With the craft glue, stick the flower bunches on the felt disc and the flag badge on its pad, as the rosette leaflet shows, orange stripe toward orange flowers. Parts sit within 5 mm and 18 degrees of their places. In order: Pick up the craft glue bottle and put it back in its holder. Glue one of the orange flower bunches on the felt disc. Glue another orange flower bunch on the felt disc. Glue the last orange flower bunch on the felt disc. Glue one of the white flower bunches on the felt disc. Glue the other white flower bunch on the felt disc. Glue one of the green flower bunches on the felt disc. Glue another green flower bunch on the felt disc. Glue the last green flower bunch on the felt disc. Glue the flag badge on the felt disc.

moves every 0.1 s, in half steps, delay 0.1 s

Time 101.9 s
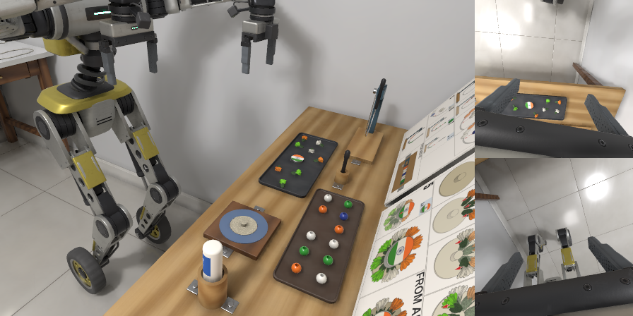C532 R439569448500600500439500421110e389524397 L516573488500600500561500579110e505528559

hold
B503500496
B510500484
B520499468
L501502496 B530499453
R499502496 L500502494 B538498442
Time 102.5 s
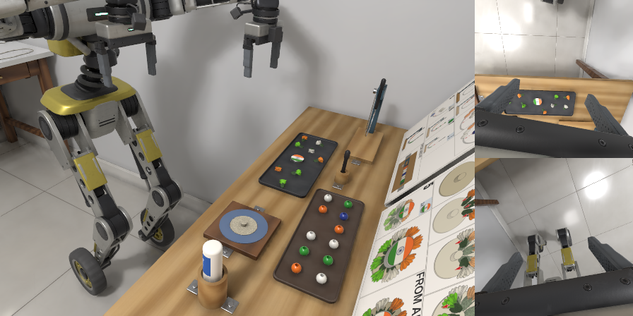C532 R439569441500600500434500425110e387524394 L518573476500600500566500575110e510528550

B543498435
B545497432
B544497432
B541497436
B535498444
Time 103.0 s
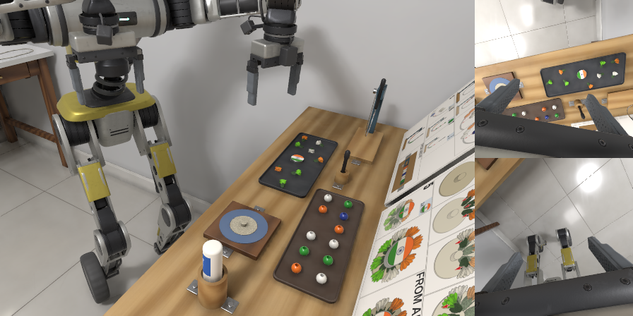C532 R435570414500600500417500444110e373525382 L521573428500600500583500556110e531528503

B528499455
B519499469
L501498504 B509500485
R501498503 L501498504 B506500502
B512500519
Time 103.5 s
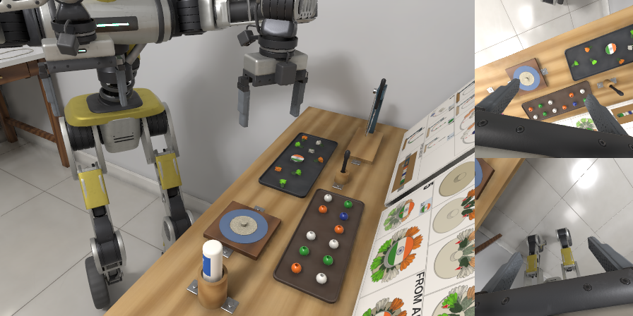C532 R430570401500600500411500454110e363525377 L517573405500600501589500546110e537528473

B523501536
L505504498 B534502549
R504502499 L504502501 B542502559
B547502566
L500500500 B548503568
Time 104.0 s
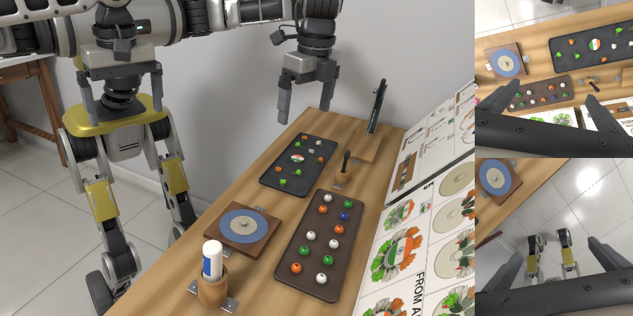C532 R453569392500600500420500440110e387524359 L539573410500600500580500560110e545528480

B545503565
B540503559
B533502549
B524501535
L498500499 B513500518
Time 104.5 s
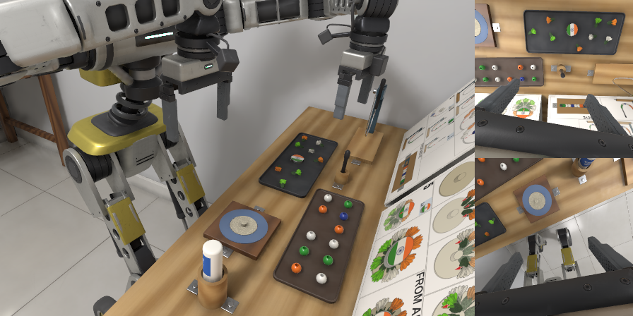C532 R486570385500600500435500424110e431524337 L565573421500600500565500576110e556528492

R496498501 L496498499
hold
hold
hold
hold
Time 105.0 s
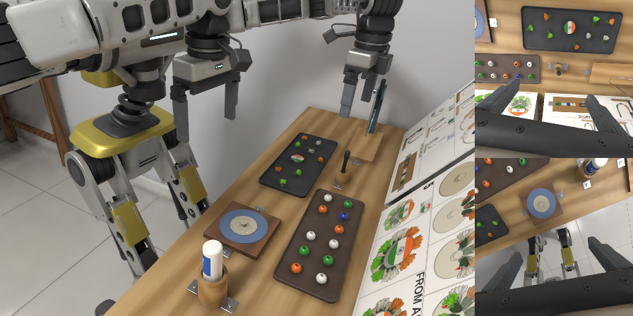C532 R488569385500600500437500423110e437524335 L566573422500600500563500577110e557528493

hold
R500500494500500500496 L499508504500496500493
R502502482500500500479 L499518510500490500467
R505512455 L496540524500476500500
R508522429500500500484 L496560537500462500474
R510534406 L493572549500450500500
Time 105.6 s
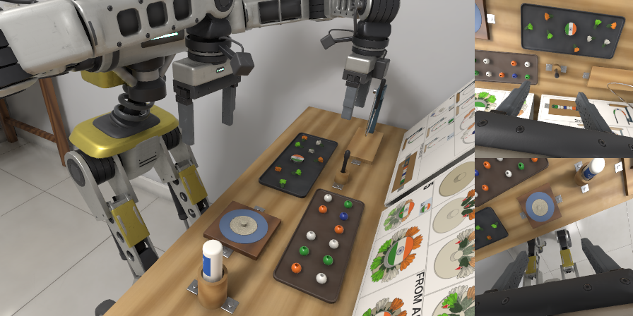C532 R489570380500600500437500423089e434526333 L566578425500600500556500583077e557530496

R512542394500500500487 L493574557500442500480
R512546390 L492576559500440500500
R512546390 L490576558500440500500
R510544400 L490574552500446500500
R509540416 L493566544500456500500
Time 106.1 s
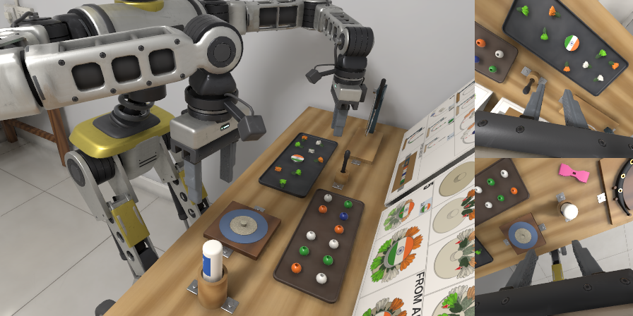C532 R491581351500600501437500423060e423535330 L564598439500600500506500600031e555538511

R507528445 L496546528500470500500
R504514472 L497526514500484500500
R503506491 L500510506
hold
hold
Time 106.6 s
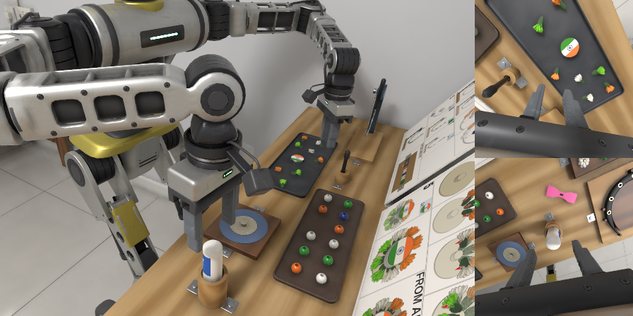C532 R493588338500600500437500422060e421538329 L563609446500600500481500598031e553542517

R500500500
hold
R499504502e502492501
R499512502500500500484
R499528502
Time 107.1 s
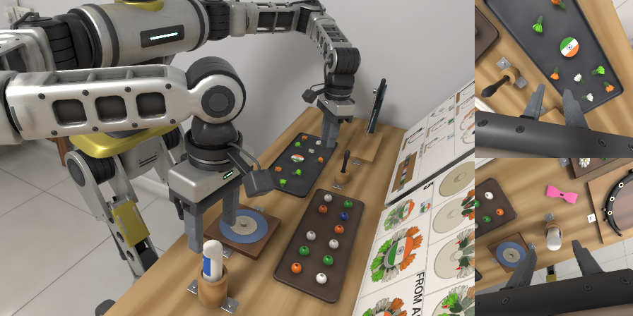C532 R493589338500600500437500422060e421538329 L563609446500600500482500598031e553542517

R499544502
R499552502
R500552500
R500546500
R500536500
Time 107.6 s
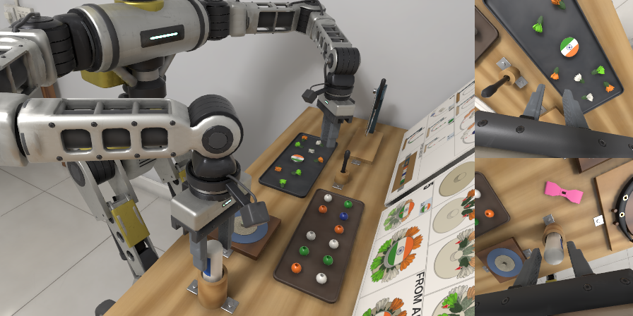C532 R493601339500600500437500423044e421542329 L563609446500600500482500598031e553542517

R500520500
hold
R500500500
R500500500500500500481
hold
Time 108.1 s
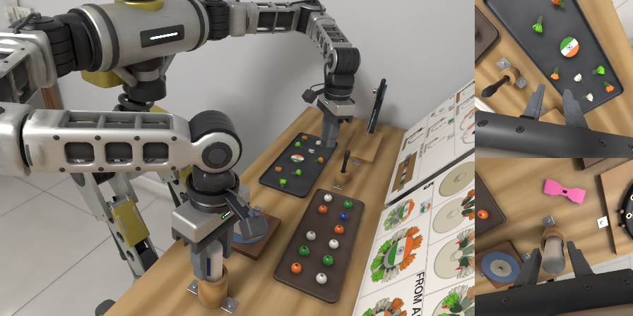C532 R493605339500600500437500422044e421544329 L563609446500600500482500598031e553542517

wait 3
R500500500500500500494
hold
hold
R500492500
R500480500
R502458501
R500440500
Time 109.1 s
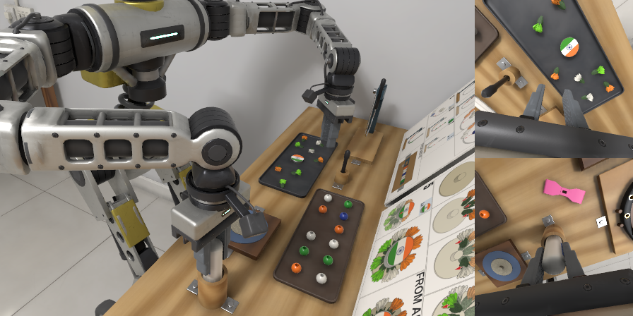C532 R493603339500600500437500422029e421543329 L563609446500600500482500598031e553542517

R501432503
R504436508
R512456526
R523476544
R532492566
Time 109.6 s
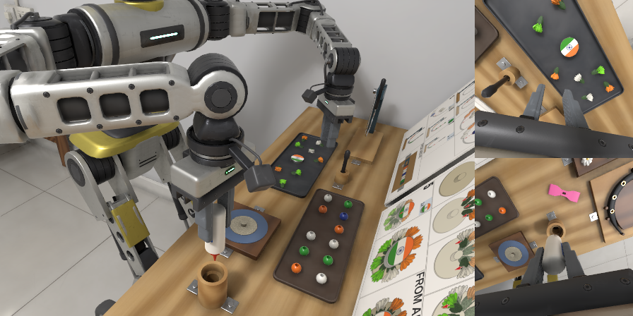C532 R494587341500600500437500422029e423537329 L563609446500600500482500598031e553542517

R541498582e559492513
R544500590e564490516
R544502592e569494522
R541516587e569500527
R537528575
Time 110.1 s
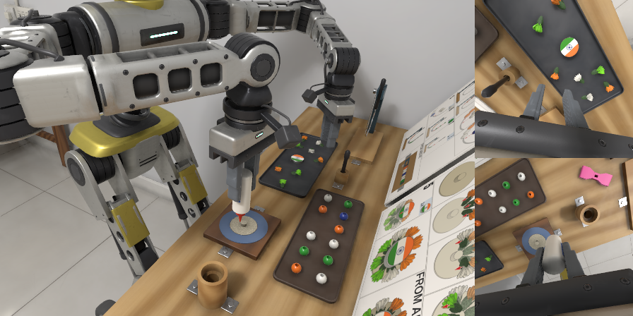C532 R504587363500600500437500422029e439535333 L563609446500600500482500598031e553542517

R527544554
R515556531
R506546513
R501526503
R500510500
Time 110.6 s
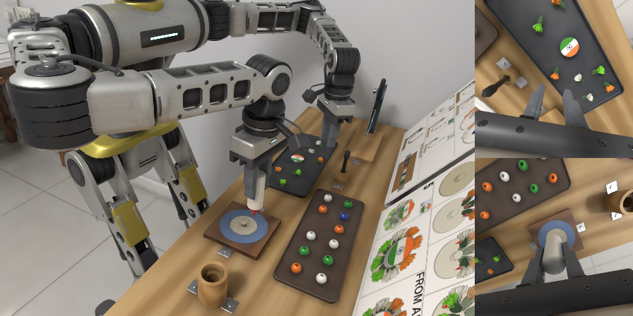C532 R511598376500600500437500422029e449540338 L563609446500600500482500598031e553542517

hold
hold
R500504500
R500510500
R500518500
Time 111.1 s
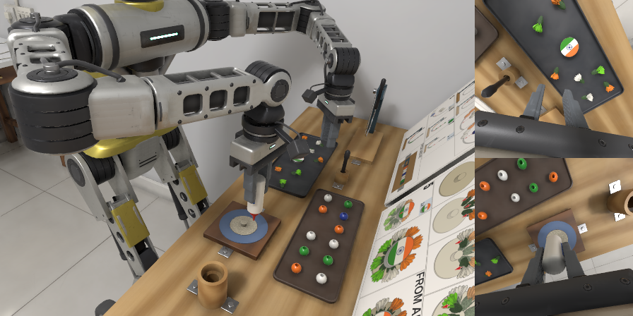C532 R511600376500600500437500422029e449541338 L563609446500600500482500598031e553542517

R499524502
R500522500
R500514500
hold
R499500502
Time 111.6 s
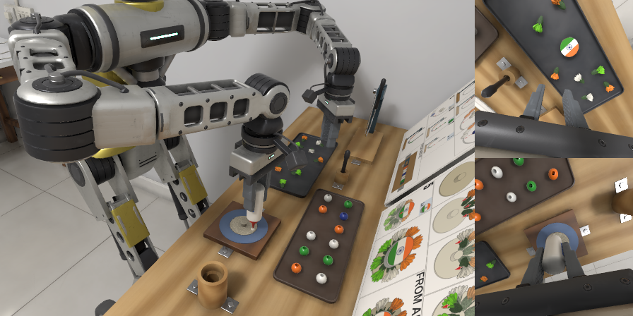C532 R511605376500600500437500422029e450544338 L563609446500600500482500598031e553542517

R502490507
R505484517
R503496520
R500512519
R498512512
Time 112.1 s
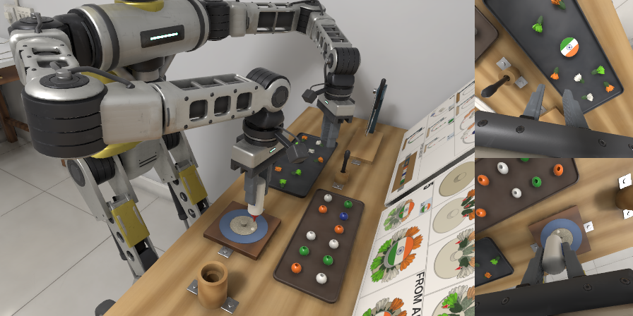C532 R511604379500600500437500422029e451543339 L563609447500600500482500598031e553542517

R498502506
R495490507
R492486512
R487498512
R488510511
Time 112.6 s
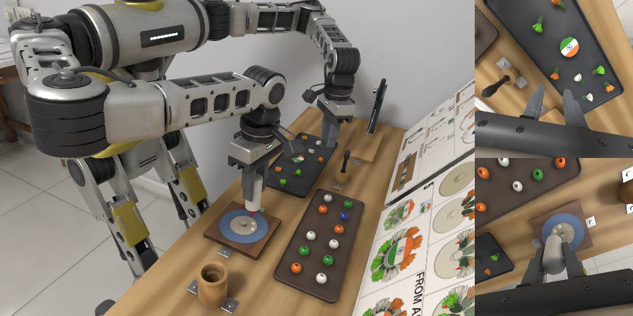C532 R510603382500600500437500422029e452543339 L563609446500600500482500598031e553542517

R492512506
R495504502
R490492503
R486484504
R483496500
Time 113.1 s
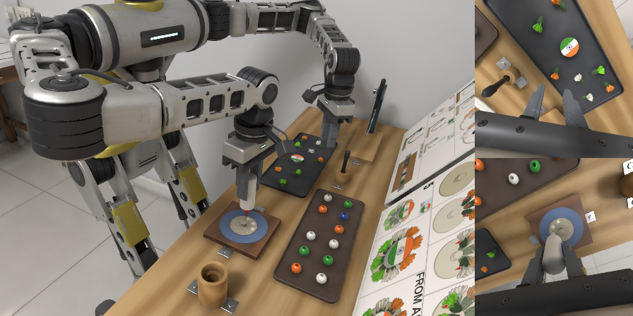C532 R507604384500600500437500422029e451544339 L563609446500600500482500598031e553542517

R484510498
R490512499
R494504498
R493492495
R488484492
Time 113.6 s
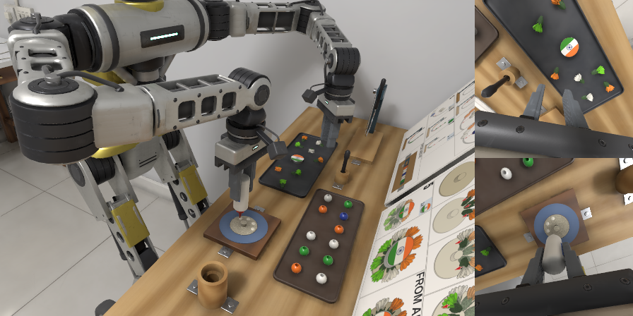C532 R504605383500600500437500422029e449544338 L563609446500600500482500598031e553542517

R487496489
R488512487
R493512491
R498502495
R498490493
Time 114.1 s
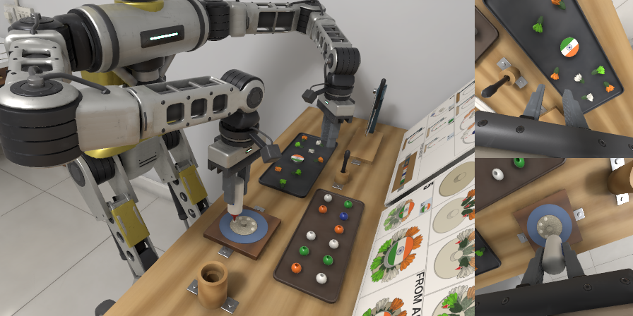C532 R501605381500600500437500422029e445544336 L563609446500600500482500598031e553542517

R498484487
R500496483
R502512482
R500512487
hold
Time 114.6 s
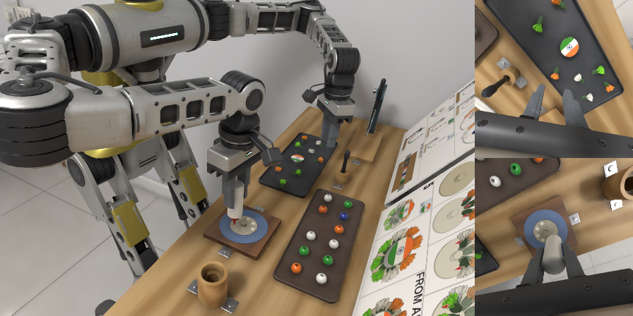C532 R501605377500600500437500422029e443544335 L563609446500600500482500598031e553542517

R504492495
R508484488
R514496486
R513512488
R508512494
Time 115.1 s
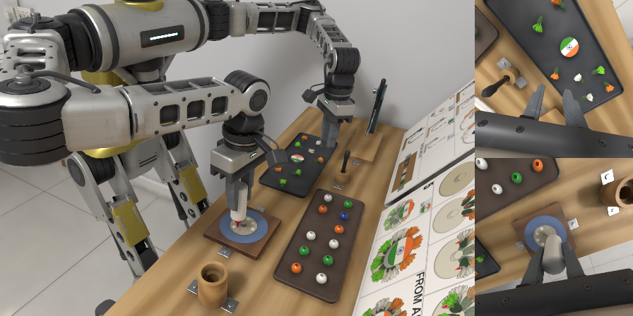C532 R503604374500600500437500423029e443543335 L563609446500600500482500598031e553542517

R505502498
R507490498
R514484496
R519496500
R518512502
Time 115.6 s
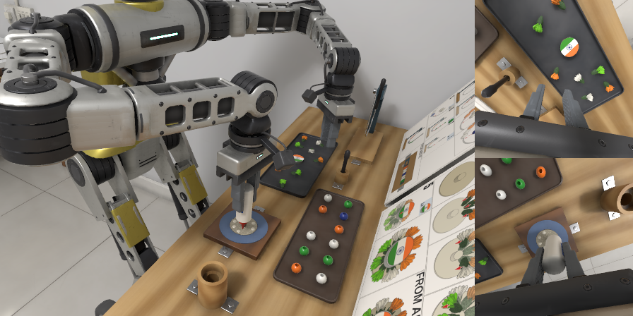C532 R506603373500600500437500423029e444543335 L563609446500600500482500598031e553542517

R510514501
R502502501
R499486504
R497476508
R494480517
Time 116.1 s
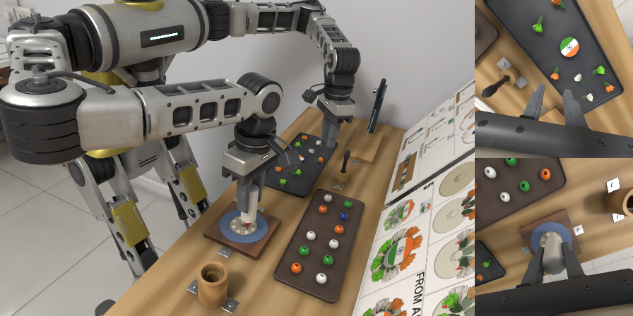C532 R508603374500600500437500423029e446544336 L563609446500600500482500598031e553542517

R491490526
R493500521
R497508509
R499510504
R499508502
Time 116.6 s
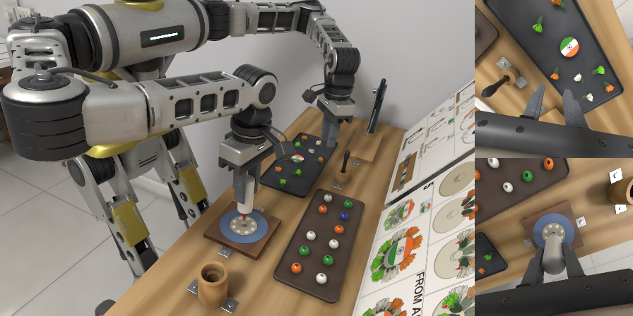C532 R506602378500600500437500422029e447543337 L563609446500600500482500598031e553542517

hold
R500502500
hold
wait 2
R500492500
R500480500
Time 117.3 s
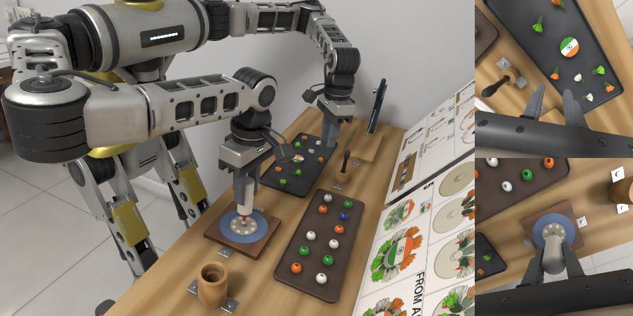C532 R506603378500600500437500422029e447543337 L563609446500600500482500598031e553542517

R499458496
R498440489
R488438468
R481446447e459470483
R474466423e440482477
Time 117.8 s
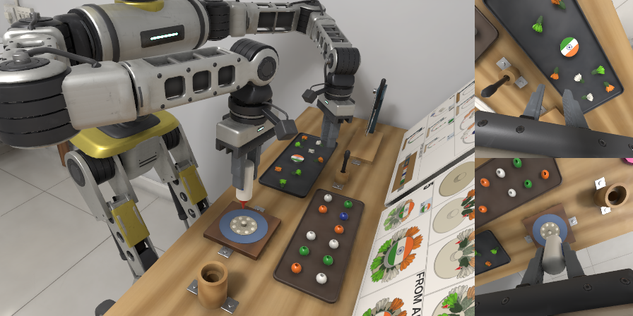C532 R505590374500600500437500422029e445538336 L563609447500600500482500598031e553542517

R470486406e432496476
R466500399e429502479
R466504399
R470504411
R474504425
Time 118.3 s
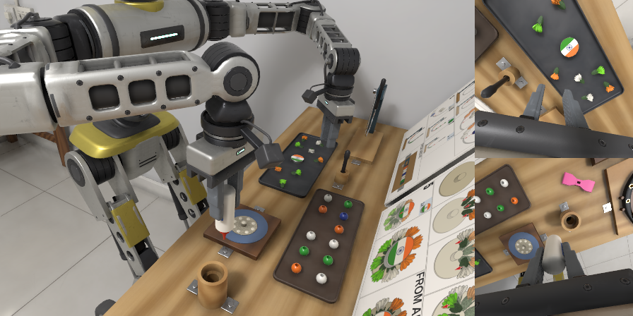C532 R496587348500600501437501422029e427536330 L563609446500600500482500598031e553542517

R484504450
R492502476
R497500490
hold
hold
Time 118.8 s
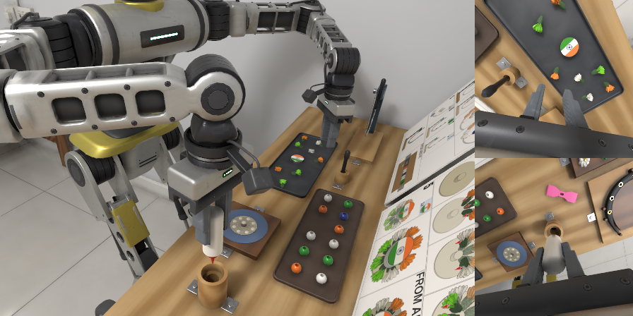C532 R493588339500600500437500422029e421537329 L563609446500600500482500598031e553542517

hold
hold
hold
R499500502
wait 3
R500502500 L500504500
R500506500 L500512500500502500500e503496499
R500518500 L500526500500504500500
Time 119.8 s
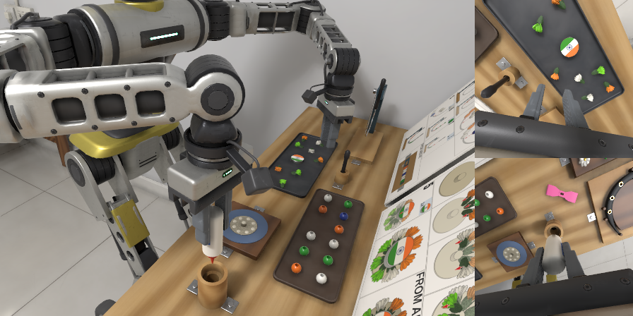C532 R492588339500600500437500422029e421537329 L563610446500600500482500598031e553542517

R500528500 L502540501
R500534500 L502548501500502500500
R500536500 L500544500
R500538500 L500530500
R500538500 L500516500
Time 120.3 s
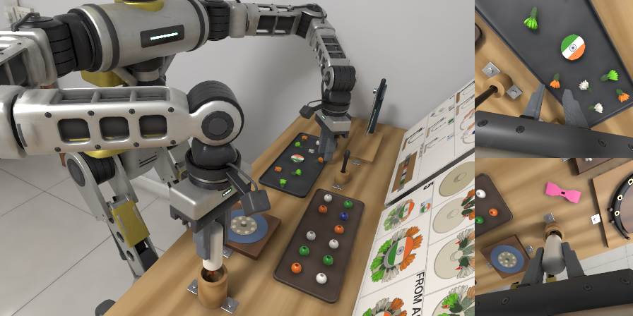C532 R492597339500600500437500422029e421540329 L563620447500600500484500599031e554545515

R500534500
R499530502 L500502500500500500479
R500520500 L500500500
R500512500
hold
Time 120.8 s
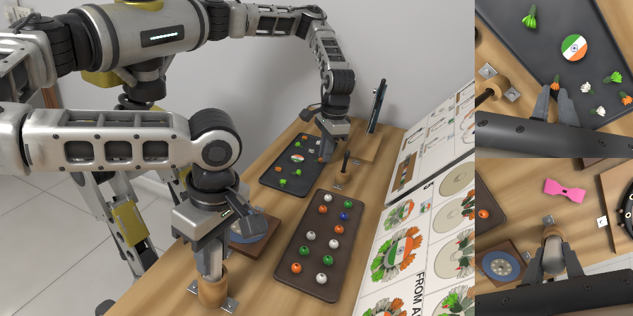C532 R492604339500600500437500422029e421544329 L563622446500600500484500599015e554546515

hold
L500500500500500500495
hold
R502500501500500500526 L500498500
L500492500
R500498500 L499482497
R498492499 L493460489
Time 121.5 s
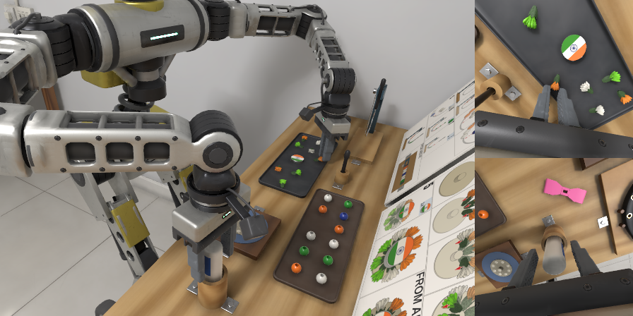C532 R493605339500600500437500422055e421544329 L563620446500600500484500599014e554545515

R500482500 L483440477
R500460500 L462436451500498500500
R500440500e500488500 L446446426500496500500e519478435
R498428495e496466501 L437466410500496500500e521478412
R491426488 L430484403499494502500
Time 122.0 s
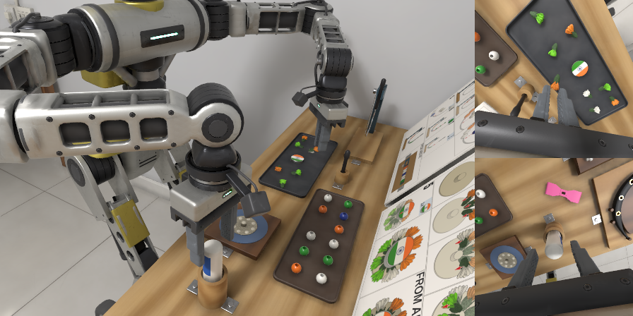C532 R493594339500600500437500422055e421542329 L554606434501600500482500598014e556541507

R483422471 L427496400499494502500
R474424453 L428502398500496500500
R466428439 L428506398498496499500
R462438433 L427514400498494499500
R465460437 L427520400
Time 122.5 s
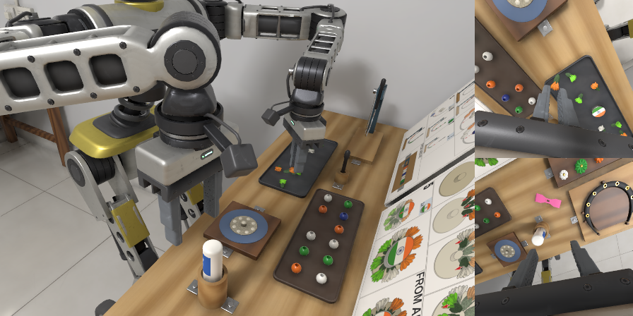C532 R486574327500600500437500422055e416533329 L534606406500600500477500597014e557540477

R471480445 L429524401499496502500
R480494465 L437524410499494502500
R491498482 L448522424498496499500
L466516452
L483510475
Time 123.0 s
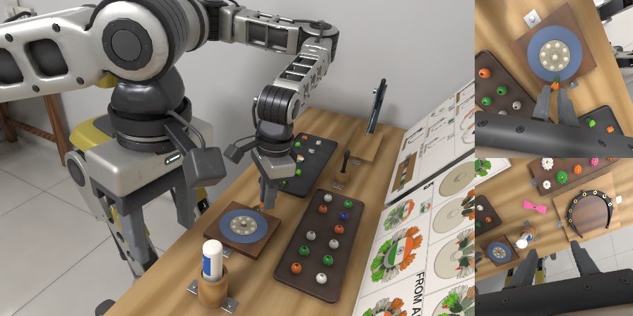C532 R480570317500600500437500422055e411532329 L516612383500600501474499596014e546545449

R500500500
hold
L500500500
L500500500
L500500500500498500500
L500506500
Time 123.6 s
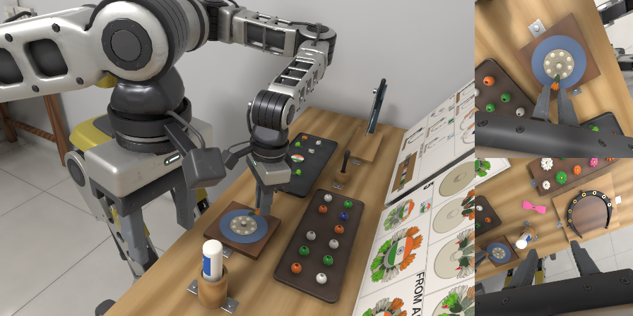C532 R480570317500600500437500422055e411532329 L515613381500600500473500596014e544546446

L500512500
L500522500
L500530500
L500526500
L500516500
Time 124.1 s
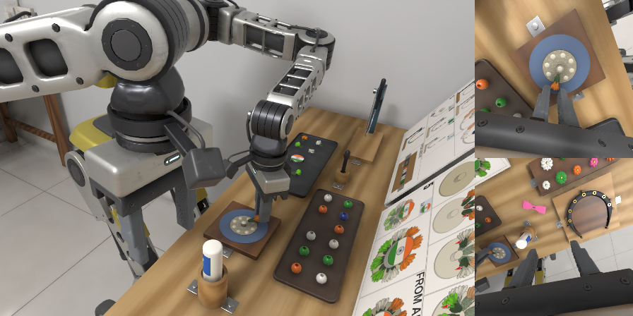C532 R480570317500600500437500422055e411532329 L515618381500600500473500596014e544549446

L500508500
L500502500500500500510
L500502500500500500506
hold
hold
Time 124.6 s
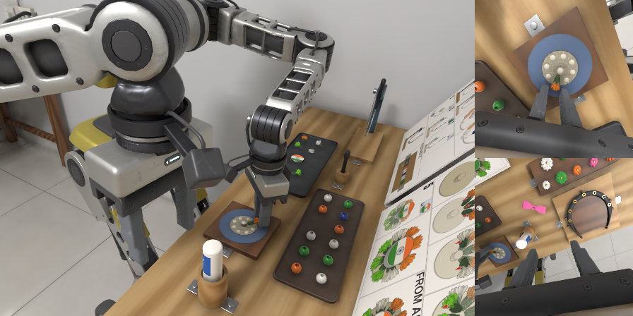C532 R480570317500600500437500422055e411532329 L515619381500600500473500596020e544550446

hold
L500500500
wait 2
L500492500
L501482503500500500504
L504462512500494500500
L507446528500484500507e519464524
L514450556500468500500e533462550
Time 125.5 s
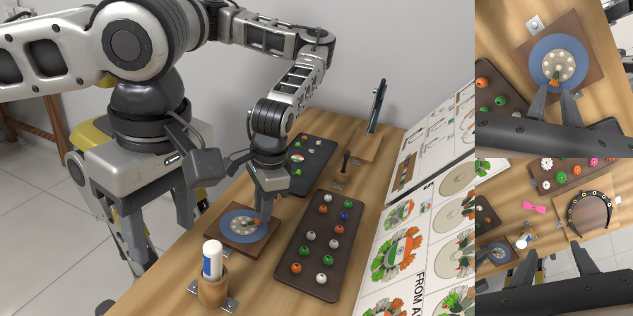C532 R480570317500600500437500422055e411532329 L516615382500600500471500596024e545548447

L523466585500454500500
L528484606502444501500
L530498613502438501500
L531508617500436500500
L531508615500438500500
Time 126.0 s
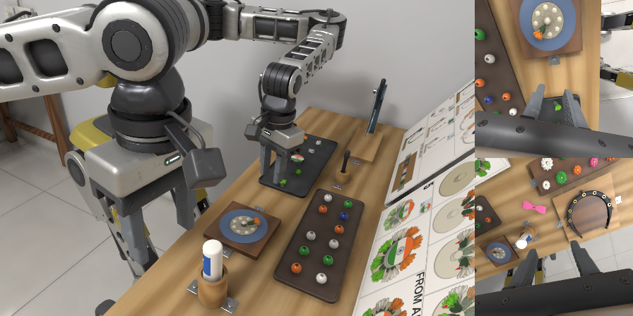C532 R480570317500600500437500422055e411532329 L522607405500600500433500574031e555541468

L526508605501444503500
L522508586502452501500
L514508556502468501500
L509506529502484501500
L504502512502494501500
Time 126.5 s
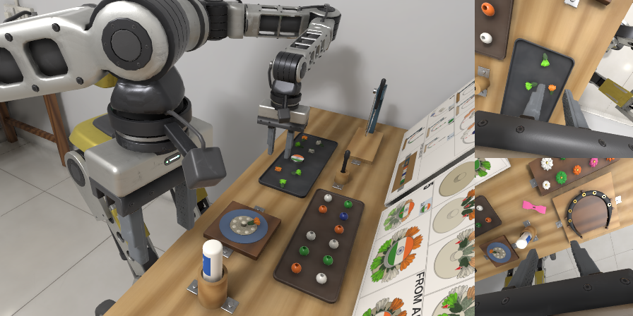C532 R480570317500600500437500422055e411532329 L528609430500600499407500536031e558543494

L501500504
hold
hold
L501504498500498500500
L503512499500496500500
L502528501500492500500
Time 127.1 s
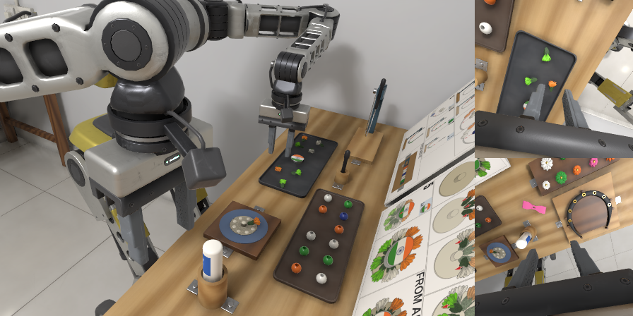C532 R480570317500600500437500422055e411532329 L529609431500600500406500533031e558543496

L502540501500492500500
L503546499500494500500e500516494
L501544498e500516494
L500530500e499510496
L500516500
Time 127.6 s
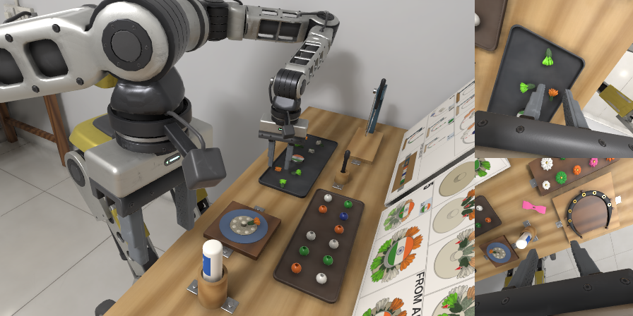C532 R480570317500600500437500422055e411532329 L529620431500600500404500528031e558547495

hold
hold
L500500500500500500479
hold
hold
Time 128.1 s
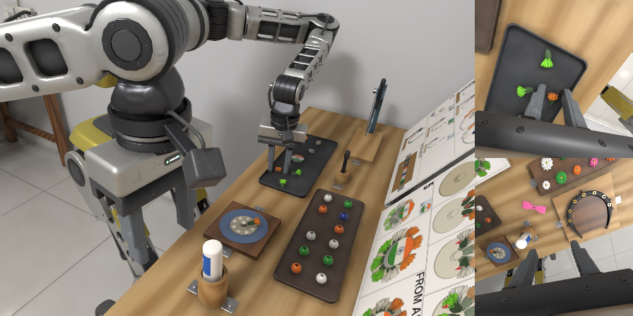C532 R480570317500600500437500422055e411532329 L529622431500600500404500528016e558548494

hold
hold
L500500500500500500495
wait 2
L500492500
L498482499
L496460488500496500500
L493440472500492500500
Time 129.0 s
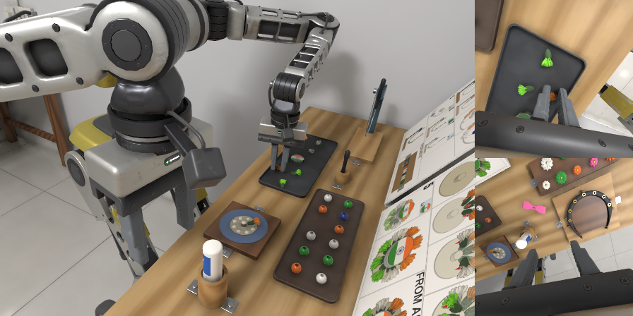C532 R480570317500600500437500422055e411532329 L529620431500600500404500528014e558547494

L481436445500486500500
L472444418500480500500
L466466399500474500500
L464486387500472500500
L462504385500472500500e469498383
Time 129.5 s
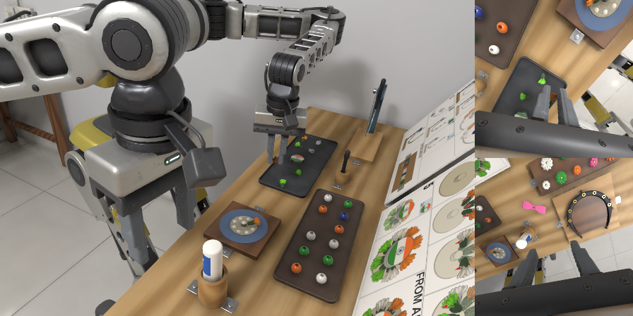C532 R480570317500600500437500422055e411532329 L524606413500600500401500512014e557542476

L462514387498470499500e458504390
Re497496501 L462520387498470499500
L464524387498472499500
L468524398498474499500
L474524417498478499500
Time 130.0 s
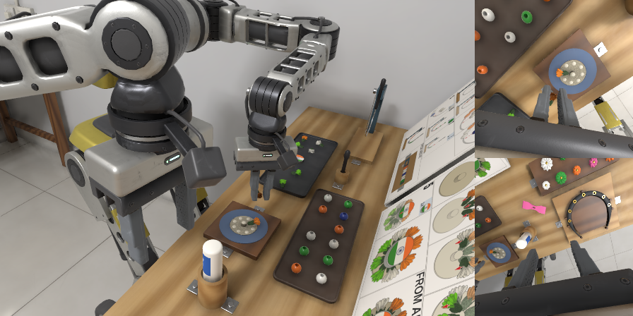C532 R480570317500600500437500423055e411531330 L513609382500600501401500485014e544544446

L483518445496486499500
L493512472
L500506489498498499500
hold
hold
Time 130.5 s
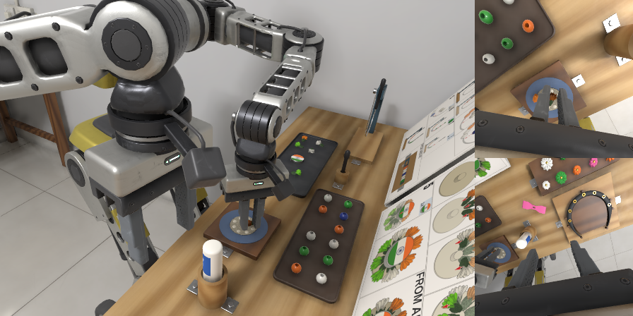C532 R480570317500600500437500422055e411532330 L508613369500600500404500473014e535547435

hold
L502506501
L500512500
L500522500
L500530500
L500526500
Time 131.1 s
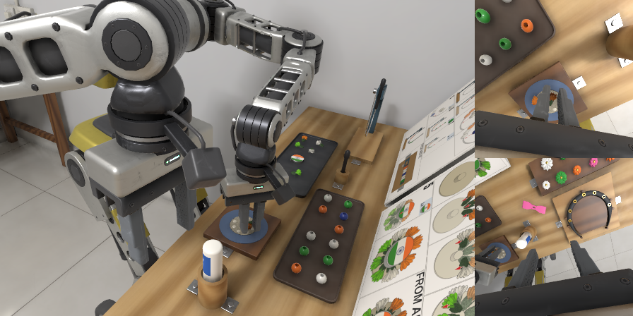C532 R480570317500600500437500422055e411532330 L509616369500600500404500473014e535549435

L500516500
hold
L502502501500500500510
L502502501500500500506
hold
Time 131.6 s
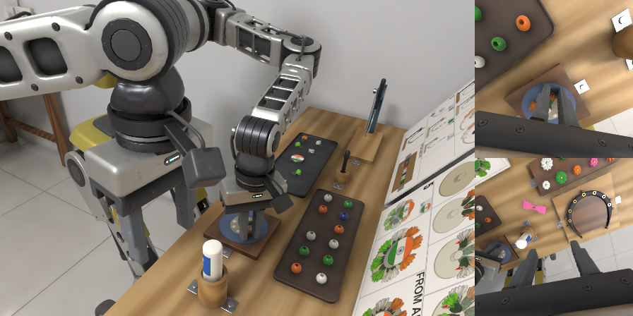C532 R480570317500600500437500422055e411532330 L509619369500600500404500473023e534551435

hold
hold
hold
L500492500
L499480502500500500504
L504460512500502500500
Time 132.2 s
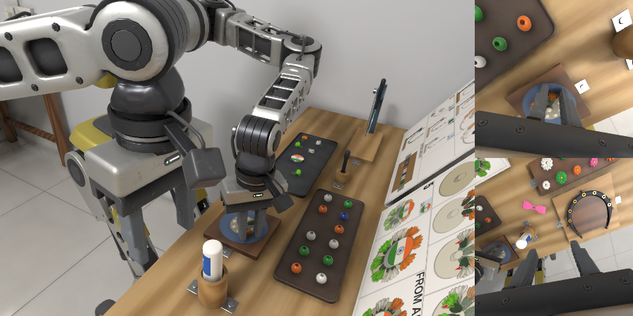C532 R480570317500600500437500422055e411532330 L509618369500600500404500473020e535551435

L512446526500504500507
L523450555500508500500
L535464582502512501500
L542482602502516501500
L546496610500518500500
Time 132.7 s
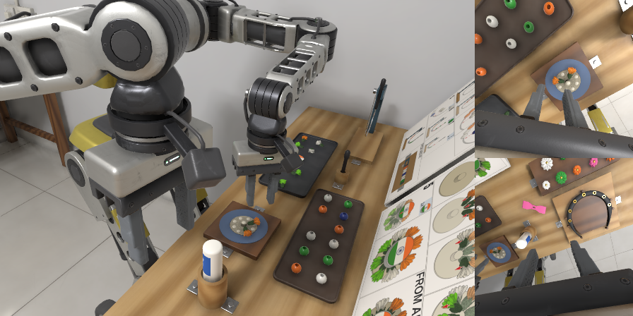C532 R480570317500600500437500422055e411532330 L515607383500600500402500480031e544544446

L548502615500518500500
L548502615502518501500
L547502614502518501500
L547502614502518501500
L548502615503520499500
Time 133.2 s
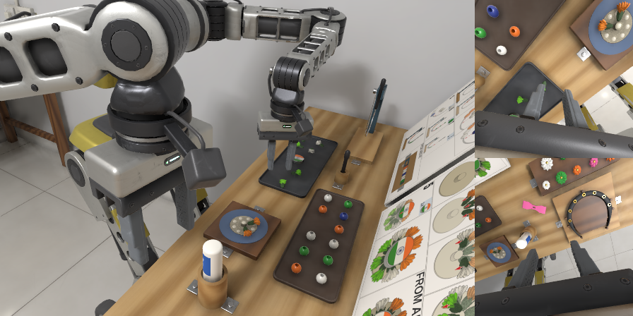C532 R480570317500600500437500422055e411532330 L528607414500600499400500497031e557542476

L548502615503520499500
L547502614502518501500
L547502614502518501500
L548502615502518501500e458496630
L548504615502518501500e444498622
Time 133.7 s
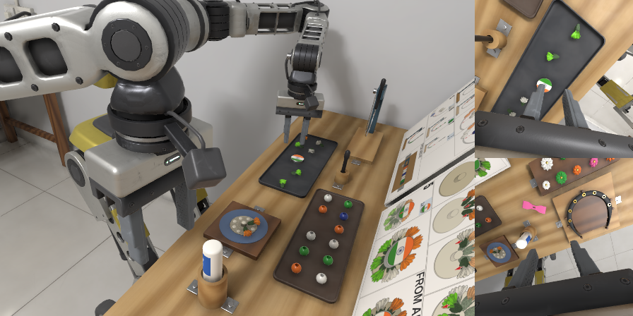C532 R480570317500600500437500422055e411532330 L541607445500600500401500515031e555542512

L547506612500518500500e432502614
L546508610500518500500
L541508599503516499500
L534506584503512499500
L523504555502508501500
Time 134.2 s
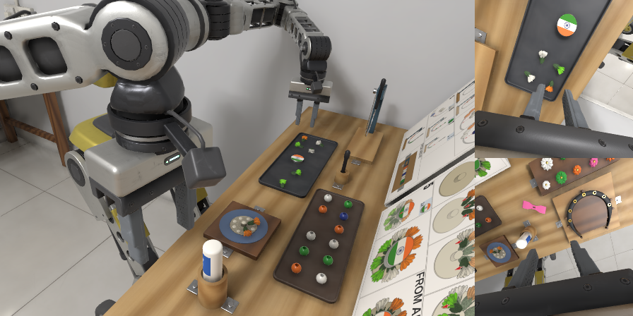C532 R480570317500600500437500422055e411531330 L553609474500600500405500530031e537542542

L513504528500504500500
L505502510
hold
hold
hold
L500504500502504501500
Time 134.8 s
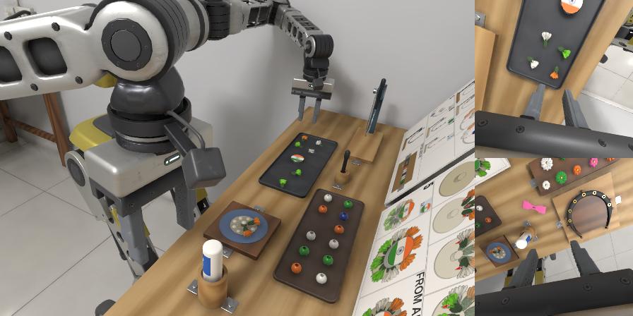C532 R480570317500600500437500422055e411531330 L556609480500600499406500533031e531542547

L502512501502506501500
L503526499500508500500
L503540499498508499500
L502546501500506500500
L500544500
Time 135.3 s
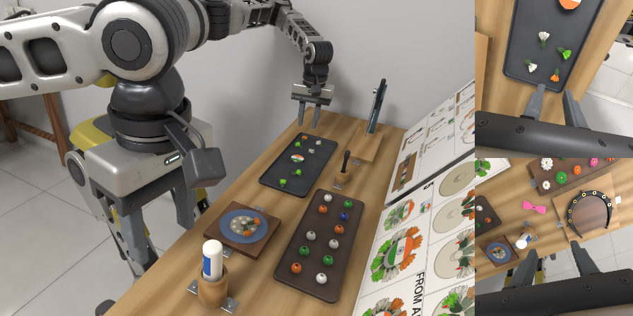C532 R480570317500600500437500422055e411531330 L556615480500600500408500538031e532543546

L501530498
L500516500
hold
hold
L500500500500500500479
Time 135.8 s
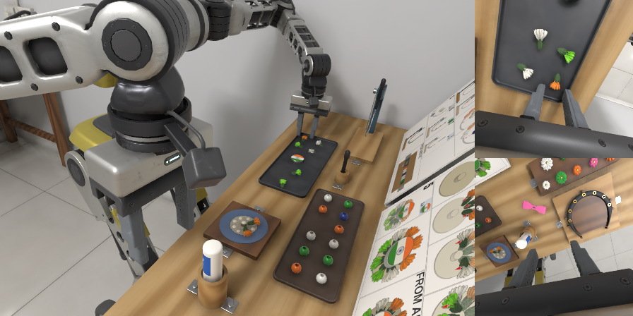C532 R480570317500600500437500422055e411531330 L556622480500600500408500539031e534543544

hold
hold
hold
hold
hold
L500492500
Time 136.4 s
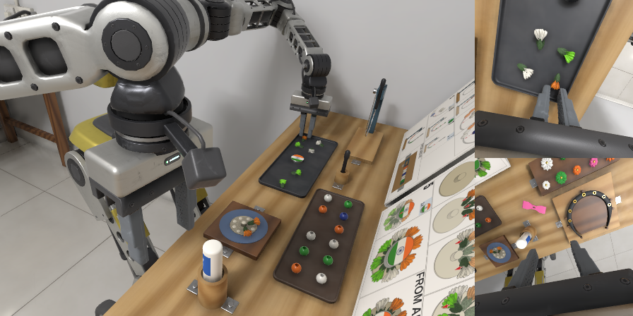C532 R480570317500600500437500422055e411531330 L556622480500600500408500539014e534543544

L499482497
L496460488500506500500
L490442475500512500500
L480436448500524500500
L471444420500536500500
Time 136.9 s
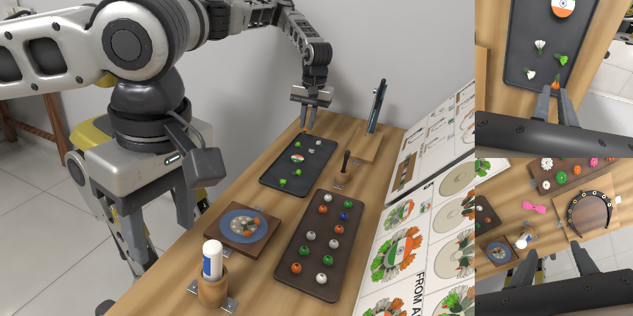C532 R480570317500600500437500422055e411531330 L554612476500600500411500545014e534543544

Re500502500 L465466403500544500500e568490422
L461484395500548500500
L460494392500548500500
L458500390499548502500
L458502390497548501500e544496382
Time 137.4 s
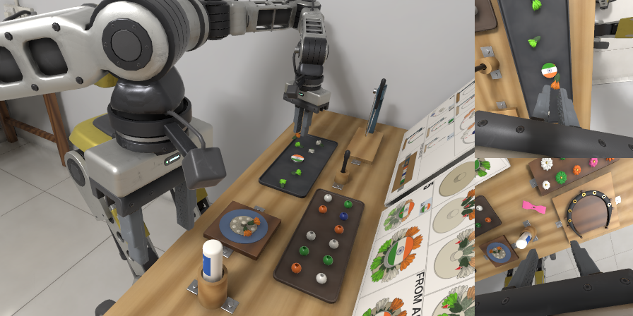C532 R480570317500600500437500422055e411531329 L544605448500600501438499578014e551541522

L458500392498550499500e531492375
L458500392498550499500
L460500392500548500500
L460500392500548500500
L458500390498550499500
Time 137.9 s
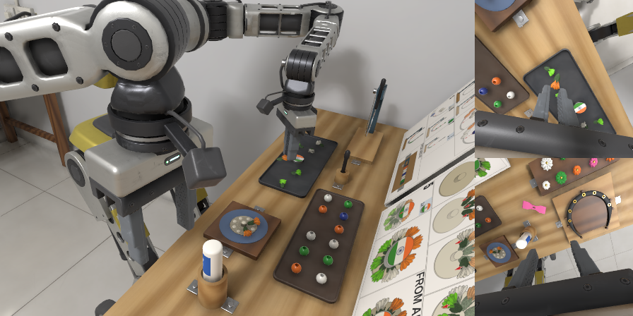C532 R480570317500600500437500422055e411532330 L533605419500600501480499598014e558540488

L458506392497550501500
L460514392497548501500
L462520391498548499500
L462524393498548499500
L464524404498544499500
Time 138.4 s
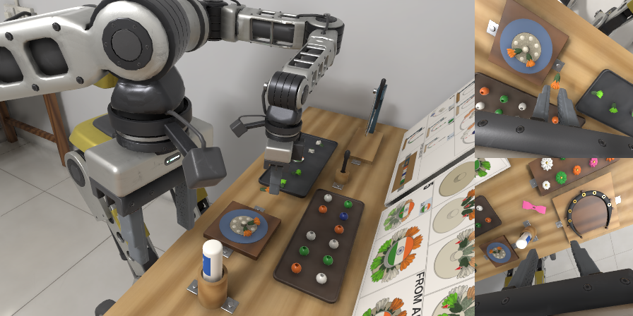C532 R480570317500600500437500422055e411532329 L521609389500600500526500596014e551543457

L471522420498536499500
L483516447498524499500
L492510474498512499500
L501506492
hold
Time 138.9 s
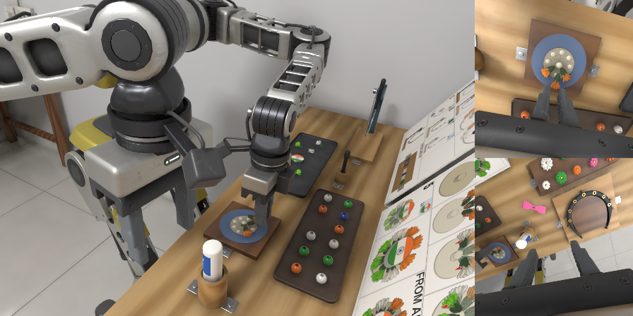C532 R480570317500600500437500422055e411532330 L515613373500600500549500587014e540547441

hold
L500500500
hold
L500504500
L500512500
L500522500
L500530500
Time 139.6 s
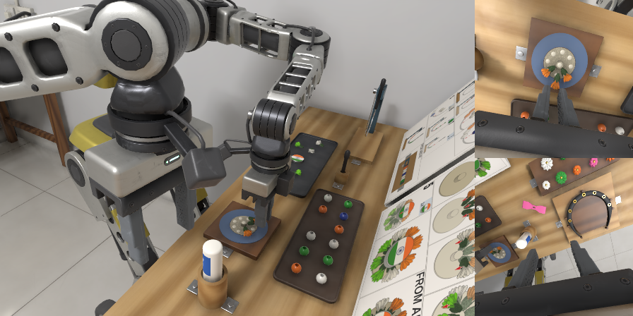C532 R480570317500600500437500422055e411532329 L515614373500600500549500587014e540548440

L500526500
L500516500
hold
L502502501500500500510
L502500501500500500505
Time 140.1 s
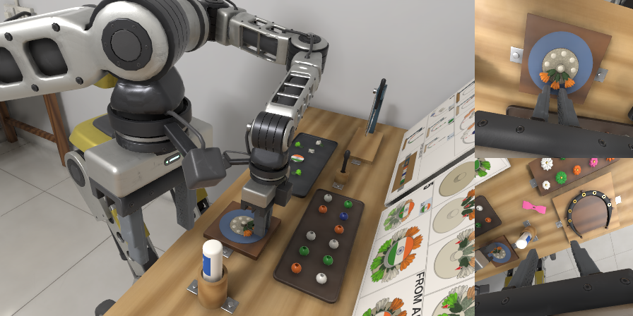C532 R480570317500600500437500422055e411532329 L515619373500600500549500587014e539550440

hold
L500500500
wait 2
L500492500
L499480502500500500505
L505460510500492500500
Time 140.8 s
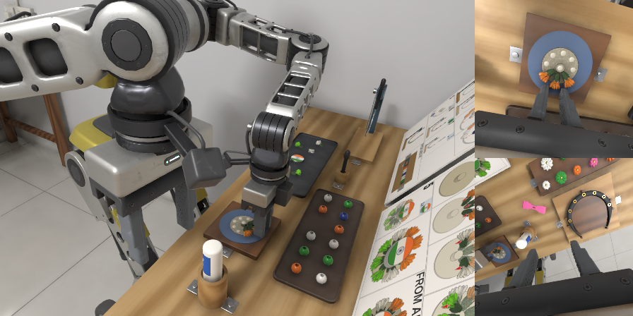C532 R480570317500600500437500422055e411532329 L515619373500600500549500587019e539550440

L512448526502482501511
L528452552500462500500e540462550
L540464578500442500500
L551482596500430500500
L554496606502424501500
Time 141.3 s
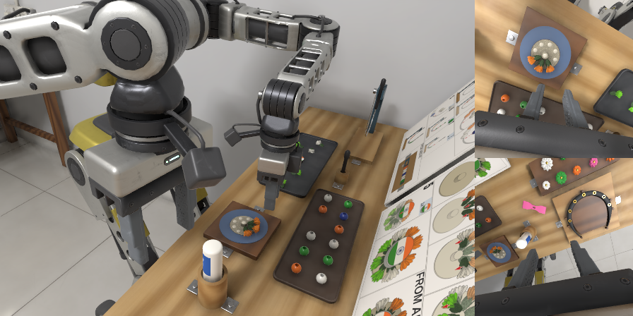C532 R480570317500600500437500422055e411531329 L521607384500600499523501597031e548542451

L555500609502420501500
L555502609500420500500
L555502609500420500500
L555502609502420501500
L555502609502420501500
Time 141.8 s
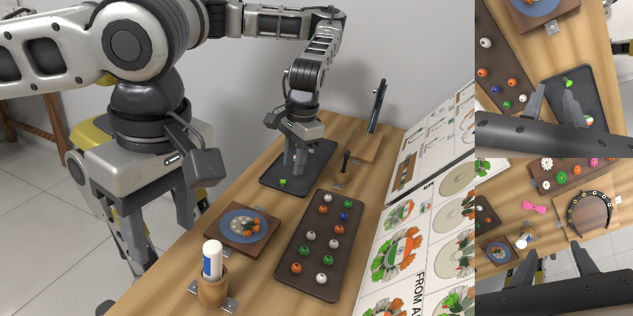C532 R480570317500600500437500422055e411531329 L536607413501600499451501587031e558541482

L555506609502422501500
L556508607500422500500
L554508604500422500500
L549506596502430501500
L540506580502442501500
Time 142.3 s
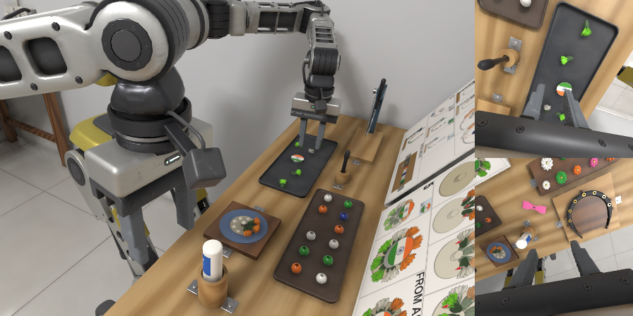C532 R480570317500600500437500422055e411531329 L551608443500600499405500530031e554542514

L526506552500462500500
L514502526500482500500
L507500511
L501500503501498498500
hold
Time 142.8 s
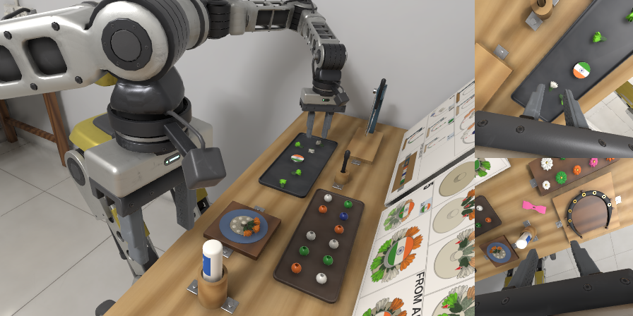C532 R480570317500600500437500422055e411531329 L557609455500600500400500499031e549542526

hold
L500504500502506501500
L498508499502512501500
L496516499500524500500
L494526500500534500500
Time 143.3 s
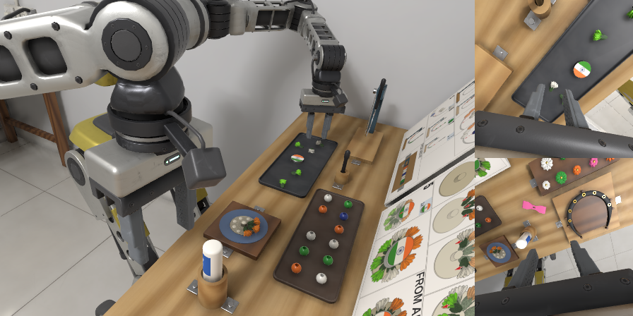C532 R480570317500600500437500422055e411531329 L557610455500600500400500503031e549543526

L494534500500534500500
L494536500500530500500
L496536499499518502500
L500530500
L500520500500502500500
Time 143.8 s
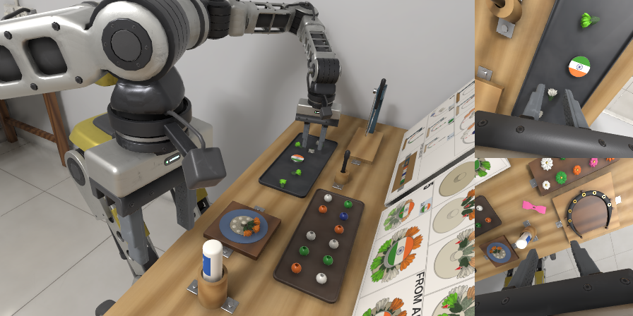C532 R480570317500600500437500422055e411531329 L556619455500600500404500529031e550545525

L500510500
L500504500
L500502500500498500479
hold
hold
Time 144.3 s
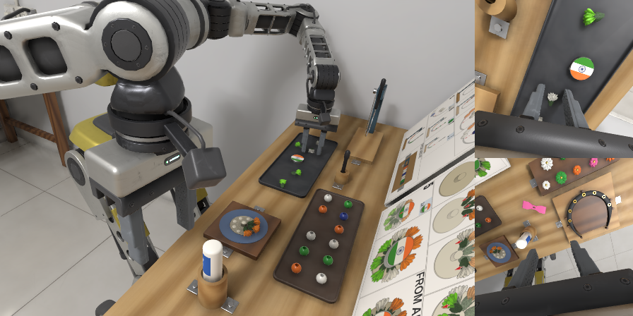C532 R480570317500600500437500422055e411531329 L556622455500600500405500530030e550546524

hold
hold
hold
L500492500500500500495
L498482499
L493460489500502500500
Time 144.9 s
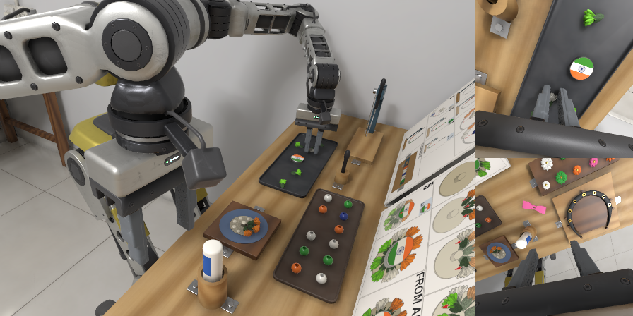C532 R480570317500600500437500422055e411531329 L556621455500600500404500530014e550546524

L485440476
L469436451500504500500
L455444429500506500500e530484434
L444466412500506500500e534488410
L440486405500506500500e531496394
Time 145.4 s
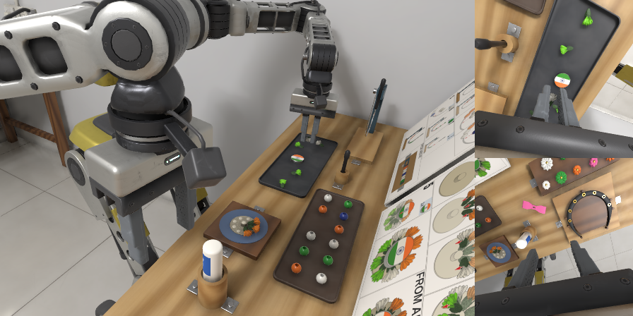C532 R480570317500600500437500422055e411531329 L548606443500600500406500533014e553543516

L437496401500506500500e524502385
L437498401499506502500e514502384
L437500401497508501500
L439500402498508499500
L439500402498506499500
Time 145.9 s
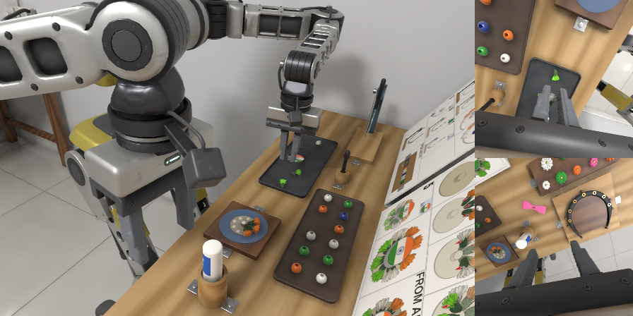C532 R480570317500600500437500422055e411531329 L530605416500600500408500539014e558542485

L437502401500506500500
L437508401500508500500
L437514401498508499500
L439518402497506501500
L440524405497506501500
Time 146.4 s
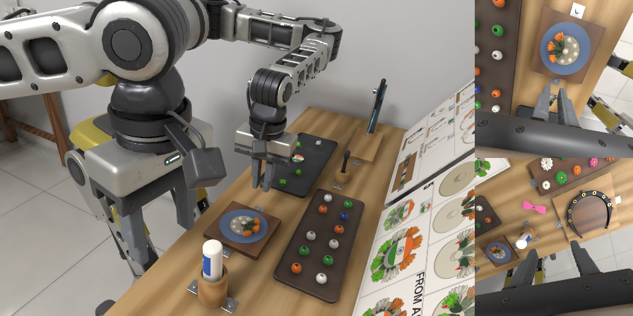C532 R480570317500600500437500422055e411531329 L513607389500600501411500545014e549545454

L446526413498506499500
L454522426498506499500
L472516452
L488510474498502499500
hold
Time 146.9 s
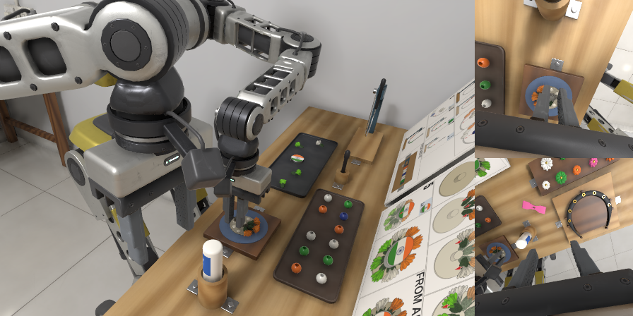C532 R480570317500600500437500422055e411531329 L501613370500600501413500549014e534549435

L501502498
hold
hold
L500504500
L500512500
L500522500
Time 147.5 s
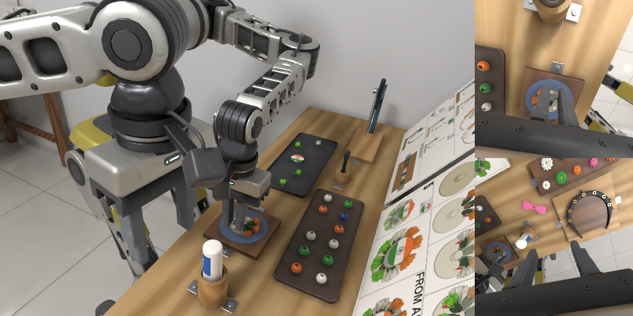C532 R480570317500600500437500422055e411531329 L501614370500600500413500549014e533550434

L500530500
L500526500
L500516500
hold
L502502501500500500510
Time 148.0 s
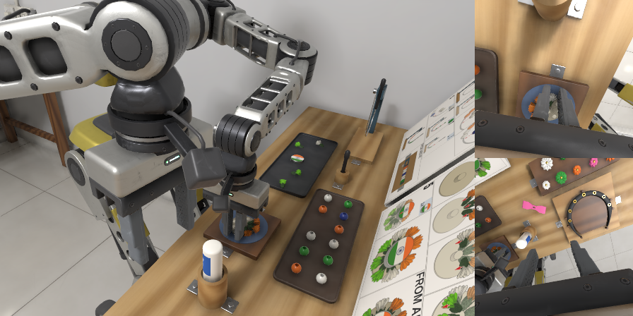C532 R480570317500600500437500422055e411531329 L501619370500600500413500549014e532553434

L502502501500500500506
L500500500
hold
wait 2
L500492500
L502482501500500500504
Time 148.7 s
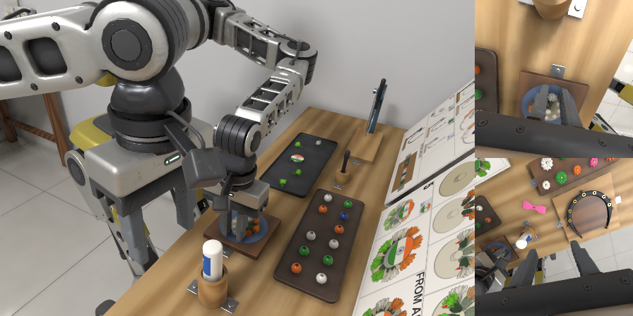C532 R480570317500600500437500422055e411531329 L501619370500600500413500549020e532553434

L507462511500496500500
L515446524500492500507
L531450551500482500500
L545466577500474500500
L556482594500468500500
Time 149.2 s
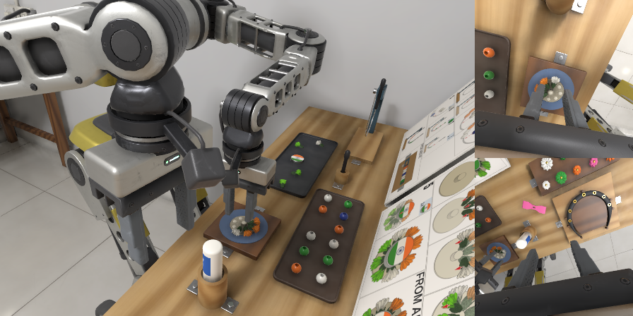C532 R480570317500600500437500422055e411531329 L504609376500600500410500543031e538547439

L561494602502466501500
L563500605502464501500
L563502605502464501500e546488610
L563502605502464501500e537490617
L562500607502464501500e526494619
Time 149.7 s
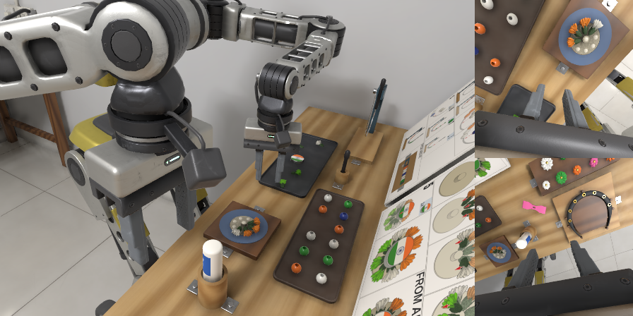C532 R480570317500600500437500422055e411531329 L521607403500600500401500512031e555544466

L562502607500464500500
L563502605500464500500
L563500605502464501500
L563500605502464501500
L563504605502464501500
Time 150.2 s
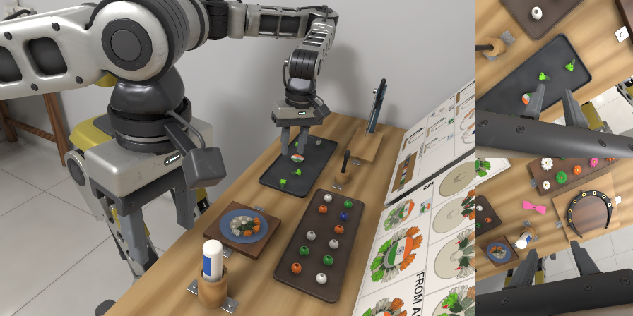C532 R480570317500600500437500422055e411531329 L538607431500600499403500478031e558544501

L563506605502464501500
L561506604502464501500e452490606
L559506602501466498500
L555508591501470498500
L547508578502474501500
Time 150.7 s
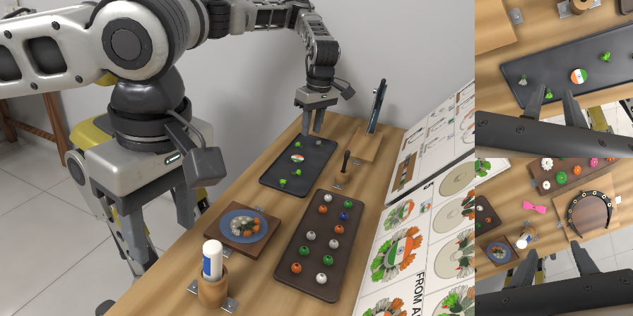C532 R480570317500600500437500422055e411531329 L555608460500600499416500446031e546542531

L531504551502482501500
L516502527501490498500
R500500500
hold
hold
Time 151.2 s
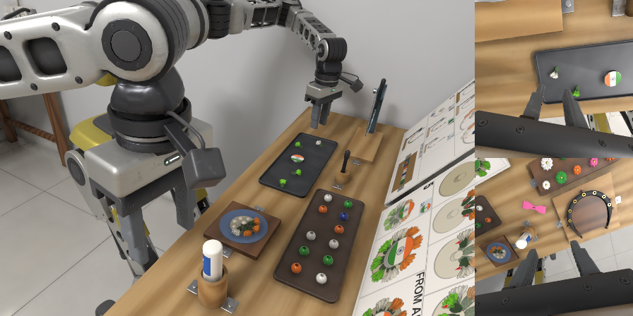C532 R480570317500600500437500423055e411531329 L562609472500600500424500435031e539542540

L500504500500502500500
L502512501500504500500
L501526503500506500500
L501540503500506500500
L499546502
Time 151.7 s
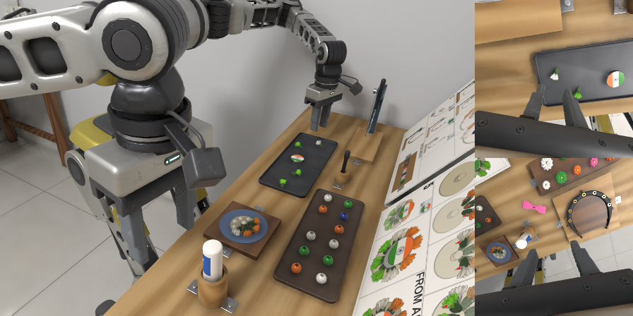C532 R480570317500600500437500422055e411531329 L563612472500600500422500437031e539542539

L500544500
L500530500
L500516500
L500506500
hold
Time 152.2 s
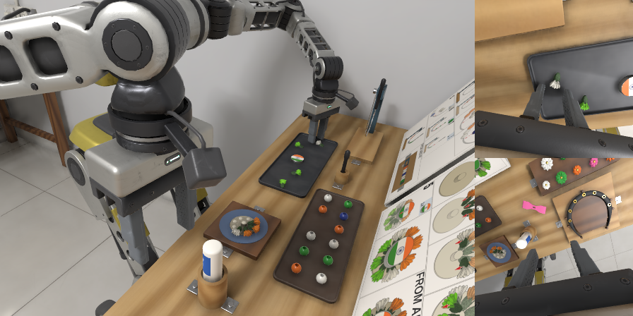C532 R480570317500600500437500422055e411531329 L563622473500600500422500438031e541544538

hold
L500500500500500500479
hold
hold
hold
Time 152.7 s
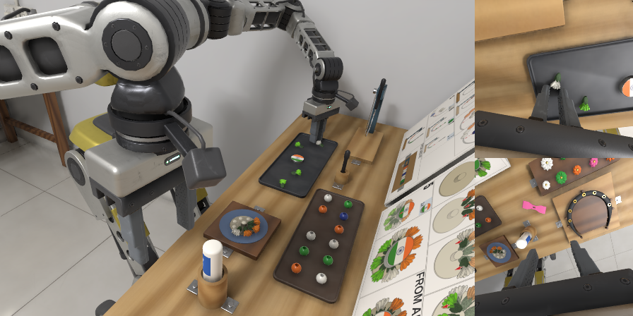C532 R480570317500600500437500422055e411531329 L563622473500600500422500438016e541544538

hold
hold
L500492500500502500496
L499480497500502500505
L493460489500504500500
L486442478500508500500
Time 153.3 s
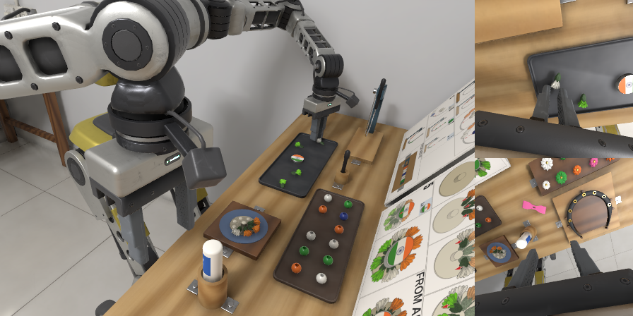C532 R480570317500600500437500422055e411531329 L562619472500600500421500439014e540544538

L472436452500518500500
L457444430501528503500
L449466412502534501500e550494431
L443486403500538500500e553492415
L441496403500540500500
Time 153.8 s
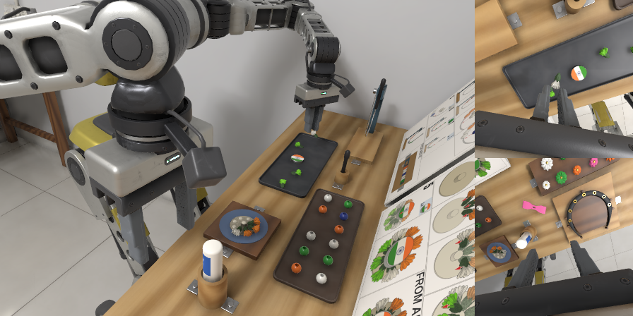C532 R480570317500600500437500422055e411531329 L552605455500600500409501459014e547542529

L441498403499538502500
L441500403499538502500
L441502403500538500500
L442500401498538499500
L442502401497538501500e505500385
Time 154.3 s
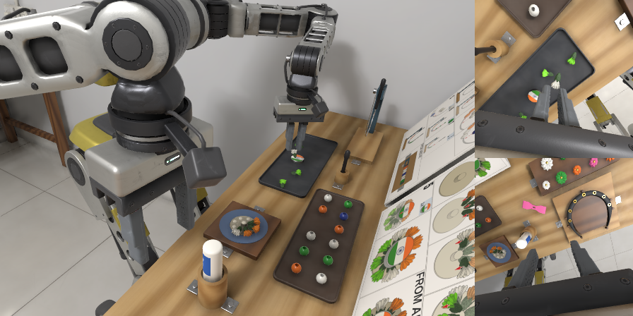C532 R480570317500600500437500422055e411531329 L536605428500600501400500495014e558543499

L441508403499540502500
L443512403500540500500
L443518403498538499500
L443524403498538499500
L448526414498534499500
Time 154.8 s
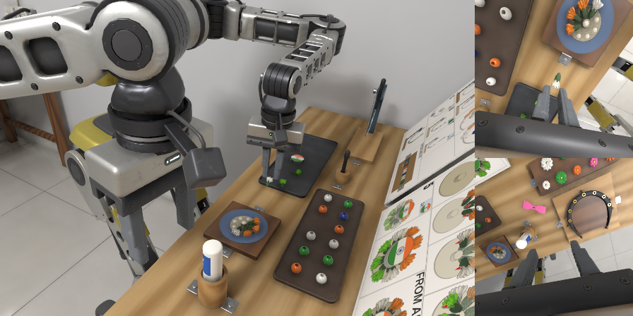C532 R480570317500600500437500422055e411531329 L519608401500600501405500532014e555545467

L458524428498528499500
L474516453497518501500
L487508476497510501500
L496504492
L499502497
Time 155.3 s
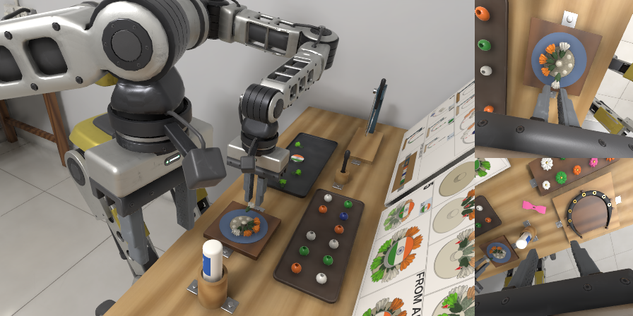C532 R480570317500600500437500422055e411531329 L511613388500600500413500549014e547548450

hold
hold
L502504501
L502510501
L500522500
L500530500
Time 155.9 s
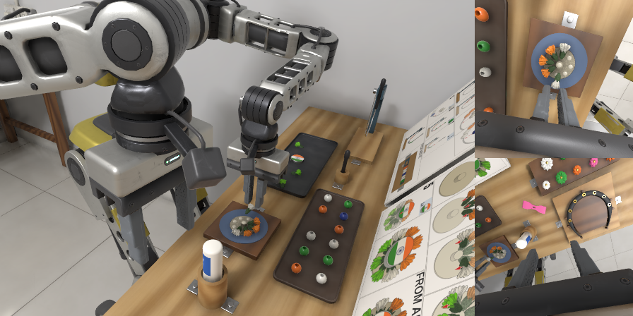C532 R480570317500600500437500422055e411531329 L511614387500600500413500549014e547549450

L500526500
L500516500
hold
L500502500500500500510
L500500500500500500506
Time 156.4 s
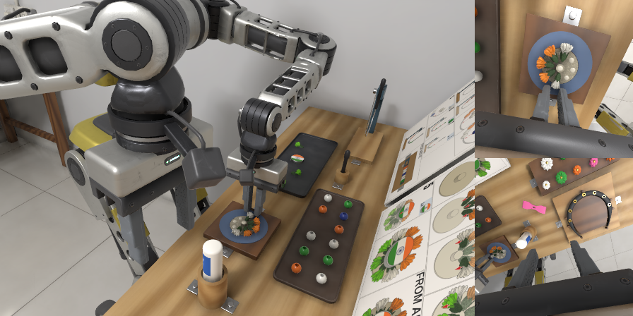C532 R480570317500600500437500422055e411531329 L511619387500600499413500549014e546552450

hold
L500500500
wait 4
L500492500
L501480503500502500504
L509460512500508500500
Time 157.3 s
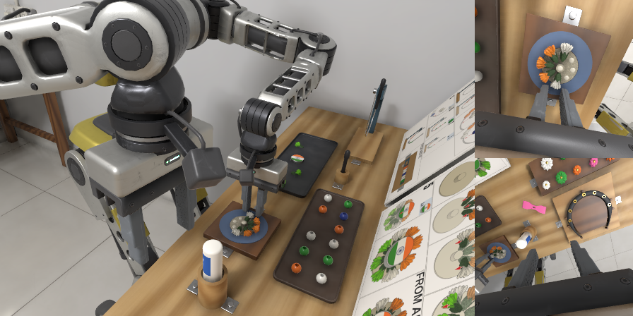C532 R480570317500600500437500422055e411531329 L511619387500600500413500549020e546552450

L519446524500516500507
L536452547502532501500
L556466571503550499500
L569484588500562500500
L575498594500568500500
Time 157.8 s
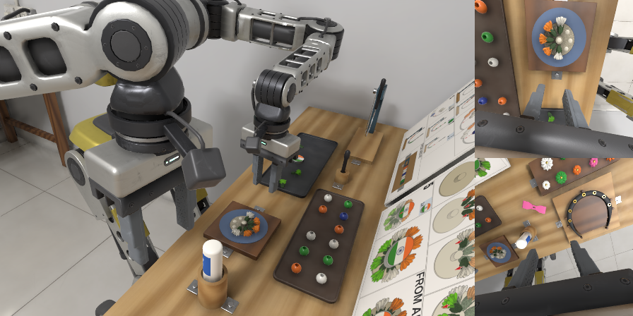C532 R480570317500600500437500422055e411531329 L519608397500600500427500569031e553545461

L576506597502570501500e524488612
L574508596502568501500e513490613
L567508587500562500500e504492603
L557508573501552498500e497496582
L538506548503534499500
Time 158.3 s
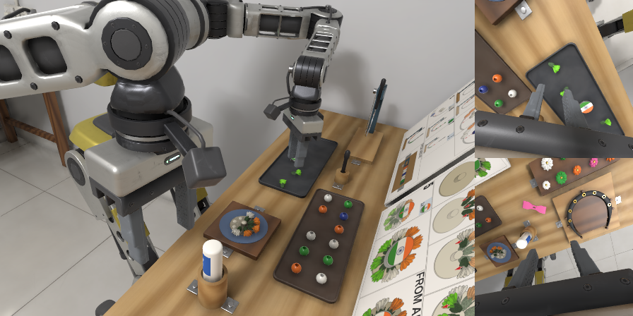C532 R480570317500600500437500422055e411531329 L539608423500600499481501598031e558542492

L519502524502518501500
L507502509500508500500
hold
hold
hold
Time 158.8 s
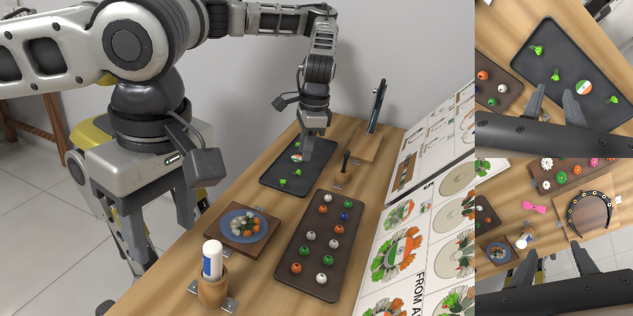C532 R480570317500600500437500422055e411531329 L545609430500600499499501600031e558542500

L500504500502498501500
L502510501500496500500
L503526503500492500500
L503540503500490500500
L502546501
L502544501
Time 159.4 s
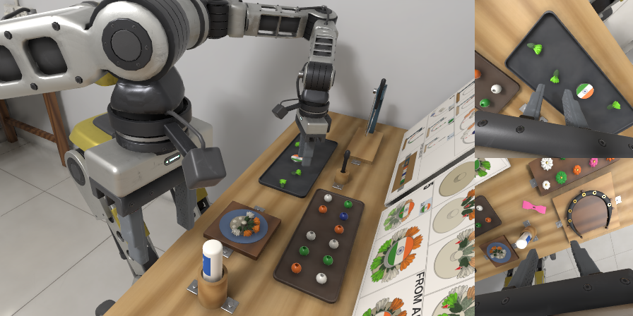C532 R480570317500600500437500422055e411531329 L545615430500600500494500600031e558545500

L499530502
L500516500
hold
hold
L500500500500498500479
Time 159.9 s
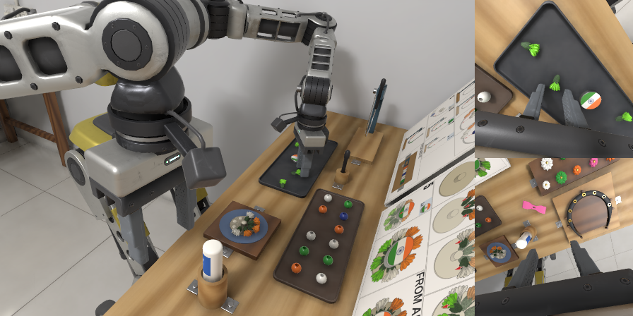C532 R480570317500600500437500422055e411531329 L545622430500600500493500600031e558548499

hold
hold
hold
hold
hold
L500492500500500500496
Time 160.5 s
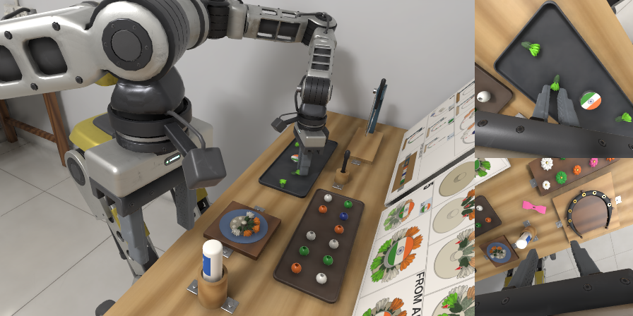C532 R480570317500600500437500422055e411531329 L545622430500600500493500600014e558548499

L500482500500500500505
L495460496500492500500
L488440487500482500500
L477436475500464500500
L466444465500446500500e505476462
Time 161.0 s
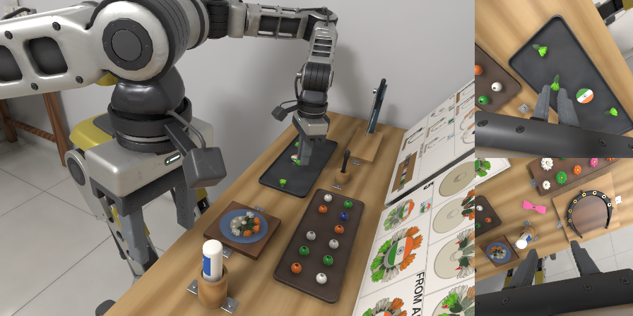C532 R480570317500600500437500422055e411531329 L543612428500600500482500598014e558545499

L456466457500434500500e504482446
L453484454500428500500
L453496452500424500500
L452500451499424502500
L452500451499426502500
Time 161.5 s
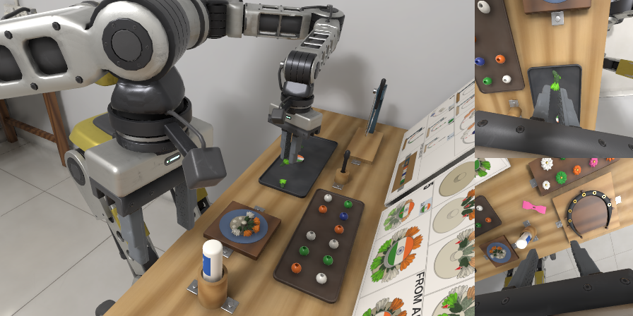C532 R480570317500600500437500422055e411531329 L531605416500600500426500568014e558542484

L452500451500424500500
L453500452500424500500
L453500452498424499500
L452500451498424499500e478500435
L451502453500424500500
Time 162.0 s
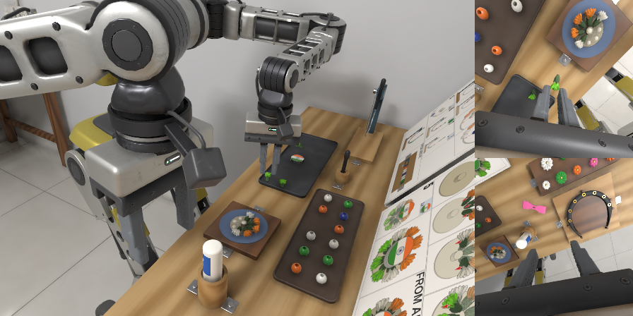C532 R480570317500600500437500422055e411531329 L518605403500600500400500503014e555544467

L451508453500426500500
L453514452498426499500
L453520452498424499500
L453524454499426502500
L458524457499434502500
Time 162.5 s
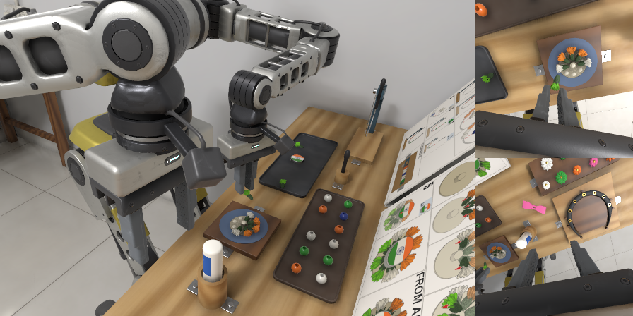C532 R480570317500600500437500422055e411531329 L505609390500600500422500437014e547547450

L464522464498444499500
L476514477498462499500
L489508490500480500500
L498504495
hold
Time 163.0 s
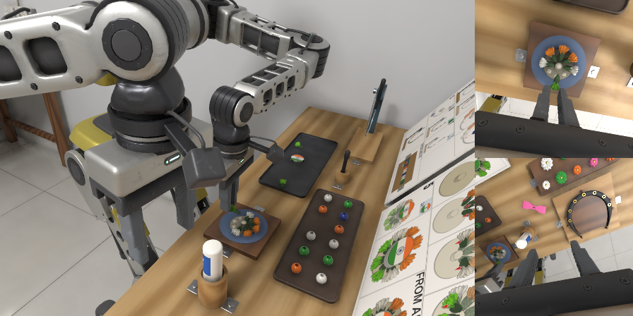C532 R480570317500600500437500422055e411531329 L498613383500600500451500413014e540551441

hold
hold
L500504500
L500512500
L499522502
L501530503
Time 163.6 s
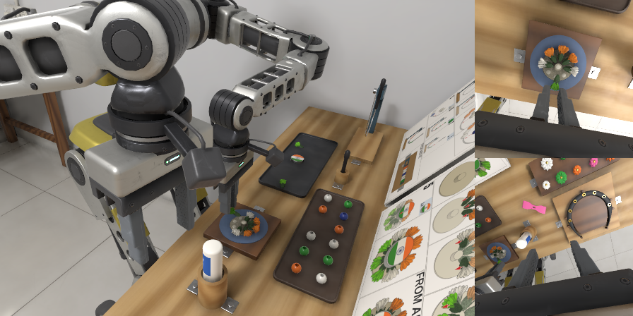C532 R480570317500600500437500422055e411531329 L498615383500600500451500413014e540551441

L500526500
L501516498
hold
L499502502500500500510
L499502502500500500506
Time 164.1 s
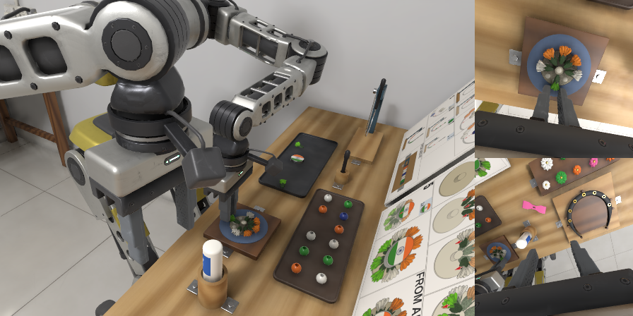C532 R480570317500600500437500422055e411531329 L498619383500600500451500413014e539554441

hold
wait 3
L500492500
L502480501500500500504
L507460509500506500500
L518446521500514500508
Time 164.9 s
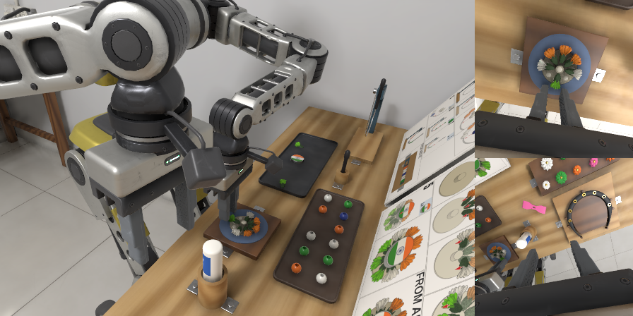C532 R480570317500600500437500422055e411531329 L498618383500600500451500413023e540553441

L536450542500528500500
L554466564500542500500
L565484580500550500500
L570498589502556501500
L572506589502558501500
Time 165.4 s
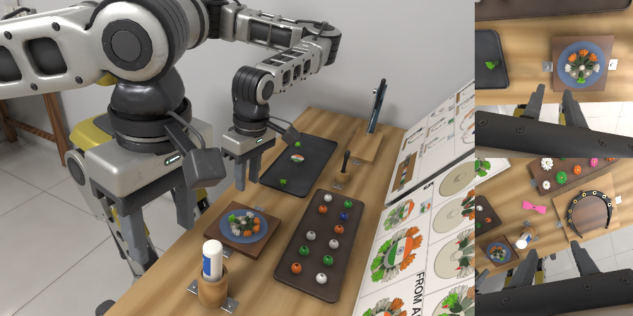C532 R480570317500600500437500422055e411531329 L509607397500600499427500432031e550547456

L571508587500556500500
L564508578501552498500
L552508567503544499500e513486583
L535506544502528501500e505490553
L518502521500514500500
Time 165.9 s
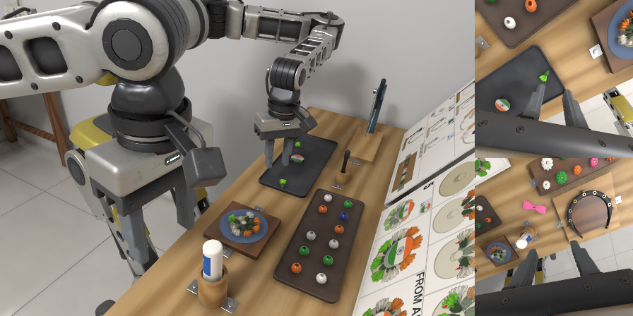C532 R480570317500600500437500422055e411531329 L527609419500600500403500475031e558545483

L507502509500506500500
hold
L500500500
hold
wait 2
L501502498500504500500
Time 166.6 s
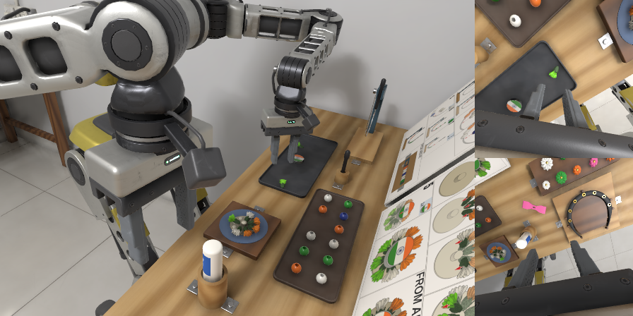C532 R480570317500600500437500422055e411531329 L530609422500600500402500482031e558544488

L503508499500512500500
L504518501500522500500
L508528501500530500500
L509534499500530500500
L506536500500526500500
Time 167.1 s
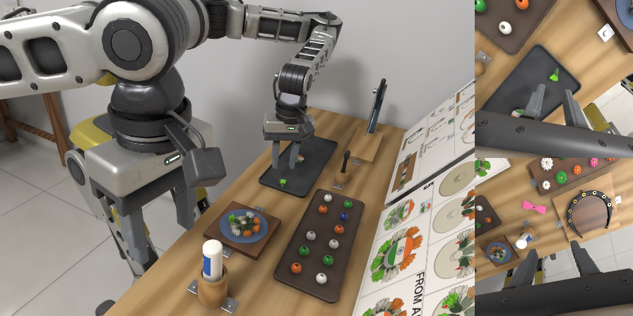C532 R480570317500600500437500422055e411531329 L531614422500600500400500500031e558546488

L502534501500516500500
L502530501500506500500
L500520500
L500510500
hold
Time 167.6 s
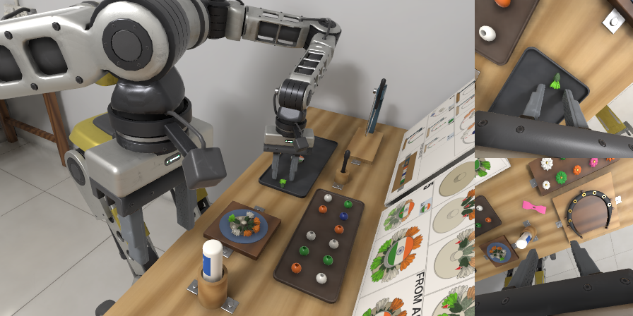C532 R480570317500600500437500422055e411531329 L531621422500600500400500510031e558550487

hold
L500500500501500498479
hold
L500500500500500500500
hold
hold
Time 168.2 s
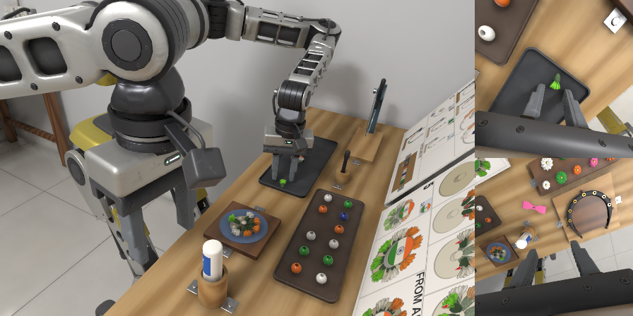C532 R480570317500600500437500422055e411531329 L531622422500600500400500510031e558550487

hold
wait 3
L500500500500500500495
hold
hold
L500492500
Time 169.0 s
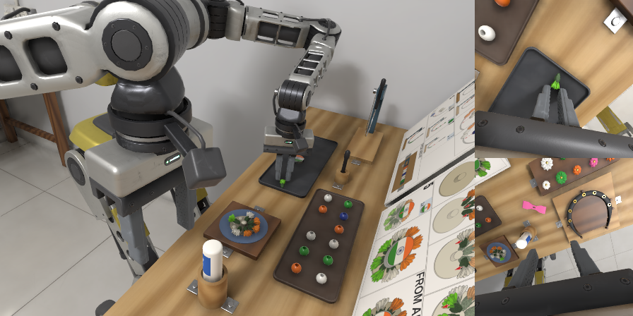C532 R480570317500600500437500422055e411531329 L532622422500600500400500510014e558550487

L499482497
L491460488500496500500
L479442476500492500500
L457444449500484500500
L436458424500476500500e487484404
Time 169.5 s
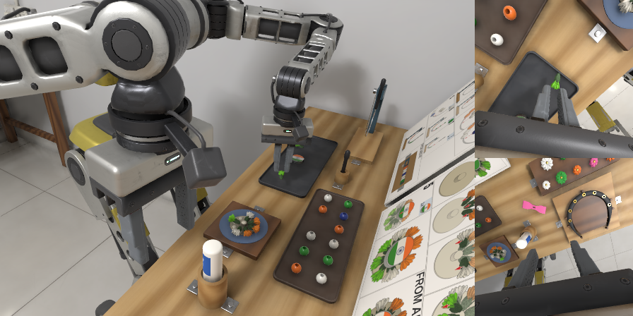C532 R480570317500600500437500422055e411531329 L528612418500600500400500505014e558547484

L423484407500472500500e473496380
L418508401500470500500e461508378
L424522409500472500500
L436522424498476499500
L459516449497482501500
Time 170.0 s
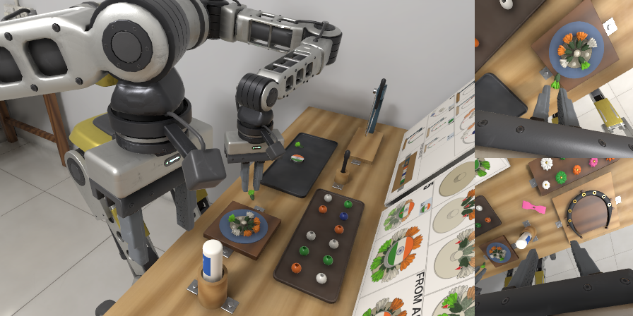C532 R480570317500600500437500423055e411531329 L508611394500600501402501479014e550547454

L480510474
L493504489
hold
L500500500500498500500
hold
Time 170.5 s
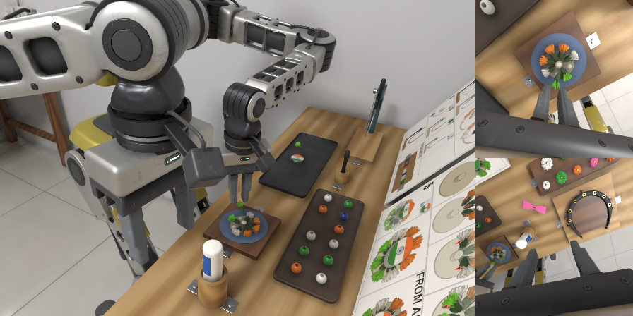C532 R480570317500600500437500422055e411531329 L503613388500600500404500474014e545549447

hold
L500506500
L500512500
L500522500
L500530500
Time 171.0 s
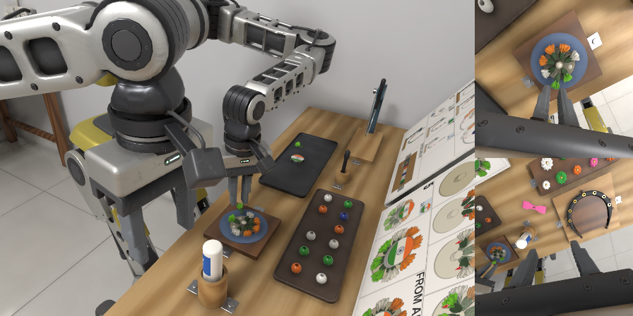C532 R480570317500600500437500422055e411531329 L503615388500600500404500473014e544550447

L500526500
L500516500
hold
L500502500500500500510
L500502500500500500506
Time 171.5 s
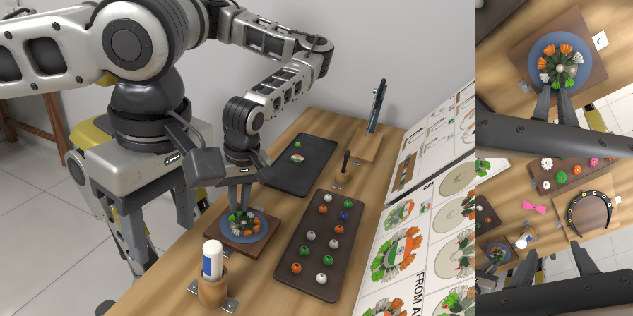C532 R480570317500600500437500422055e411531329 L503619388500600500404500473014e544552447

hold
hold
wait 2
L500492500
L501480503500500500504
L507460511500498500500
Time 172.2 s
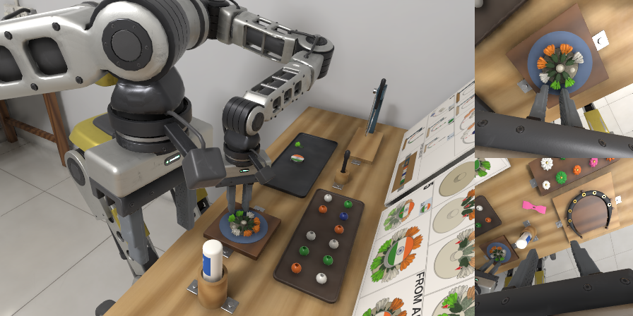C532 R480570317500600500437500422055e411531329 L503619388500600500404500473020e544552447

L512446526500494500510
L528450552500488500500
L541466576500484500500
L549484594500480500500
L553494602502478501500
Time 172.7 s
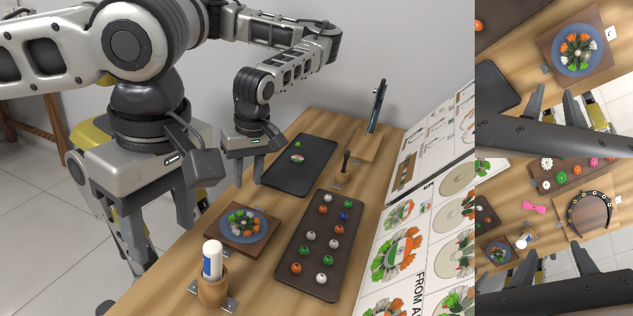C532 R480570317500600500437500422055e411531329 L509608399500600500406500465031e551546458

L554500604502478501500
L554502604500478500500
L556502607502476501500
L556502607502476501500e496486632
L554504606503476499500
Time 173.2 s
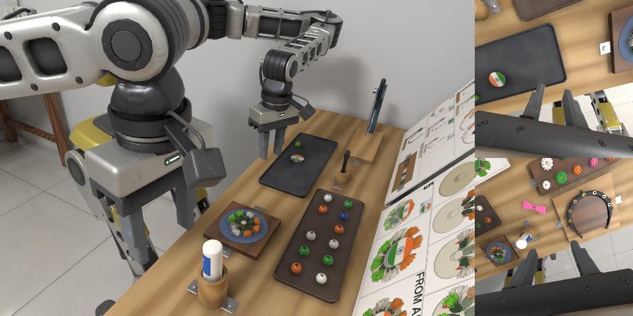C532 R480570317500600500437500422055e411531329 L524607427500600499416499446031e558545491

L554504604503478499500
L554506604502478501500
L554508604500478500500
L548508593500480500500
L540506578502482501500
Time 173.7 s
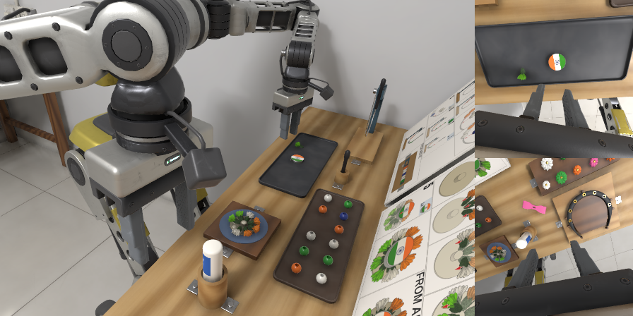C532 R480570317500600500437500422055e411531329 L539608456500600499429500429031e548543527

L527504550503488499500
L514504526501494498500
L505502510
hold
hold
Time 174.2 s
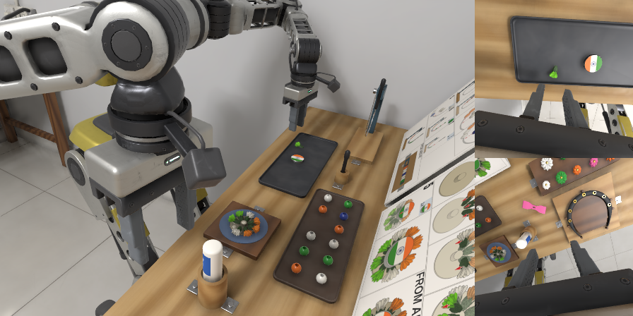C532 R480570317500600500437500422055e411531329 L545609468500600500437500423031e539542539

L502504501
L502510501500502500500
L504526501500504500500
L504540501500504500500
L501546503500504500500
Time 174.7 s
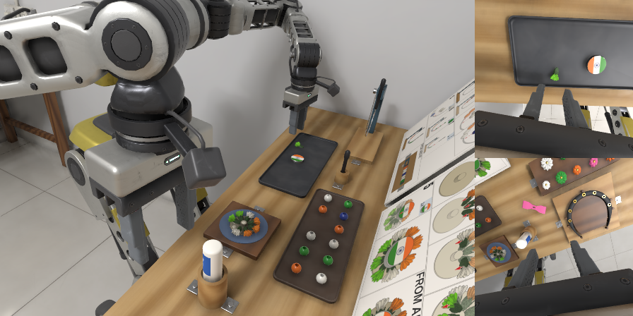C532 R480570317500600500437500422055e411531329 L546613469500600500435500424031e540543539

L499544502
L500530500500500500500
L500516500
hold
hold
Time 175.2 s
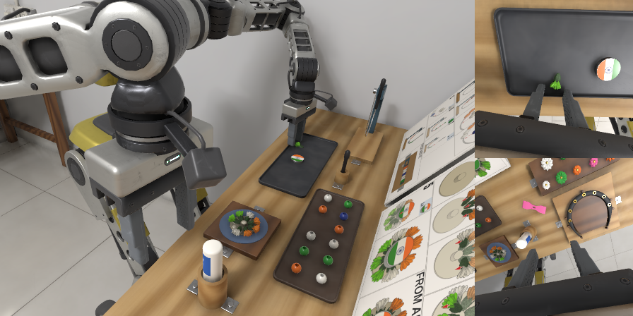C532 R480570317500600500437500422055e411531329 L546622469500600500434500425031e541545537

L501500498500500500479
hold
L500500500
hold
hold
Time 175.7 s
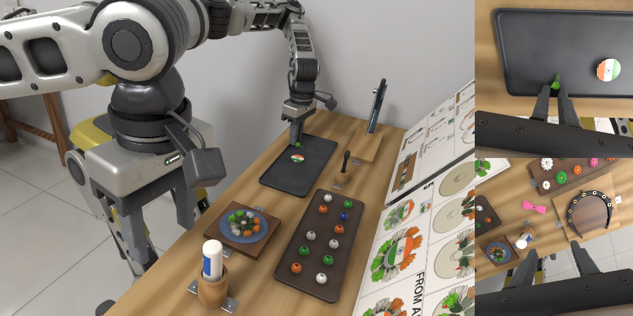C532 R480570317500600500437500422055e411531329 L546622469500600500434500425015e541545537

hold
L500492500500500500495
L499480497
L495460490500496500500
L488442474500492500500
L472436448500484500500
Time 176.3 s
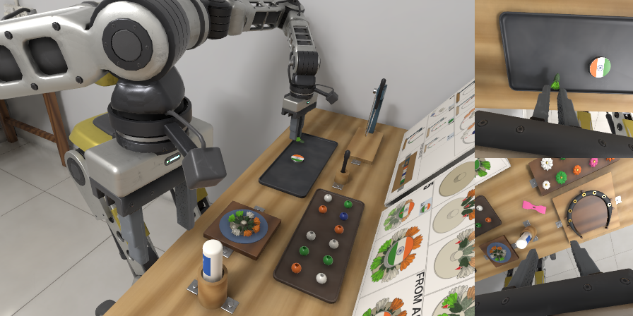C532 R480570317500600500437500422055e411531329 L545615467500600500436500423014e541544538

L458444421500476500500e554490426
L449466404502472501500
L446484396500470500500
L444496393499466502500
L443500393499466502500e534506363
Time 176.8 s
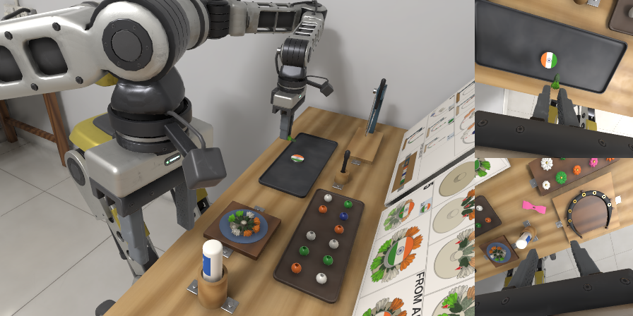C532 R480570317500600500437500422055e411531329 L533605444501600501456501410014e554543515

L443502393498468499500e519504362
L443500393498468499500e503508365
L443500393497466501500e490510371
L443502393497466501500e477506373
L444508393498468499500
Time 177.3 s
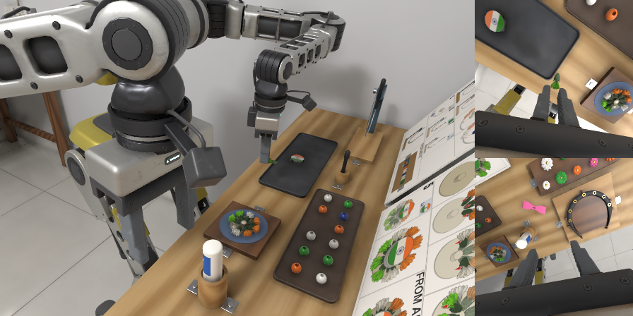C532 R480570317500600500437500422055e411531329 L517605414500600501486500401014e557545477

L444512393498468499500
L444520393500466500500
L446524394498468499500
L451524404498472499500
L460522420498476499500
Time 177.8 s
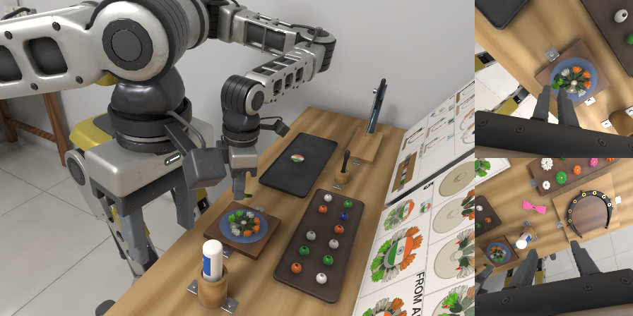C532 R480570317500600500437500422055e411531329 L501610385500600501516501401014e544549446

L474518448497484501500
L488510474497492501500
L497504490498496499500
L501502496
hold
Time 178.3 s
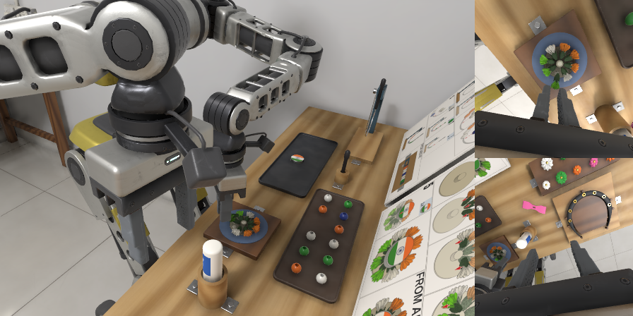C532 R480570317500600500437500422055e411531329 L496613376500600500527500404014e535551436

hold
L502504501
L500512500
L500524500
L500530500
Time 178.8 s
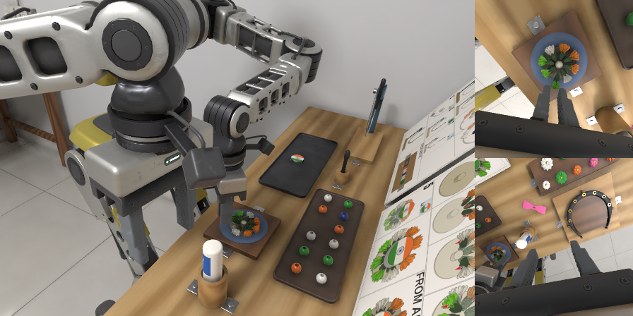C532 R480570317500600500437500422055e411531329 L496615376500600500527500404014e535552436

L500524500
L500514500
L500508500
L500502500500500500510
L500500500500500500506
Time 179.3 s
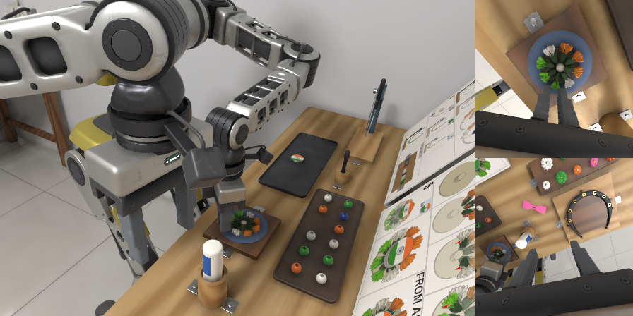C532 R480570317500600500437500422055e411531329 L496619376500600500527500404014e534555436

hold
hold
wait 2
L500492500
L501482503500500500506
L507462511
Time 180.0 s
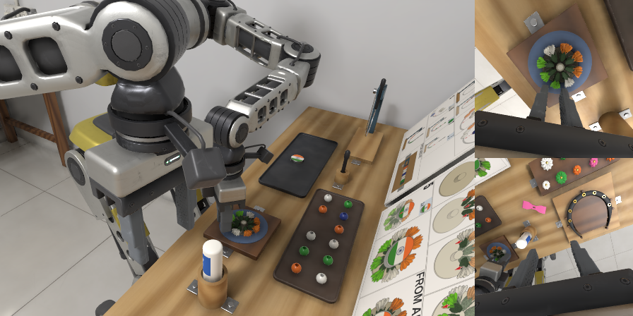C532 R480570317500600500437500422055e411531329 L496618376500600500527500404020e534554436

L515446522500500500517
L533450546
L546466567500502500513
L557484584
L562494590502502501500
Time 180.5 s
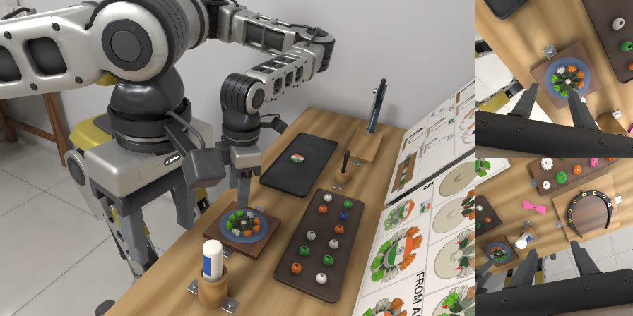C532 R480570317500600500437500422055e411531329 L504607388500600499526499404051e543548445

L563500592502502501500
L564500595502504501500
L564502595
L564502595502502501503e526486613
L564504595
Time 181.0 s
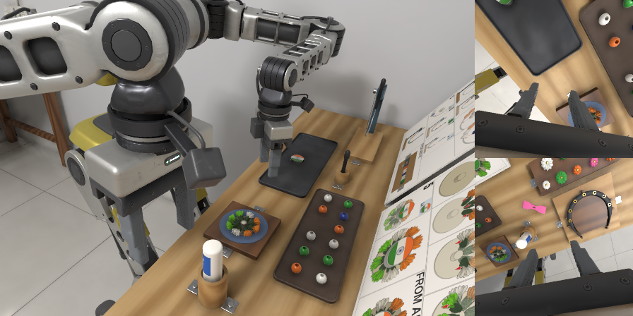C532 R480570317500600500437500422055e411531329 L522607413500600500524500403051e556547473

L563506592500502500500
L563508592
L563508592502502501500
L555510583503502499500
L546510569
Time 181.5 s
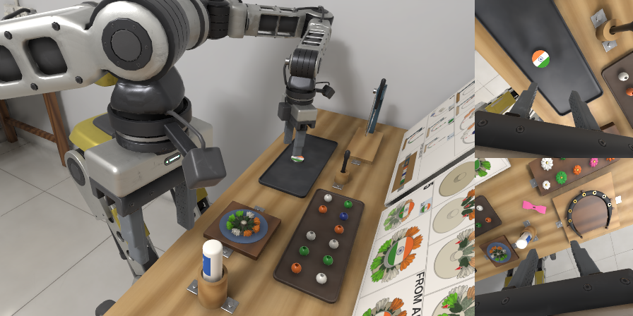C532 R480570317500600500437500422055e411531329 L539609438500600500523500403054e557545505

L531506545
L515502522
L506500506
L502500501500502500500
hold
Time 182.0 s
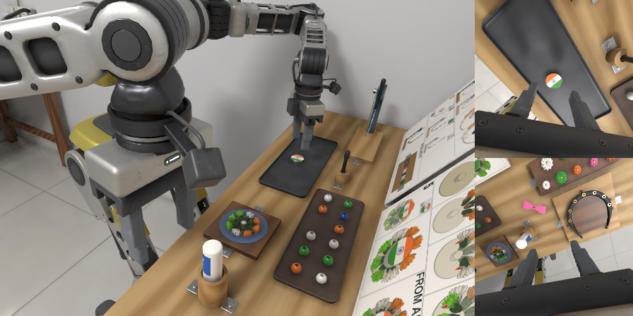C532 R480570317500600500437500422055e411531329 L545610447500600500522500402054e553545518

hold
L500506500
L500512500
L500526500
L500538500
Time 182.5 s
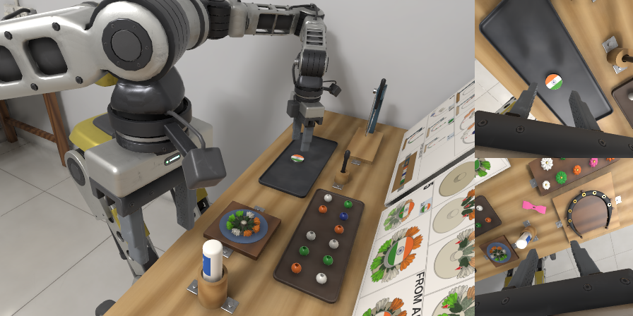C532 R480570317500600500437500422055e411531329 L545612447500600500521500402054e553545518

L500546500
L500544500e502508494
L500530500
L500514500
L500506500
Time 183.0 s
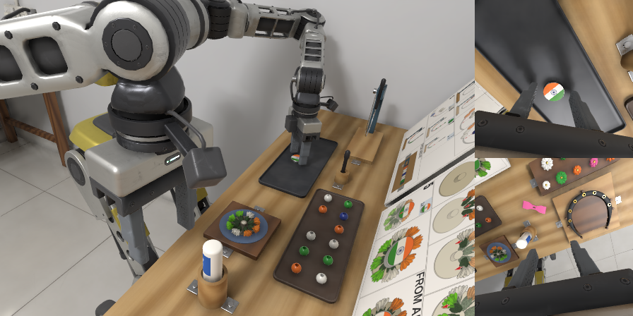C532 R480570317500600500437500422055e411531329 L545622447500600500521500402054e553548516

hold
hold
L500500500500500500475
hold
hold
hold
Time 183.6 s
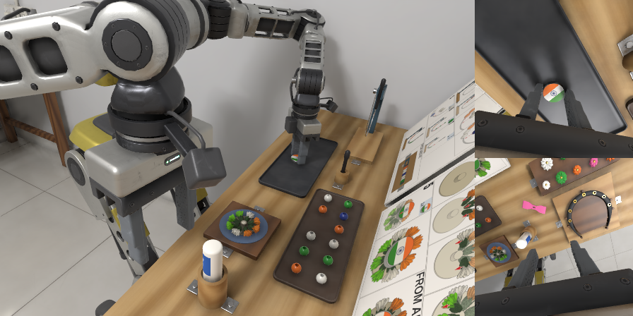C532 R480570317500600500437500422055e411531329 L545622447500600500521500402034e553549516

hold
L500500500500500500494
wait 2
L498492499
L499480497
L493460489500508500500
L485442476500518500500
L472436448500536500500
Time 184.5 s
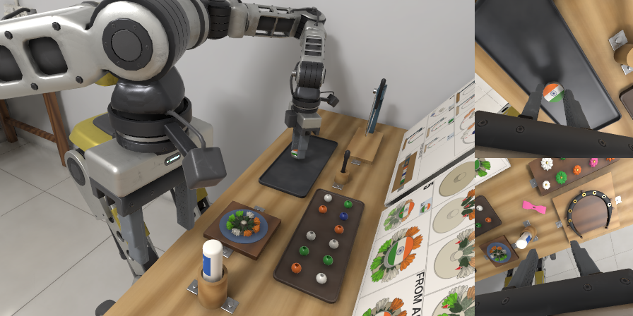C532 R480570317500600500437500422055e411531329 L544616445500600500517500401034e553547516

L457442423502554501500
L449462405502566501500e524484385
L443484397500572500500
L441496396498574499500
L441500396497574501500
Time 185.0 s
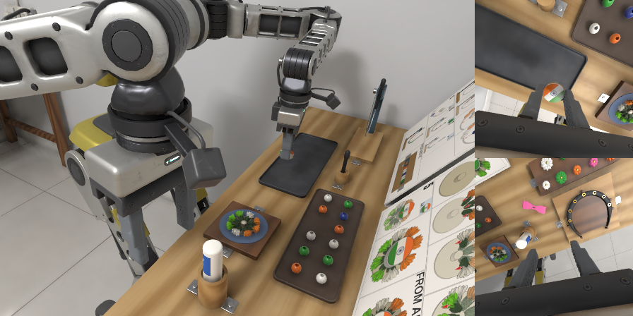C532 R480570317500600500437500422055e411531329 L531605422500600501461501408034e558543491

L442506395499574502500
L442512395500574500500
L442518395498574499500
L443520397498572499500
L450522408497564501500
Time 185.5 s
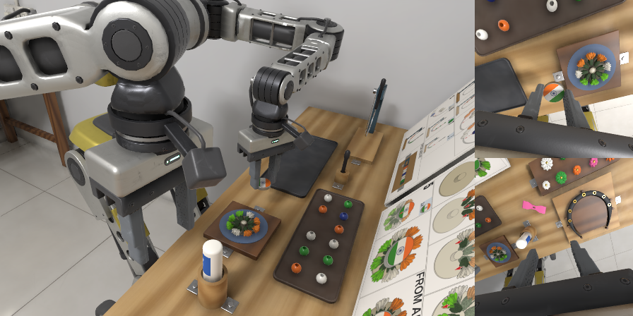C532 R480570317500600500437500422055e411531329 L514608393500600501411501455034e551546458

L458520421497554501500
L474514448498536499500
L488508474498518499500
L497506490498508499500
hold
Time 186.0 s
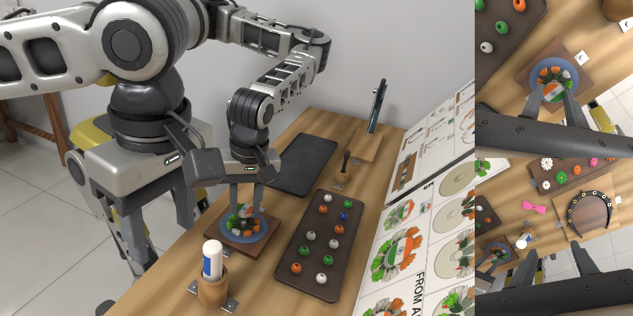C532 R480570317500600500437500422055e411531329 L506612378500600500401500490034e540548441

hold
hold
L502504501
L500510500
L500522500
L500530500
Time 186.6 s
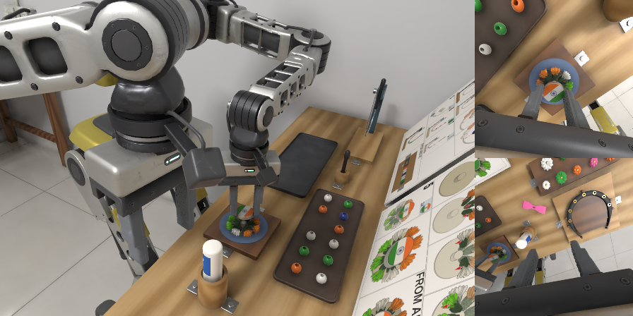C532 R480570317500600500437500422055e411531329 L506613378500600500400500490034e540549441

L500526500
L500516500
hold
L500502500500500500510
hold
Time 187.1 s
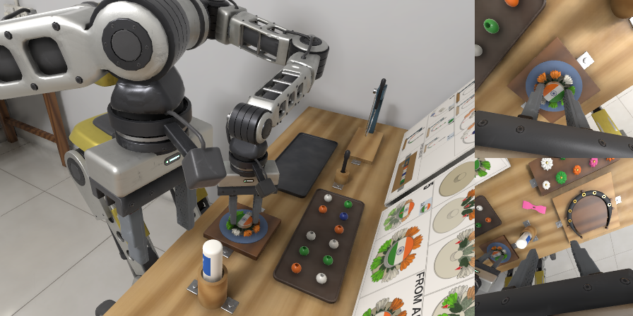C532 R480570317500600500437500422055e411531329 L506618378500600500400500491034e540552441

hold
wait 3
L500492500
L500482500500500500504
L501460504
L500440511500500500522
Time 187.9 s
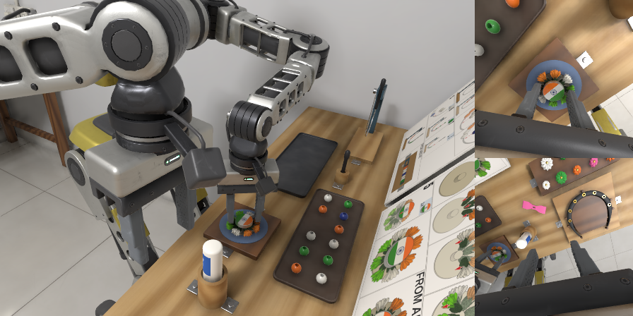C532 R480570317500600500437500422055e411531329 L506616378500600500400500491044e540551441

L500428525
L500424542502500501514
L499422557
L499424563
L500428559e525458543
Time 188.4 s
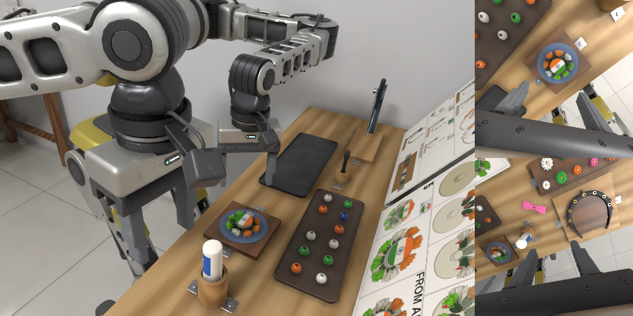C532 R480570317500600500437500422055e411531329 L506597387500600500400500491080e546541447

L499438551e519462536
L499458534e512474526
L500480517
hold
hold
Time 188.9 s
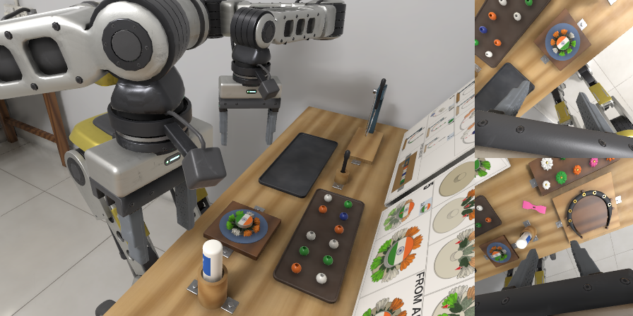C532 R480570317500600500437500422055e411531329 L506583398500600500400500491080e550533455

L500500500
hold
hold
hold
hold
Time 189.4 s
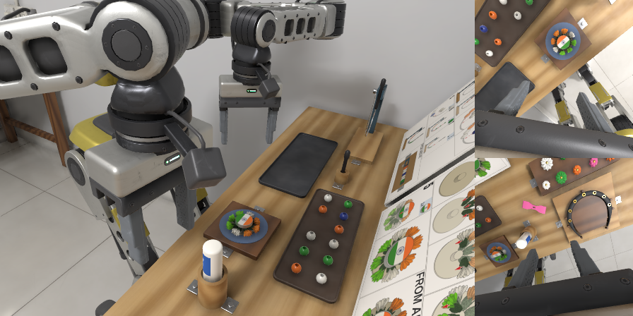C532 R480570317500600500437500422055e411531329 L506583399500600500400500491080e550533455

hold
hold
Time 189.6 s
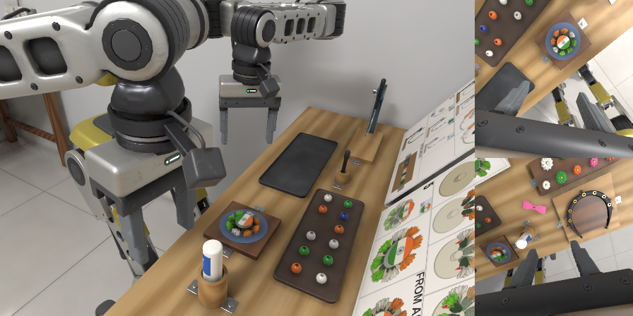C532 R480570317500600500437500422055e411531329 L506583399500600500400500491080e550533455

hold
hold
hold
hold
hold
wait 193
done
